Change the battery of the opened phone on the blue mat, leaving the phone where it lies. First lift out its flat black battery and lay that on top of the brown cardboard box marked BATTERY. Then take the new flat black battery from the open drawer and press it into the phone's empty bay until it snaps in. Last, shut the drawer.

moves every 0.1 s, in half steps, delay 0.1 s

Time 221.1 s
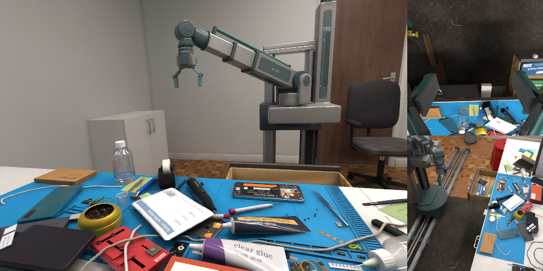C513 R487497485500600500596500473096e508448495

hold
B500504500
B500516500
B500531500
B500545500
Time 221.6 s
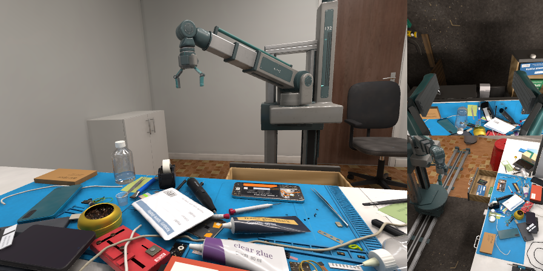C513 R490497484500600500596500473096e510448495

B500553500
B500557500
B500555500
B500548500
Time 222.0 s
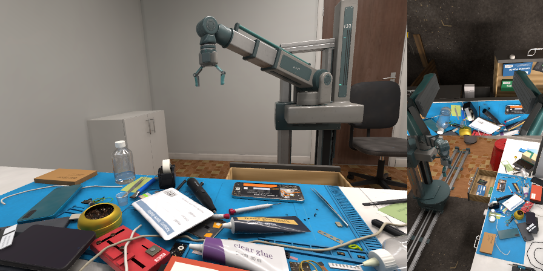C513 R513497478500600500596500473096e531448489

B500536500
B500522500
hold
hold
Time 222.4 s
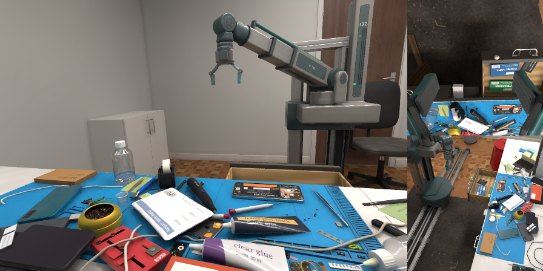C513 R527497474500600500596500473096e548448484

hold
hold
hold
hold
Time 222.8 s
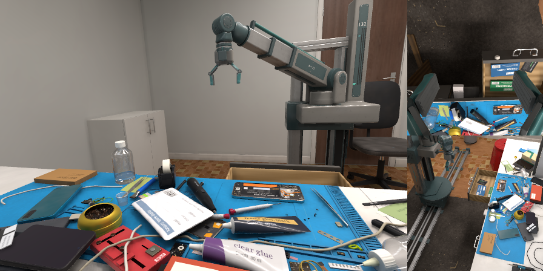C513 R526497474500600500596500473096e547448484

R507510477500516500460
R517522448500534500460
R526538413500558500460
R532548391500574500460
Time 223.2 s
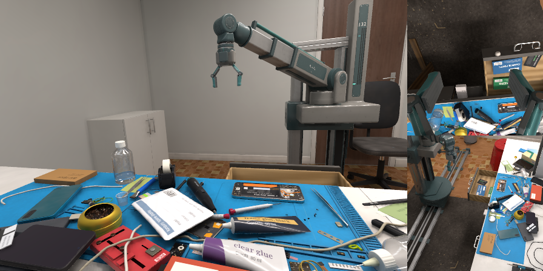C513 R528499469500600500592500461082e548450481

R538552378500582500460
R541554372500586500467
R541554370500588500500
R539554372498588500500
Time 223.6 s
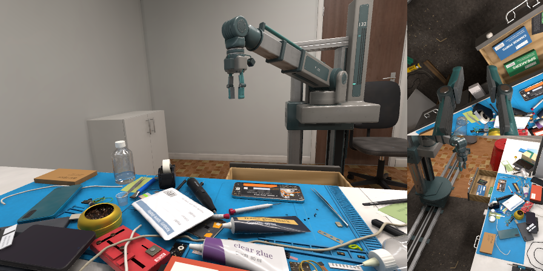C513 R534508448500600501563501422028e553457463

R539554372498588500500
R539554372498588500500
R539554372498588500500
R539554372498588500500
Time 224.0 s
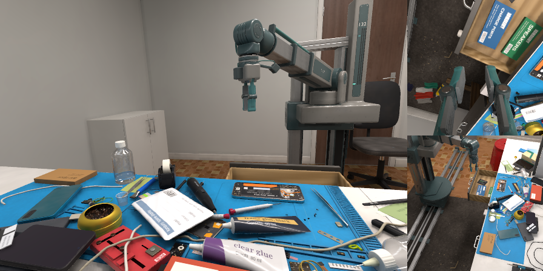C513 R541518425500600501514500401029e559465444

R541554372500588500500
R541554370500588500500
R539554370500588500500
R539554372498588500500
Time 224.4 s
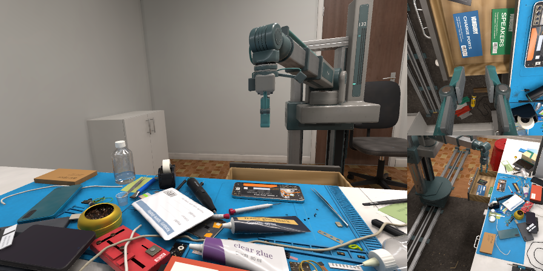C513 R548527402500600501462501407029e564473423

R539554372498588500500
R541554372498588500500
R541554372500586500500
R539554372500586500500
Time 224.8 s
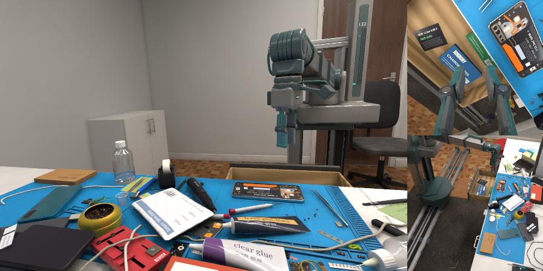C513 R555537380500600500421500439029e569481402

R539554372500588500500
R539554376498586502500
R534546392498574502500
R527536415498558500500
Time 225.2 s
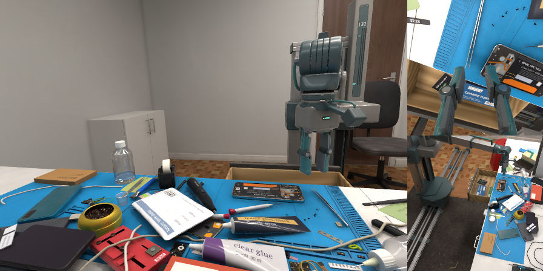C513 R562547357500600501401500487029e574490381

R515522448498536500500
R507510477500518500500
R503502494500506500500
hold
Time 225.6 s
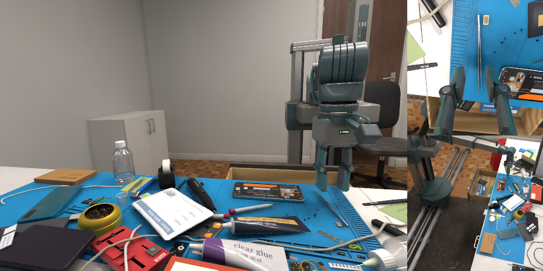C513 R565550348500600500400500508029e577494370

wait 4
R498498500
hold
hold
hold
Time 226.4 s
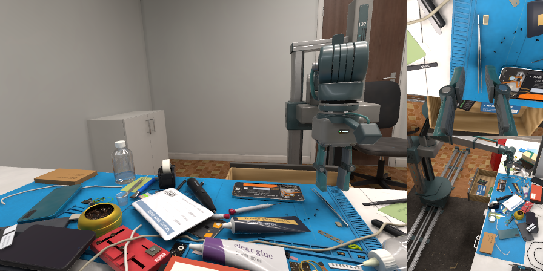C513 R565550349500600500400500508029e577494371

R495522509500500500493
R490544517
R490554517
R493546509
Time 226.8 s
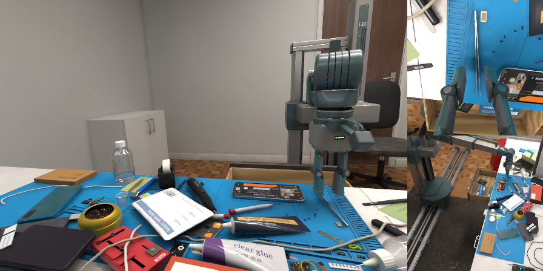C513 R564555350500600500400500508022e576497372

R497528504
hold
hold
R500500500500500500478
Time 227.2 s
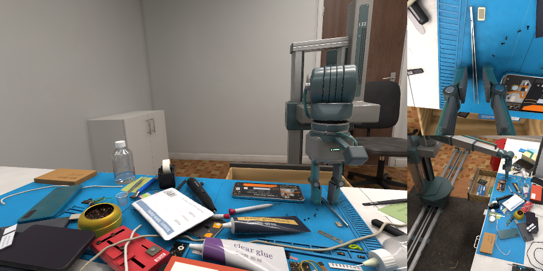C513 R563559351500600500400500508022e575502373

hold
hold
hold
hold
hold
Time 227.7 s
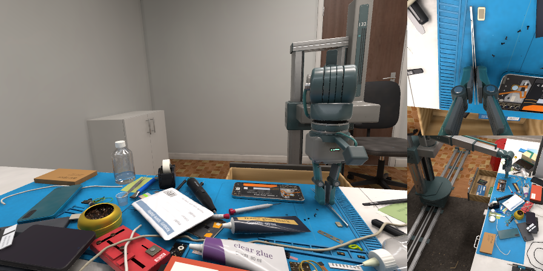C513 R563559351500600500400500508002e575502373

hold
hold
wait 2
R500488500492500501500
R500472502482500502500
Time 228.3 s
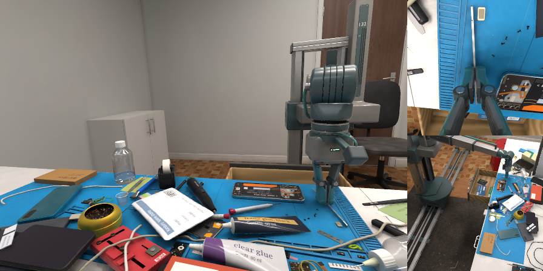C513 R563559351500600500400500508001e575502373

R496456503471500502500
R489450505463500503500
R477458503459502505500
R466466502457504506500
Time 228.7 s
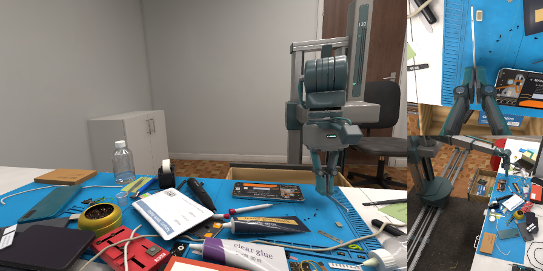C513 R562553351499599486400500508001e576497381

R460474501455504506500
R455478502455504506500
R455480504455504506500
R455480504457504506500
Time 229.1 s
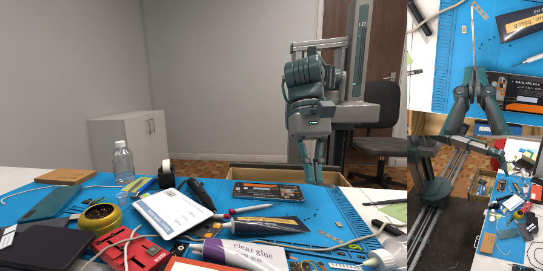C513 R556548352495592460401499510001e572496395

R455482504457504506500
R455484506457506506500
R455484508457506506500
R457484508457506506500
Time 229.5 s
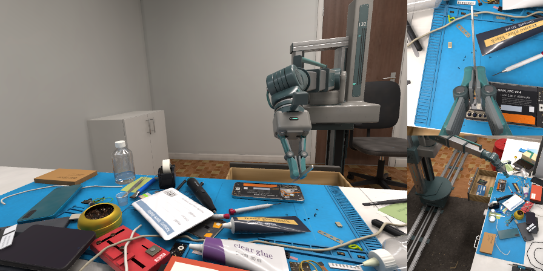C513 R548545352491578438401499513001e568500408

R457486508455504506500
R456490510455504506500
R456490512457504506500
R458490513457506506500
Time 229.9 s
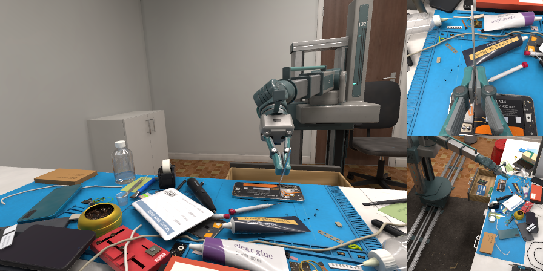C513 R540542354486558420401499516001e564508418

R460492513457506506500
R464496513457506506500
R472502516457506508500
R484506518457506508500
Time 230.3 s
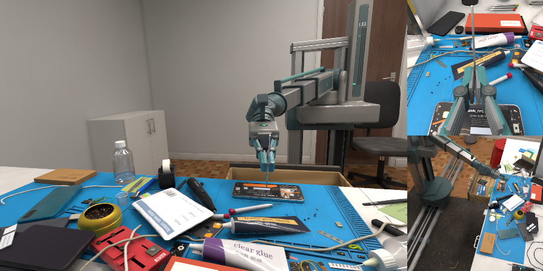C513 R533541356482535408402500520001e561518426

R494508517462506509500
R498508516471506506500
R501506510483504504500
R499502504
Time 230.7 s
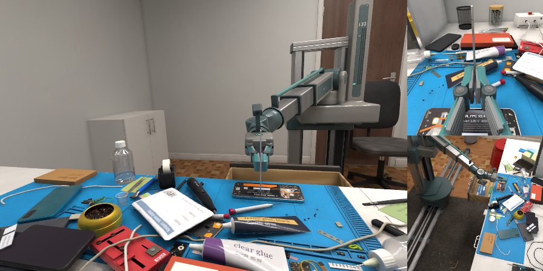C513 R531542359477513403403500523001e561530431

hold
hold
hold
R502506502
R502512502
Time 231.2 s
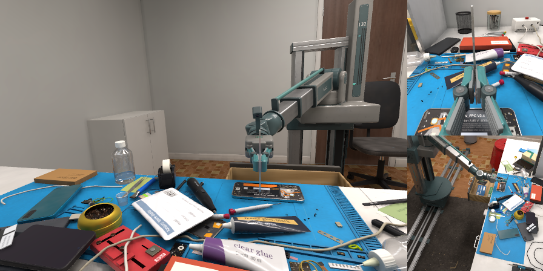C513 R531543359476509403403500524001e562532432

R502516502
R500514502
R500512500
R500508500
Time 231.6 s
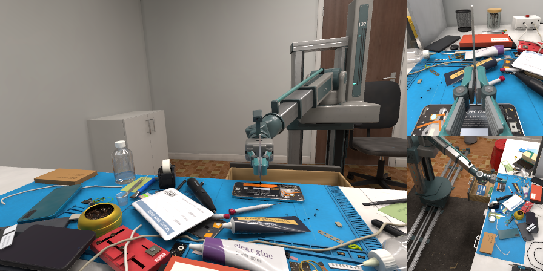C513 R531545360476509403403500524001e562534432

hold
R500502498
hold
R498502498
R498500498
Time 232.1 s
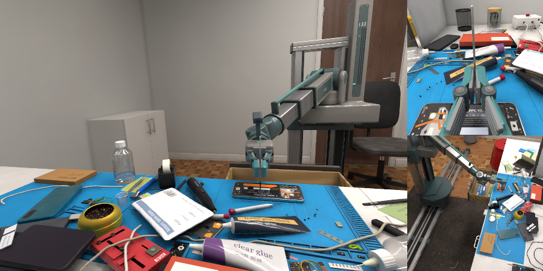C513 R531546360476509403403500524001e562535432

R498500498
hold
R500502498
R500502500
R500504500
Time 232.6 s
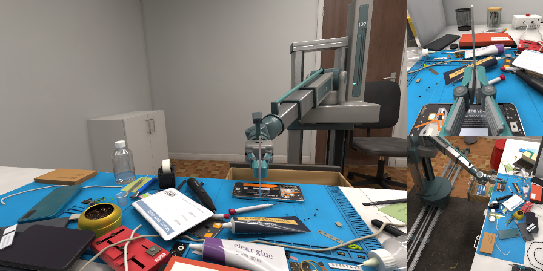C513 R531546359476509403403500524001e562535432

R500504502
R500504502
R500504502
R502504500
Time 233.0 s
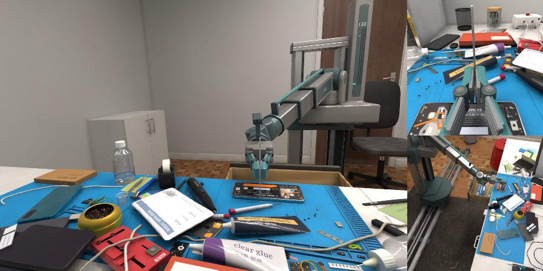C513 R531547360476509403403500524001e562535432

hold
hold
R499502496508498499500
R499502492519496496500
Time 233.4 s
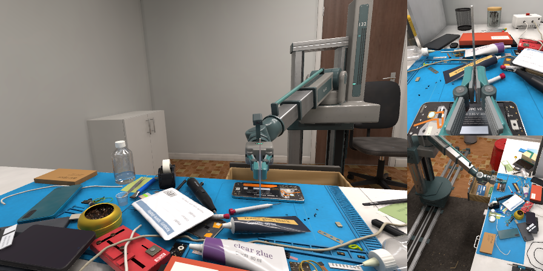C513 R531547360476509403403500524001e562536432

R498502488525494493500
R498502486527492493500
R496504485527492493500
R498504486529492494500
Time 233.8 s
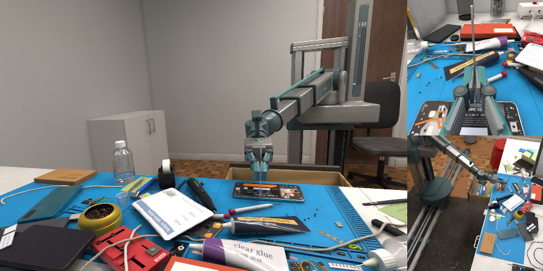C513 R531547358480522404402500521001e559530430

R498504486529492494500
R498506486527492493500
R496506485527492493500
R496506485527492493500
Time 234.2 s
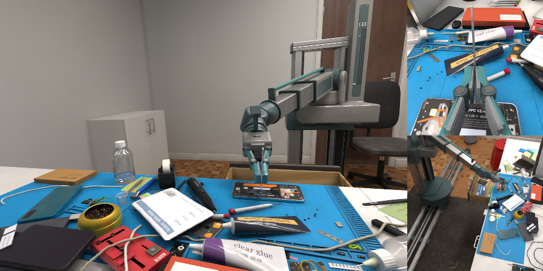C513 R531547355486539409401501516001e556522425

R498506486527492493500
R498506486527492493500
R498506488527492493500
R498506488527490493500
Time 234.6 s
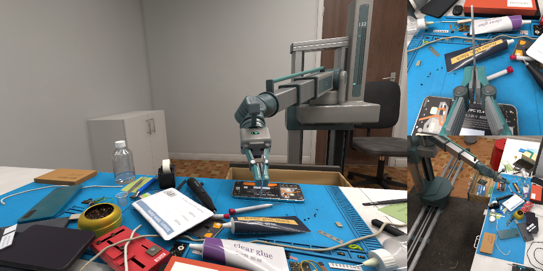C513 R530548353492554416401503511001e552515418

R498508488527490491500
R498508488525492491500
R497508490522494487500
R495508491518494484500
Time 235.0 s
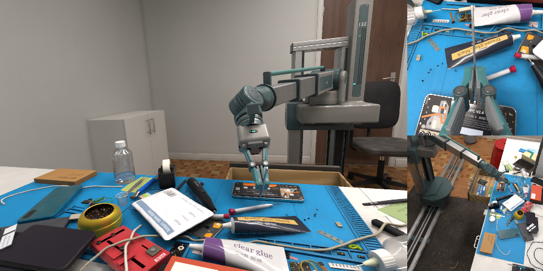C513 R530549351499567426400506507001e547509411

R493508493517494480500
R491508495513496478500
R491508495513496476500
R491508495511496475500
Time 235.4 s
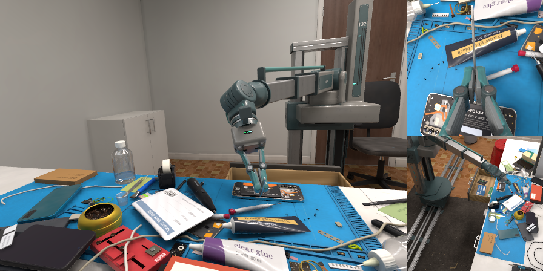C513 R528550349509574434402517506001e540506405

R493510495511494475500
R493510495511494475500
R493510495511494475500
R492510497511494475500
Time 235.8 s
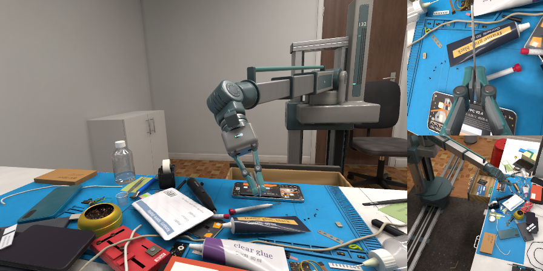C513 R527551348522577440405531505001e532506401

R494510497511494475500
R494510497509494475500
R494510497509494477500
R496508497509496481500
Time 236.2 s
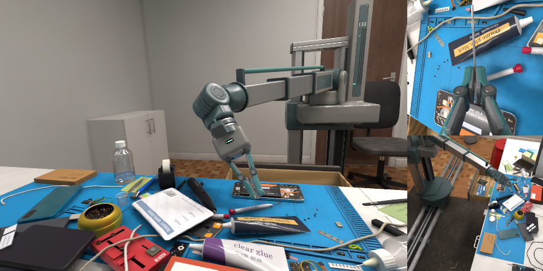C513 R526552347535576446411545505001e523508396

R496508499506502485500
R494506501503508490500
R494504503503512494500
R493504505502516498500
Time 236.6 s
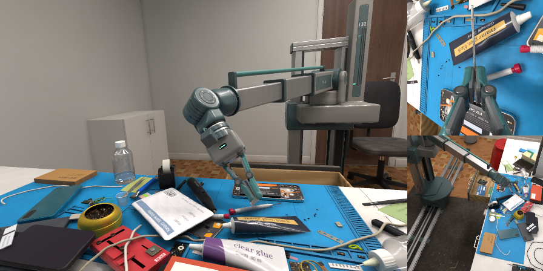C513 R525553347543574449416554509001e518510394

R493504505502518500500
R493502507502518500500
R493502507502518500500
R493502507502518500500
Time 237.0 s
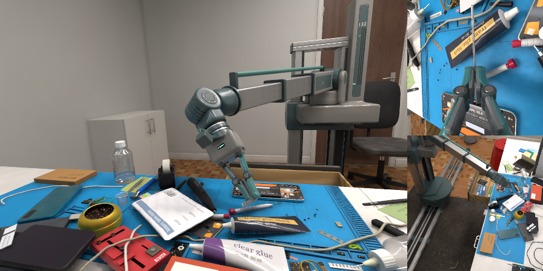C513 R523554348538575446418555518001e520509396

R493502507502518500500
R493504507502520500500
R495504507502520498500
R495504507502518500500
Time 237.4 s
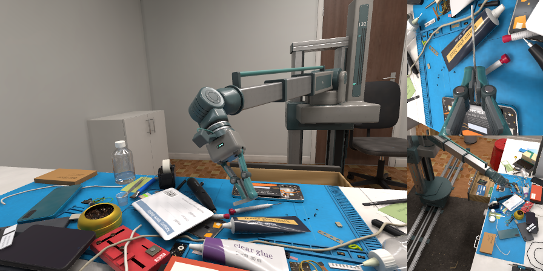C513 R522554349532576443421554529001e522509399

R495502507504516501500
R497502506505514505500
R499502504509510509500
R504502501512504514500
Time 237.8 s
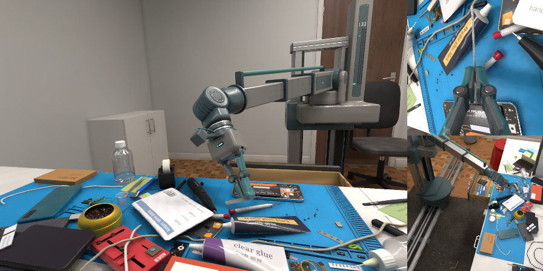C513 R521554350525577442425554539001e525509401

R506502499518500518500
R509502495519496521500
R509502495521496523500
R509502495521496523500
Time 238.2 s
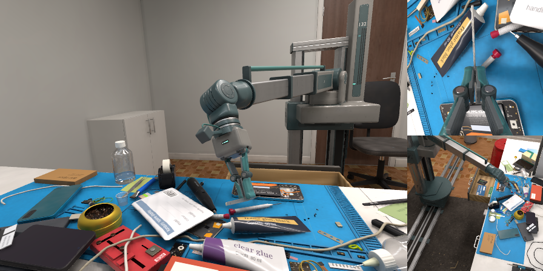C513 R522554350516584449421542545001e530505397

R511502495521494523500
R511502493521494523500
R511502493521492523500
R511502493519492525500
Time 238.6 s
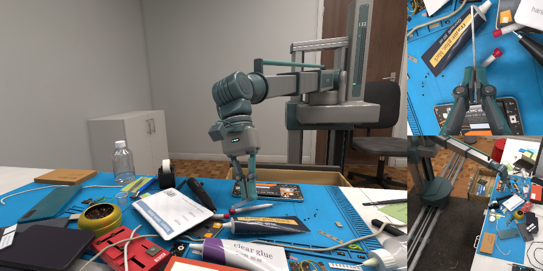C513 R523554349505592461415525547001e536502390

R511502493519490525500
R511500493517490524500
R511500493517490522500
R509500495514490520500
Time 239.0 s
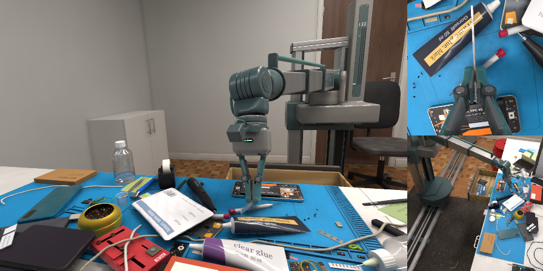C513 R525555348493596472410507544001e544500383

R508500497510492515500
R504502499507496511500
hold
hold
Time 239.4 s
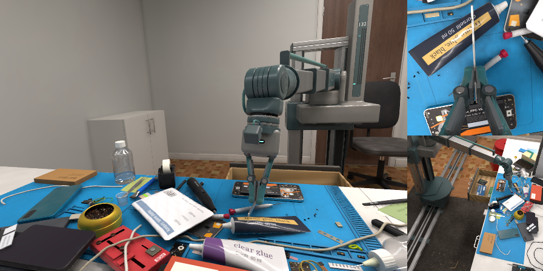C513 R526555347485596478408494539001e550500380

hold
R503498504503492492500
R507496507504486486500
R509496511506482485500
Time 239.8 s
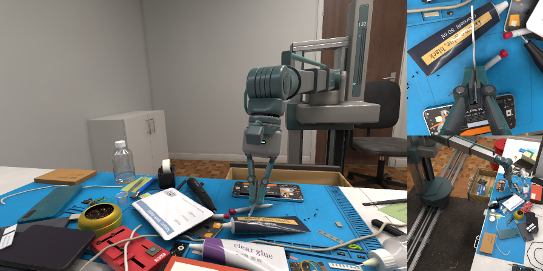C513 R527555347485597479408494538001e550500380

R510498513508482487500
R510500513509484491500
R509500511511486495500
R505500507508490497500
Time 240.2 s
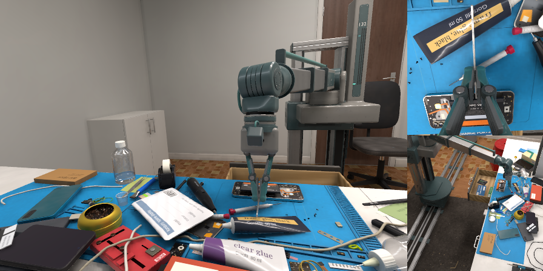C513 R528554349495598482404500528001e546498380

R504500501506492499500
R501502492502494498500
R500500484500494500500
R497500479498494500500
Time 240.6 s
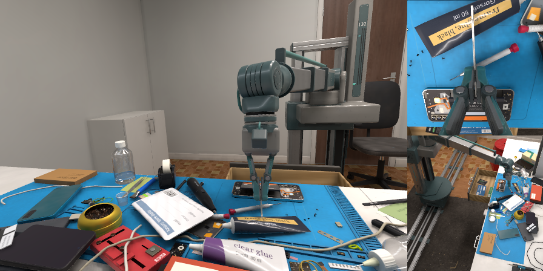C513 R529554350497599485403500523001e546498378

R497498477494494501500
R496494481483496504500
R496490485475500505500
R497488490469500506500
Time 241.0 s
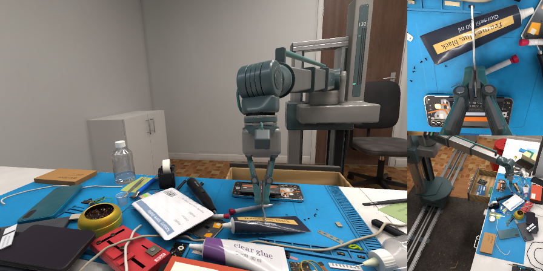C513 R529554346497598481402500519001e545498376

R495488489469500506500
R494492483473500507500
R493492477481500504500
R494496471492498501500
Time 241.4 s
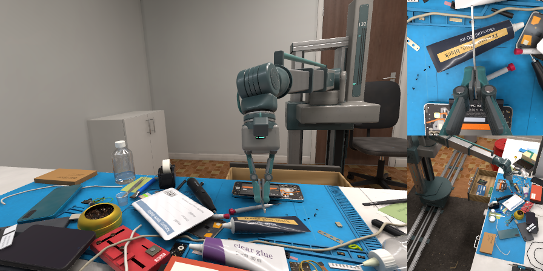C513 R528552344493593464402500519001e547499384

R494496469500496500500
R497492473510494499500
R499486480518494498500
R500488488517496496500
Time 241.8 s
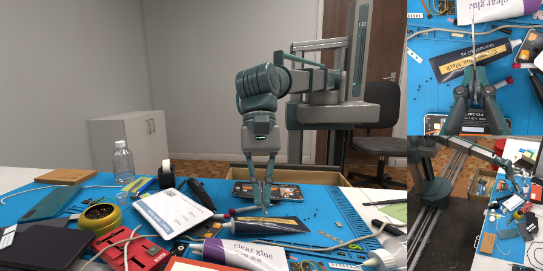C513 R527551339493593463402500517001e546499380

hold
hold
hold
R517492508
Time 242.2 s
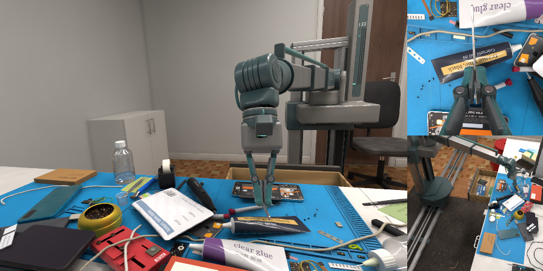C513 R527550337495595469401500516001e544496375

R538488517502500500500
R573492530512498500500
R600504537522494499500
R620514542529492498500
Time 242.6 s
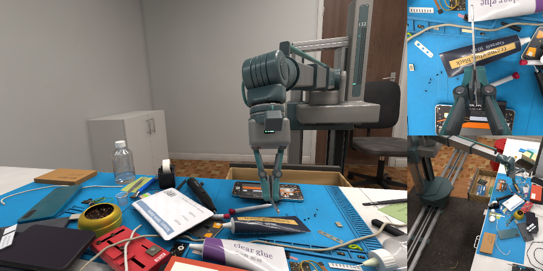C513 R532549340496596471401500515001e549495376

R625520547533490496500
R621524546533490494500
R607530542531492496500
R573536528523496497500
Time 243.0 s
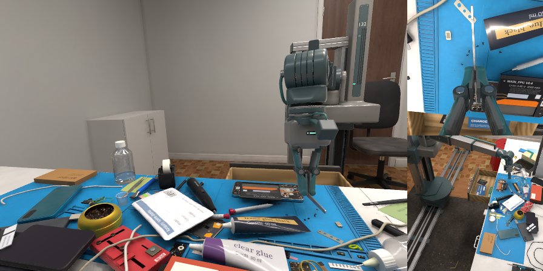C513 R554552348499599489400500510001e567495375

R539538513
R509532505
R502520500
hold
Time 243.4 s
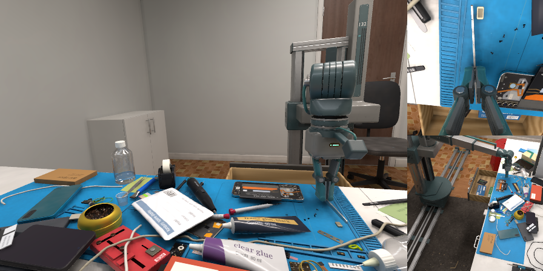C513 R563558351500600499400500508001e575501374

R500502498500498500519
hold
hold
hold
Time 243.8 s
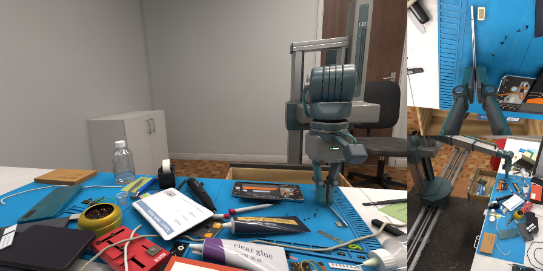C513 R563559351500600499400500507007e575502374

hold
hold
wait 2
R500482500
R498466502500502500540
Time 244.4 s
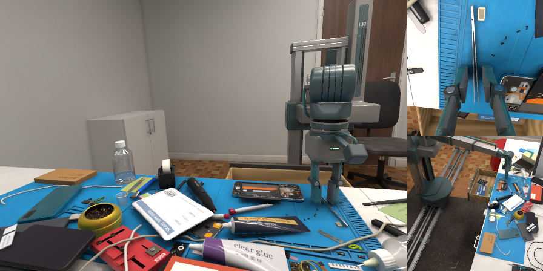C513 R563559351500600499400500507020e575502374

R486454502498504500540
R467456506498506500540
R442470509496508499540
R422484510494512501540
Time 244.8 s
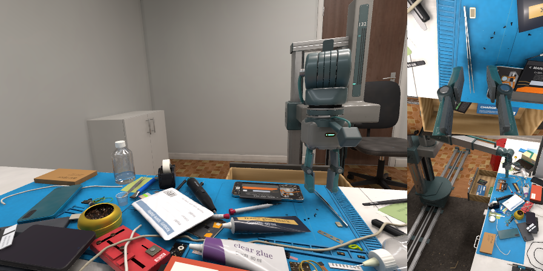C513 R560552352500600498400500510038e573496374

R412496511494514501540
R408500510494514501538
R408500512494514501500
R410500512492514501500
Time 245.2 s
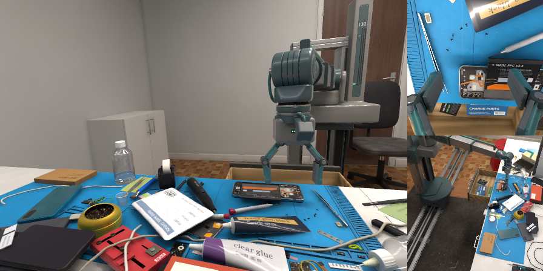C513 R544550353499600494402500518093e561494377

R422500510494512501500
R438502508496510501500
R463500503
R483500504498502502500
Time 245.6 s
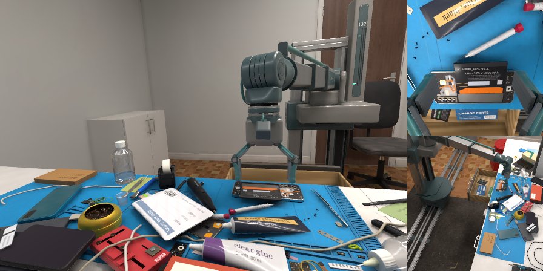C513 R531551355498600491403501525096e548494380

hold
hold
R500500500
R500502498
R500510500
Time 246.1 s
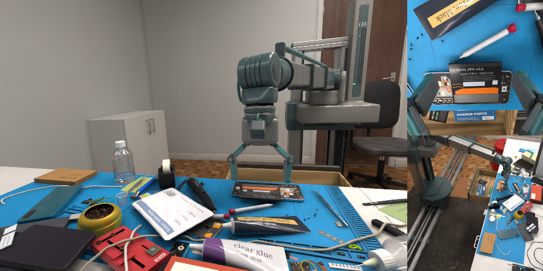C513 R530551355498599490403500525096e547494381

R500520500
R500532500
R500540500
R500540500
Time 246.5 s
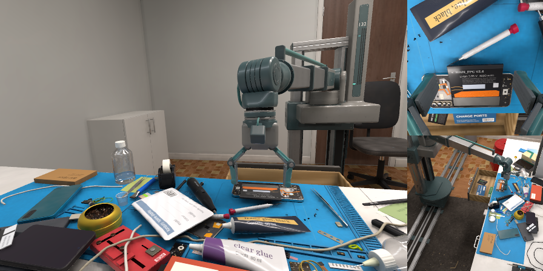C513 R530553355498599490403500525096e547497381

R500534500
R500522500
R500514498
R500508498
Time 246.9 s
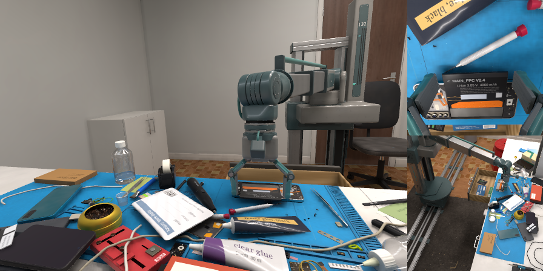C513 R530559355498599490403500525096e547502381

hold
hold
R500500500500500500480
hold
hold
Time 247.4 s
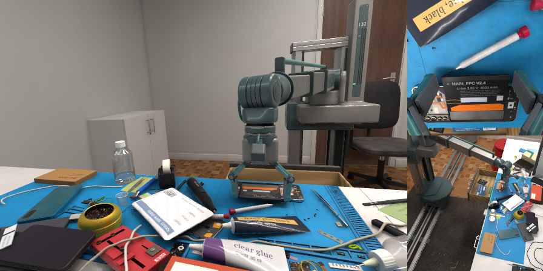C513 R530560355498599490403500525096e547503381

hold
hold
hold
hold
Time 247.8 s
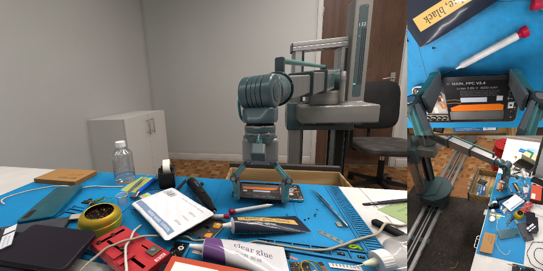C513 R530560355498599490403500525087e547503381

hold
R500496500
R500488500
R500472502504500499500
R500456502510500497500
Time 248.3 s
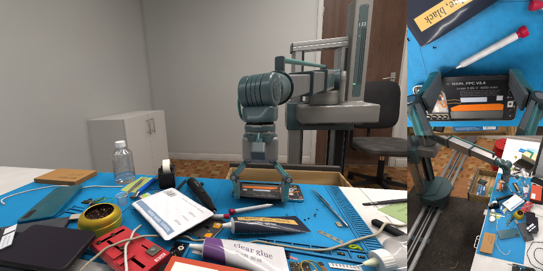C513 R530559355498599490403500525087e547503381

R500432502515500496500
R500412500517502496500
R500396500
R500388500506502499500
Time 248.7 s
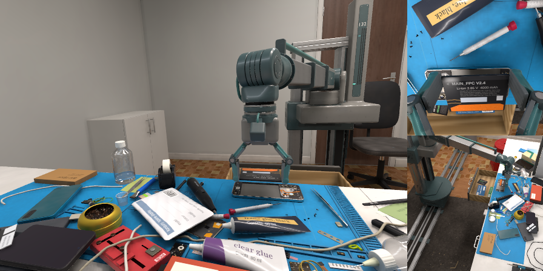C513 R530547355500600498403500525087e545493377

R500386502502502498500
R500388502
R500404500500502500500
R500426500500502500500
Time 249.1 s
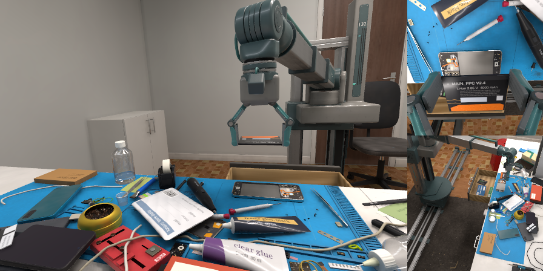C513 R530527356500600500404500526087e545475376

R500456500
R500478500
hold
hold
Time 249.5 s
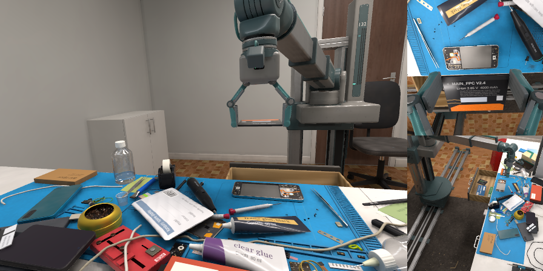C513 R530520356500600500404500527087e545467375

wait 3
B500498500
B500493500
B500486500
B500478500
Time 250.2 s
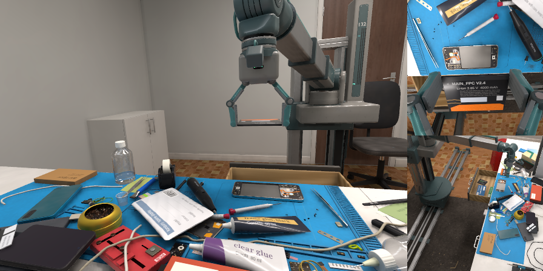C513 R529520356500600500404500527087e544466376

B500470500
B500464500
B500458500
B500452500
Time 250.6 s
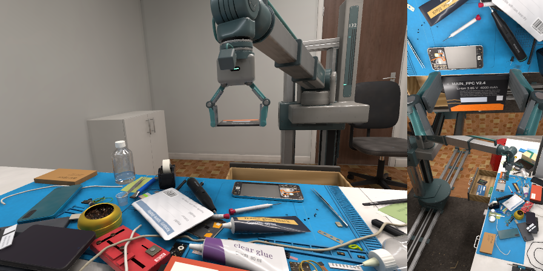C513 R517520359500600500404500527087e532466379

B500446500
B500442499
B500438499
B500435500
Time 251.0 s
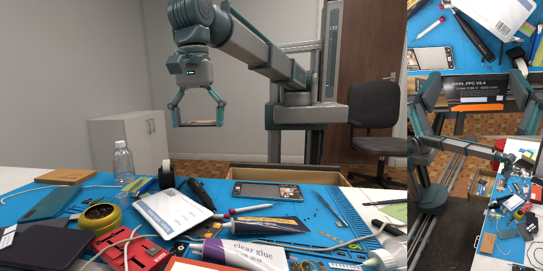C513 R495520366500600500404500527087e510466386

B500432500
B500430500
B500429500
B500428500
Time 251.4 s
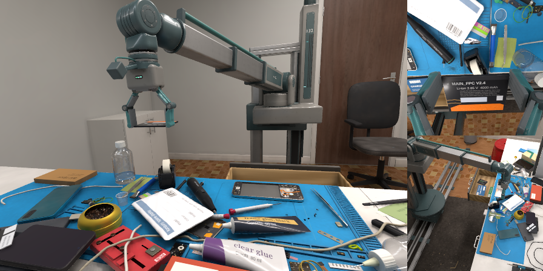C513 R467520374500600500404500527087e481466394

B500429500
B500430499
B500433499
B501435500
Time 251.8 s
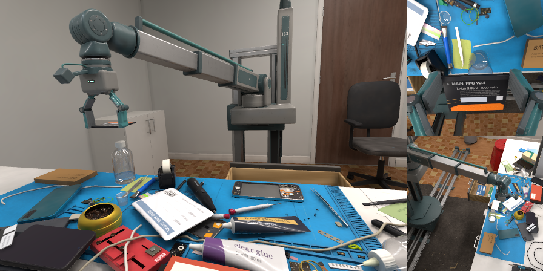C513 R436520383500600500404500527087e451466402

B501439500
B500443500
B500448500
B500454500
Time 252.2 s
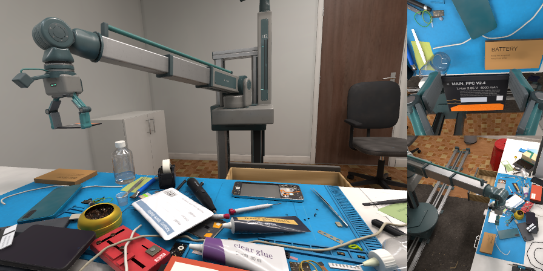C513 R410520390500600500404500527087e425466410

B500460500
B500466500
B500472500
B500480500
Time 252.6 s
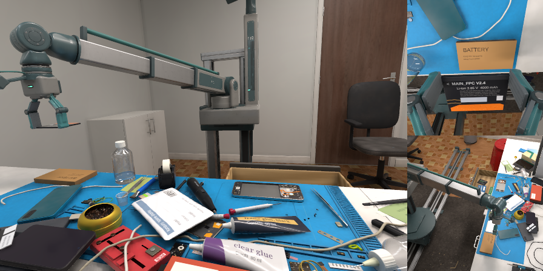C513 R393520395500600500404500527087e407466415

B500487500
hold
hold
hold
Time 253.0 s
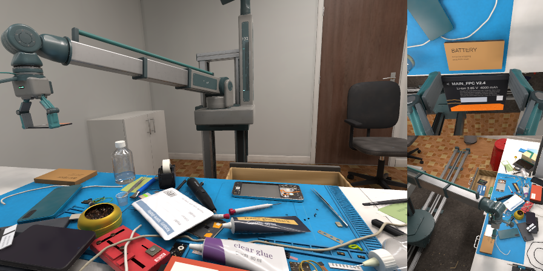C513 R387520397500600500404500527087e401466417

hold
hold
hold
hold
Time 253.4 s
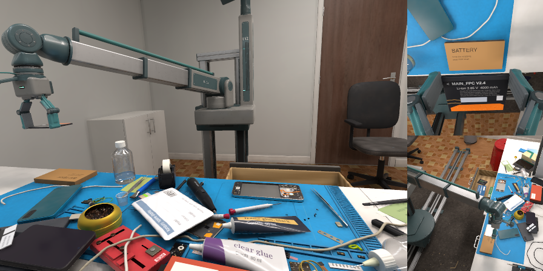C513 R387520397500600500404500527087e402466416

R502524502
R501550504
R503584508
R505606511
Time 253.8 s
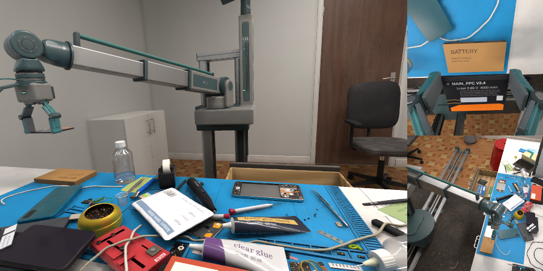C513 R387525397500600500404500527087e402470417

R507620511
R505622511
R503610508
R503594506
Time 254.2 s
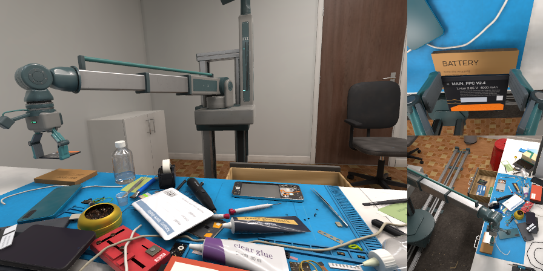C513 R388546399500600500404500527087e403487419

R501568504
R502548502
R500528500
R500516500
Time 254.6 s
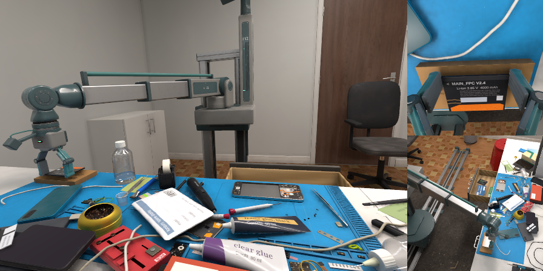C513 R388557400500600500404500527087e403500420

hold
R500502500500500500510
hold
hold
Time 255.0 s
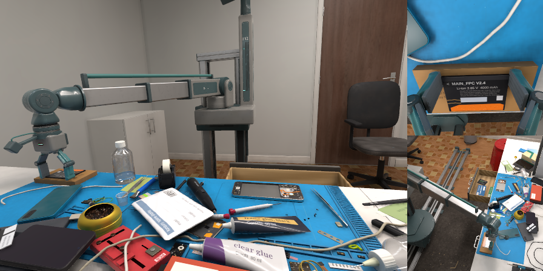C513 R388559400500600500404500527089e403501420

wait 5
R502500498
hold
hold
hold
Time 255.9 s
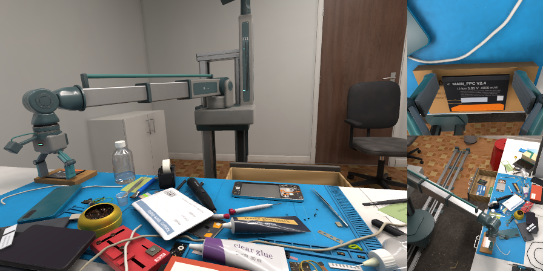C513 R389559399500600500404500527096e403501419

R500480500
R504454503500498500500
R525416511500486500500
R549388523500474500500
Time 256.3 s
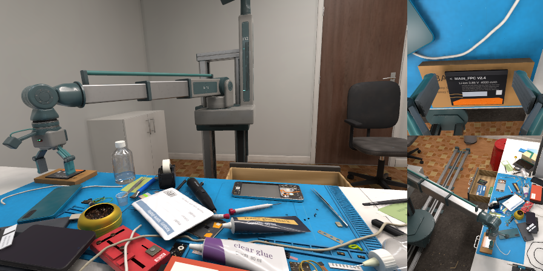C513 R389554399500600500404500527096e404499419

R573372530500462500500
R588372534500454500482
R605390532500446500500
R623412530500440500500
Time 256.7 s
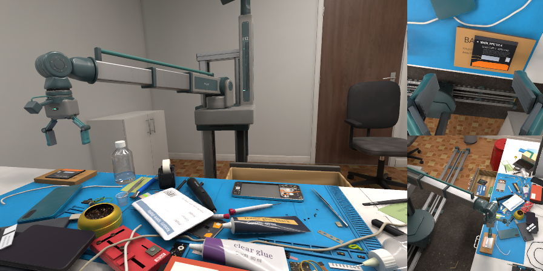C513 R402532404500600500400500504096e414480424

R646442523502434500500
R665468518502428500500
R678488513500424500500
R684498512500422498500
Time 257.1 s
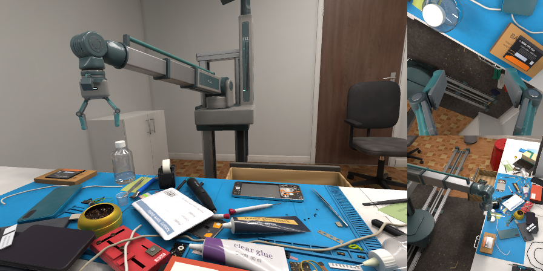C513 R427522408499600500407499463078e436470430

R686500512500422498500
R686500510500420498500
R686500512500420500500
R686502512500420500500
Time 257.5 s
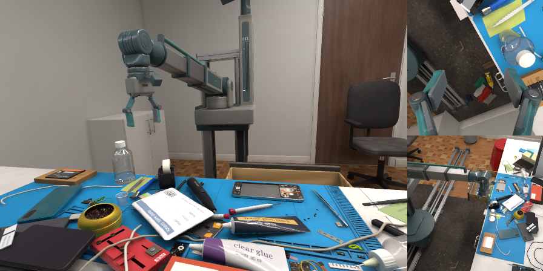C513 R460522411500600500435500424078e465470433

R686506510500422498500
R685512508500422498500
R683520504500424498500
R683528502500424498500
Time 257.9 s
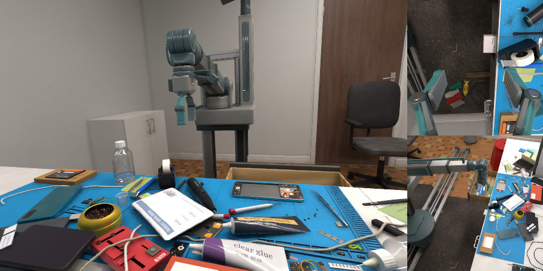C513 R493524412499600500477500403078e494471436

R682536500500426498500
R680544497500426500500
R680550497500428500500
R680552495500428498500
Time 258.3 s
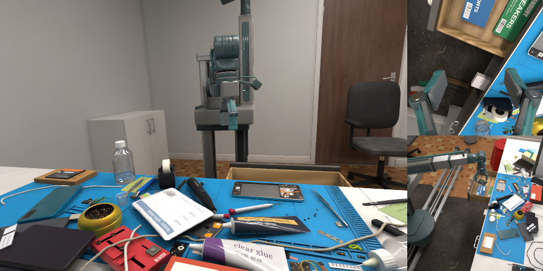C513 R525530412499600500523500403078e522476437

R678552495500428498500
R678552495500428498500
R676554495500428498500
R668558494500434498500
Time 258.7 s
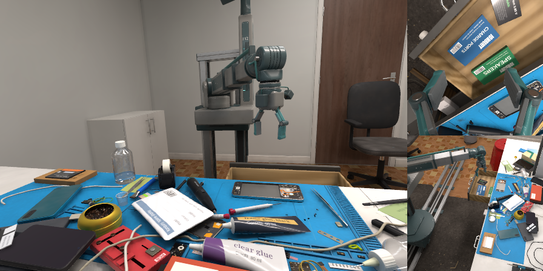C513 R556539412499600500562500422078e549484436

R636572494500448498500
R600588493500466500500
R561604494500482500500
R539612493
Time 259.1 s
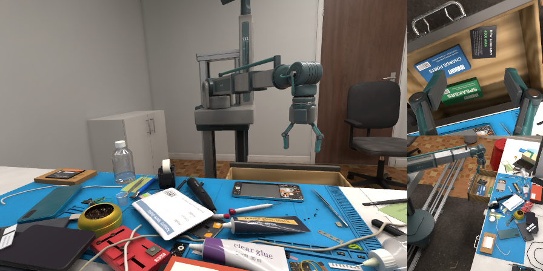C513 R579553411499600500583501444078e571494435

R523602495500498498500
R515582496
R508548497
R504522499
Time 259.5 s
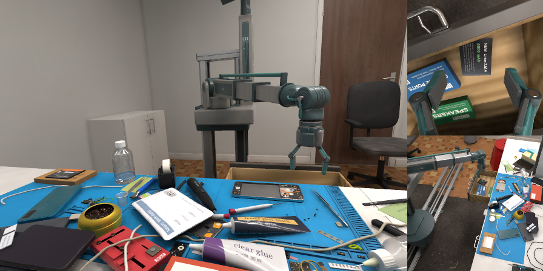C513 R584570410500600500584500445078e576510433

hold
hold
hold
R498514500
R498530500
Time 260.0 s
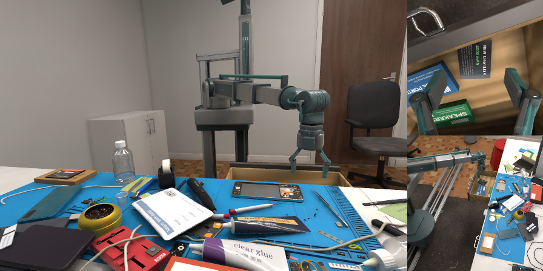C513 R584571410500600500584500445078e576512433

R498550498
R498560498
R500566500
R500568500
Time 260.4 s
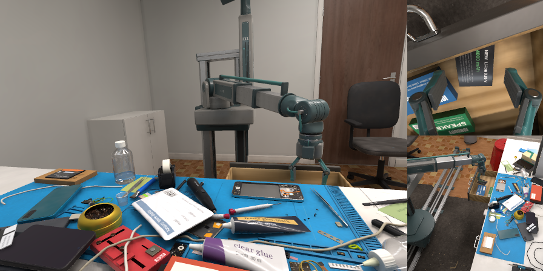C513 R584580409500600500584500445078e576518433

R500556500
R500542500
R500526500
R500518500
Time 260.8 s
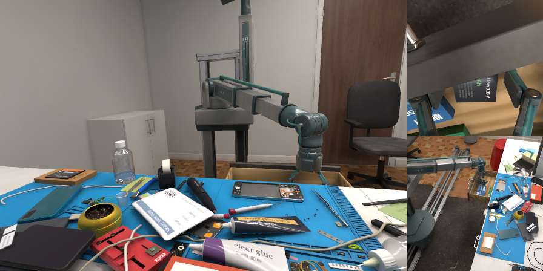C513 R584589409500600500584500445078e576527432

hold
hold
hold
R500500500500502500478
hold
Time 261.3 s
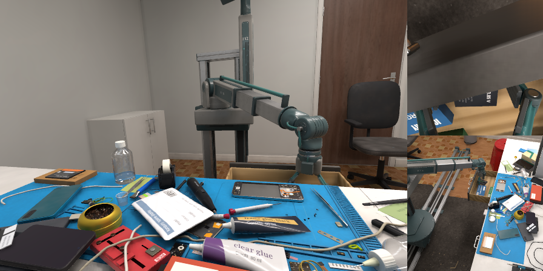C513 R584591409500600500584500445078e576529432

hold
hold
hold
hold
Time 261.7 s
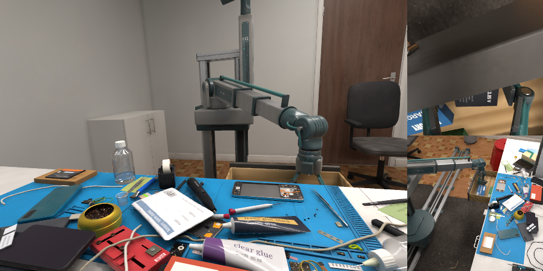C513 R584591409500600500583500444067e576529432

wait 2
R500496500
R498488498
R497472494
R495456489
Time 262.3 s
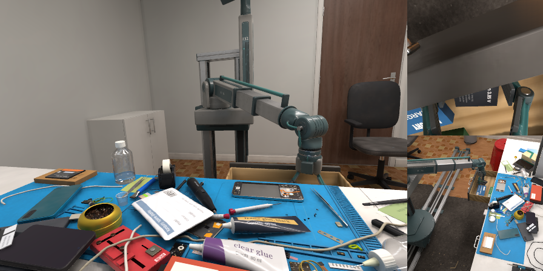C513 R584590409500600500583500444067e576528432

R496430485
R494408483
R492390481
R490380481
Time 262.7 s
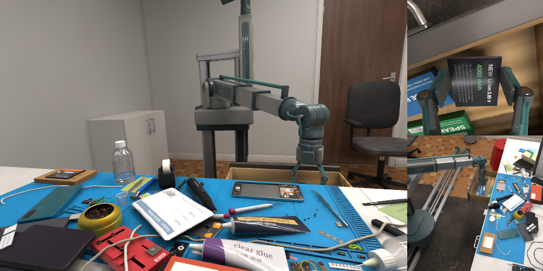C513 R583579407500600500583500444067e575519430

R489378478500502500500
R485384478500508500500
R469404472500528500500
R454426468500550500500
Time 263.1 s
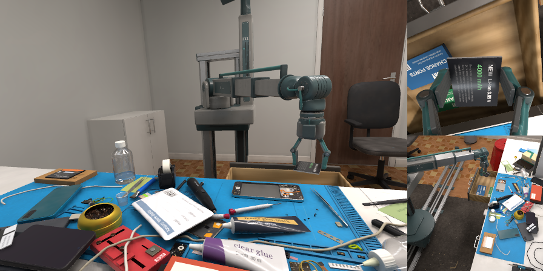C513 R581558403500600500582500443067e573501427

R438448462500572500500
R431464457500584500500
R425474456500590502500
R425482454500592502500
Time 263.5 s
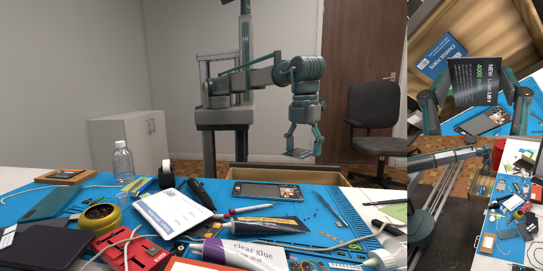C513 R571547397500600500556500417067e565491421

R425486456500594502500
R427490456500592500500
R437494461500580500500
R450496469500562500500
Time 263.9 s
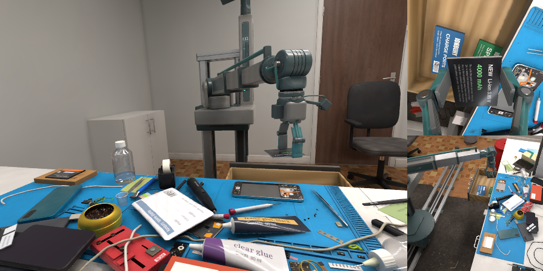C513 R558545389500600500503500400067e554489413

R470498482498538500500
hold
hold
hold
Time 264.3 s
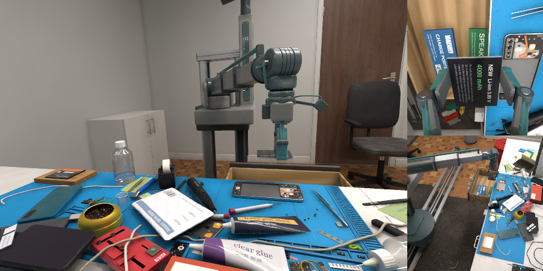C513 R551544385500600500474500403067e548489410

hold
R490506487500500498500
R480512471499500494500
R466520449497500490500
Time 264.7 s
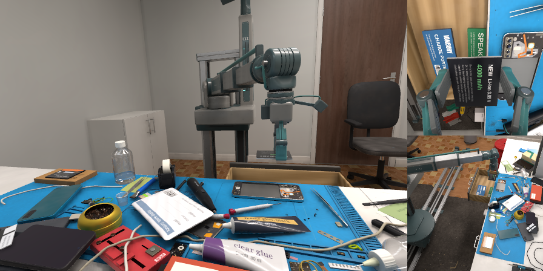C513 R551545384501600500474500404067e548489410

R458526436496500485500
R451528427496500483500
R451532427496500483500
R457534440496498487500
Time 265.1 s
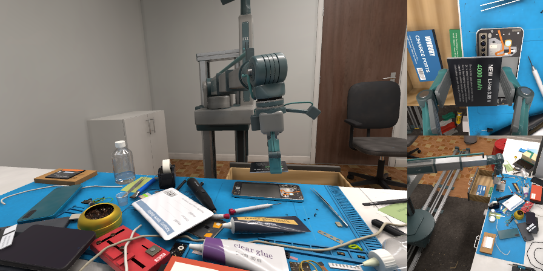C513 R543549373510600498474500403067e538492401

R469536460497498492500
R481534479
R491530493
R496522499
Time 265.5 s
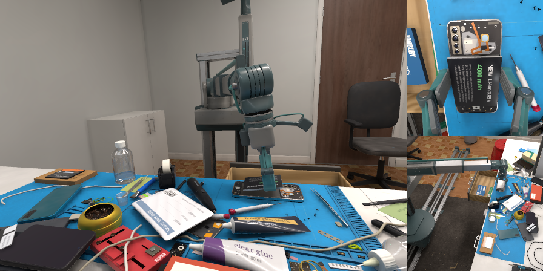C513 R538555366515599496475500403067e529498393

R498514500500500502500
R498508500
R498504500501500504500
R496502501
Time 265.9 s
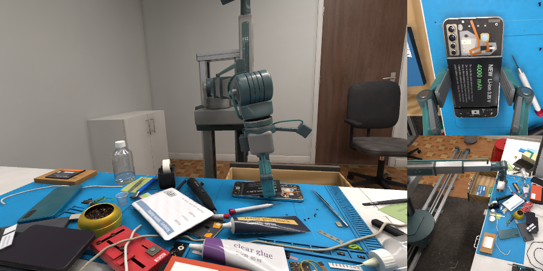C513 R538558366514599496475500403067e529501393

R496502501501500506500
R496502501
R498502502501500504500
R498502502
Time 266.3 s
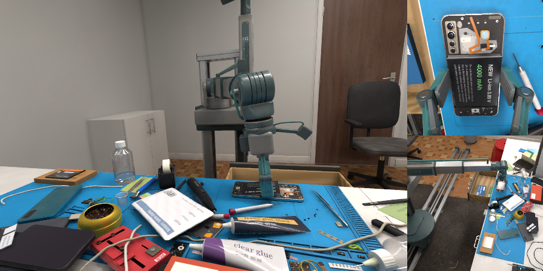C513 R537558366511599497475500403067e530501393

hold
R498500500
R498500500500500500511
hold
hold
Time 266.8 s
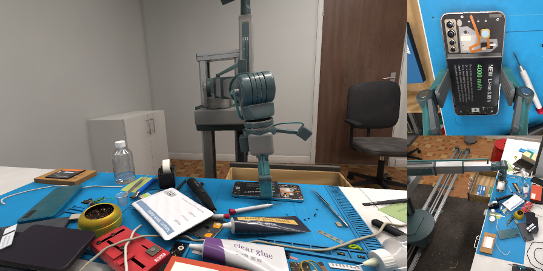C513 R537559366510599498475500403067e530502393

hold
hold
hold
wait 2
R498486502500500502460
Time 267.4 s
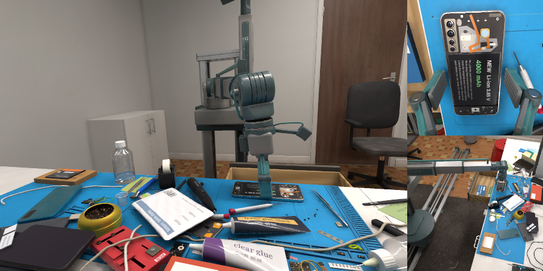C513 R536559366510599498475500403078e530502393

R496474501501500504460
R489472505502502512460
R483484504504502517500
R485502504504502517460
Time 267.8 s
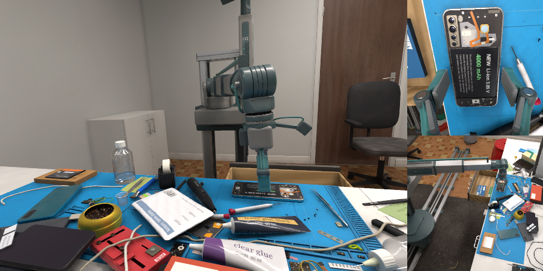C513 R535555367506600498474500403066e531498393

R490516503503500510470
R496522501
R498520502
R500514500
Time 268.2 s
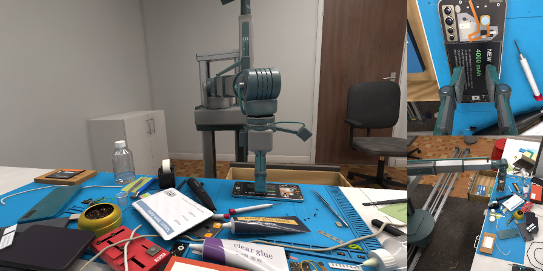C513 R534557367500600500474500403030e533500392

R500512500
R500514500
R500516500
hold
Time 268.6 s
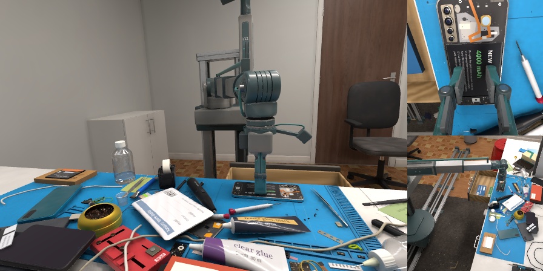C513 R534558367500600500474500403030e533501392

hold
R500502500
R500486500502500500490
R505464507502500500490
R513446522500500500490
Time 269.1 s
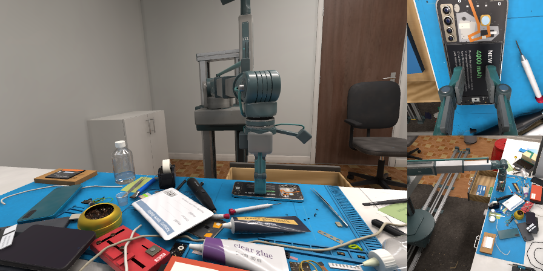C513 R533558367500600500474500403030e532501392

R535456559
R558478596500500500480
R574494625
R581498636500502500500
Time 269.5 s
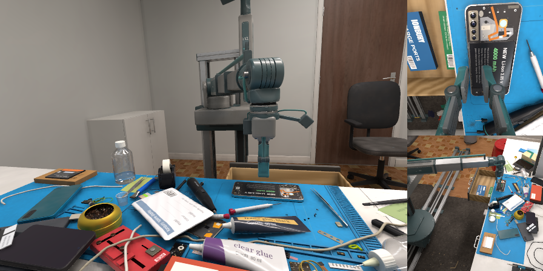C513 R539551376500600500474500403014e537494401

R581502638
R583502638
R583502638
R581502638
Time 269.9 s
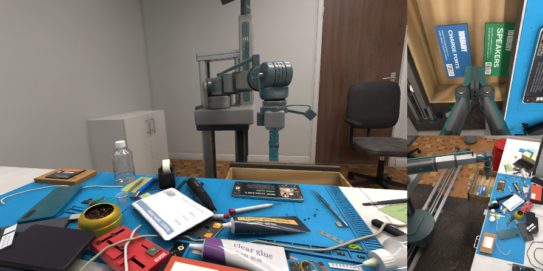C513 R553551400500600500473500404000e549494424

R579504637
R575508635
R566522628
R553536618
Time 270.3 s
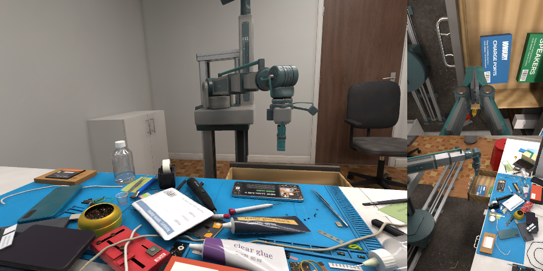C513 R567551424500600500473499404000e561495448

R538554598
R525570574
R512586544
R506596517
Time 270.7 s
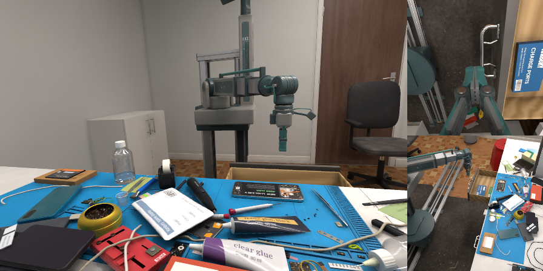C513 R575560442500600500473500404000e566502466

R500590498
R498574488
R494546481
R494522481
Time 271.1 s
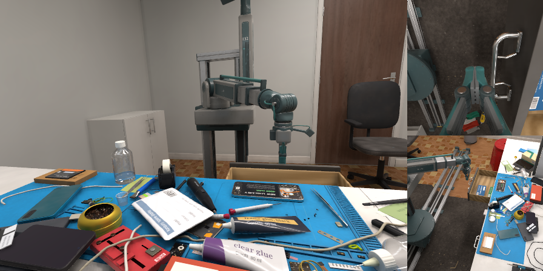C513 R575575443500600500473500404000e567515467

R496506485
hold
hold
hold
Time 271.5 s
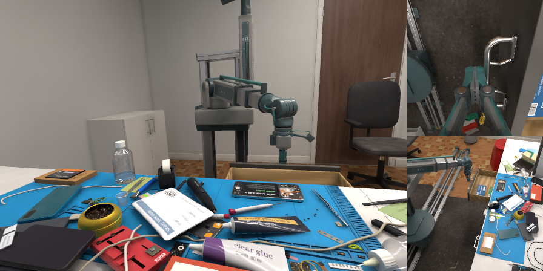C513 R574578441500600500473500404000e566517464

R497500494
R496500485
R490500466
R485500446
R476500418
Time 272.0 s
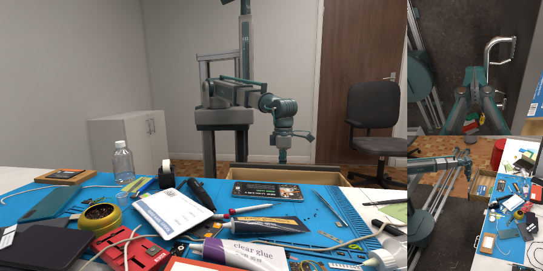C513 R574578440500600501473501404000e566517462

R471500399
R468500387
R467500385
R467500383
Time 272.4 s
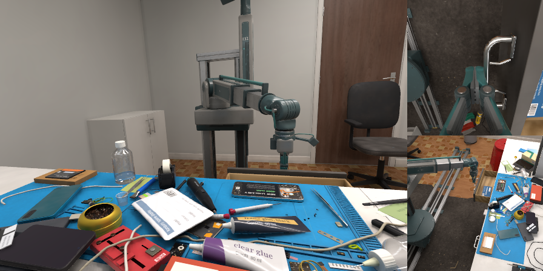C513 R570578425500600501473501404000e563518448

R467500383
R467500383
R467500387
R472500404
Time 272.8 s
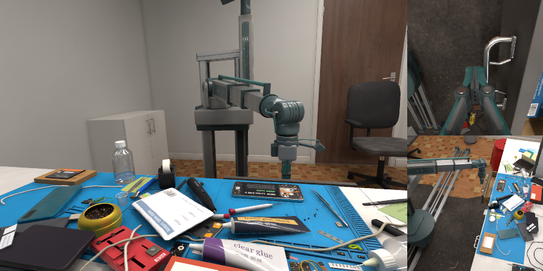C513 R565578406500600501473501404000e559518430

R478500422
R483500443
R488500456
R491500464
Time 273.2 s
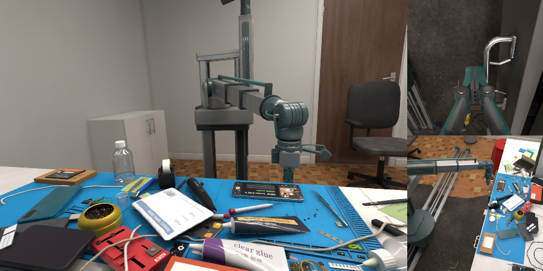C513 R561578393500600501473501404000e556518417

R492500471
R493500477
R494500483
R496500487
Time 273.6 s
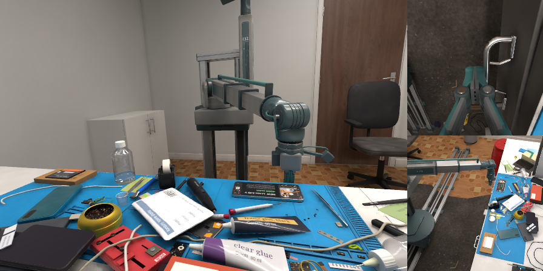C513 R560578389500600501473501404000e555518412

R498500488
R498500488
R496500487
R496500485
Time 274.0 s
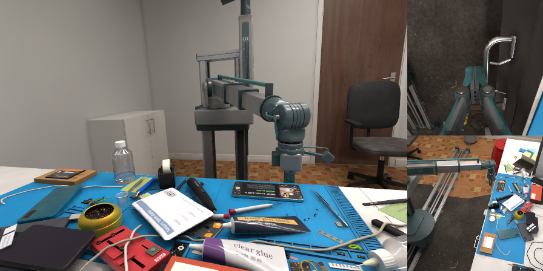C513 R559578388500600501473501404000e555518412

hold
R496500483
R494500481
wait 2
R495500479
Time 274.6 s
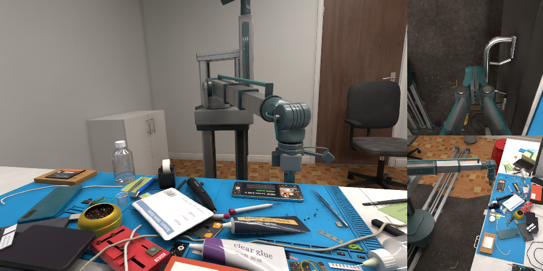C513 R559578388500600502473502404000e555518411

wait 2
R499496494
R503490510
R510482534
R515470556498500500540
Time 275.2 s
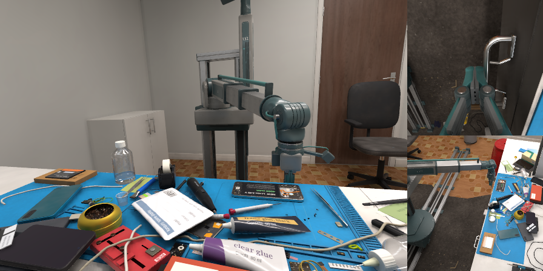C513 R559577389500600501473501404000e555518412

R516450559500500500540
R516424550500500500540
R511398538500500500540
R508384529500500500540
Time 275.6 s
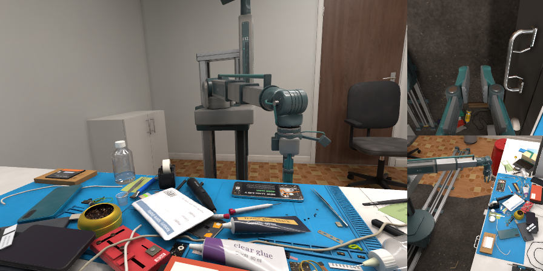C513 R562567398500600500473500404023e557511421

R505394523500500500540
R504414517500500500540
R503448510500500500538
hold
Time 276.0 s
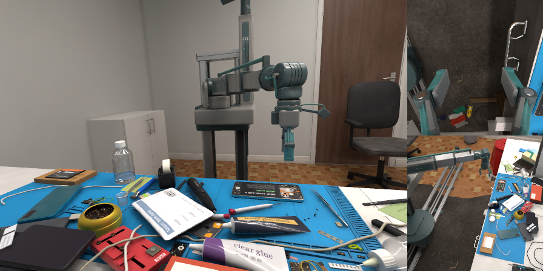C513 R563550402500600500473500404079e558495426

R502494500
hold
R500500500
hold
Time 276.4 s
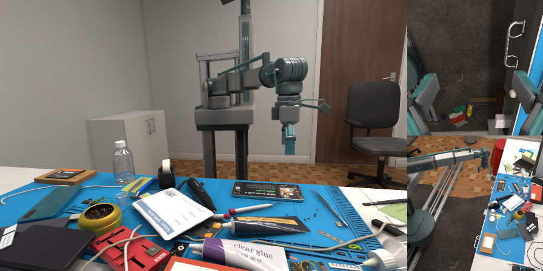C513 R563548402500600500473500404096e558492427

hold
hold
hold
hold
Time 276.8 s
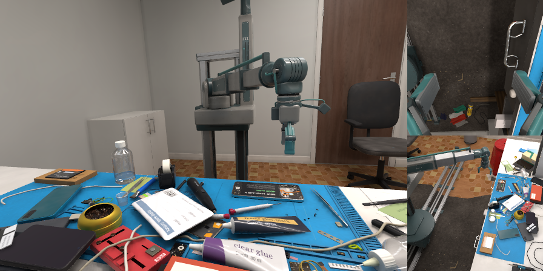C513 R563548402500600500473500404096e558492427

hold
hold
hold
hold
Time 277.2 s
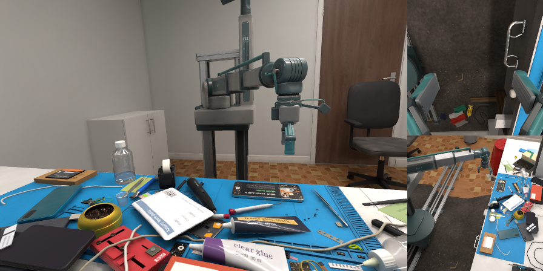C513 R563548402500600500473500404096e558492427

done
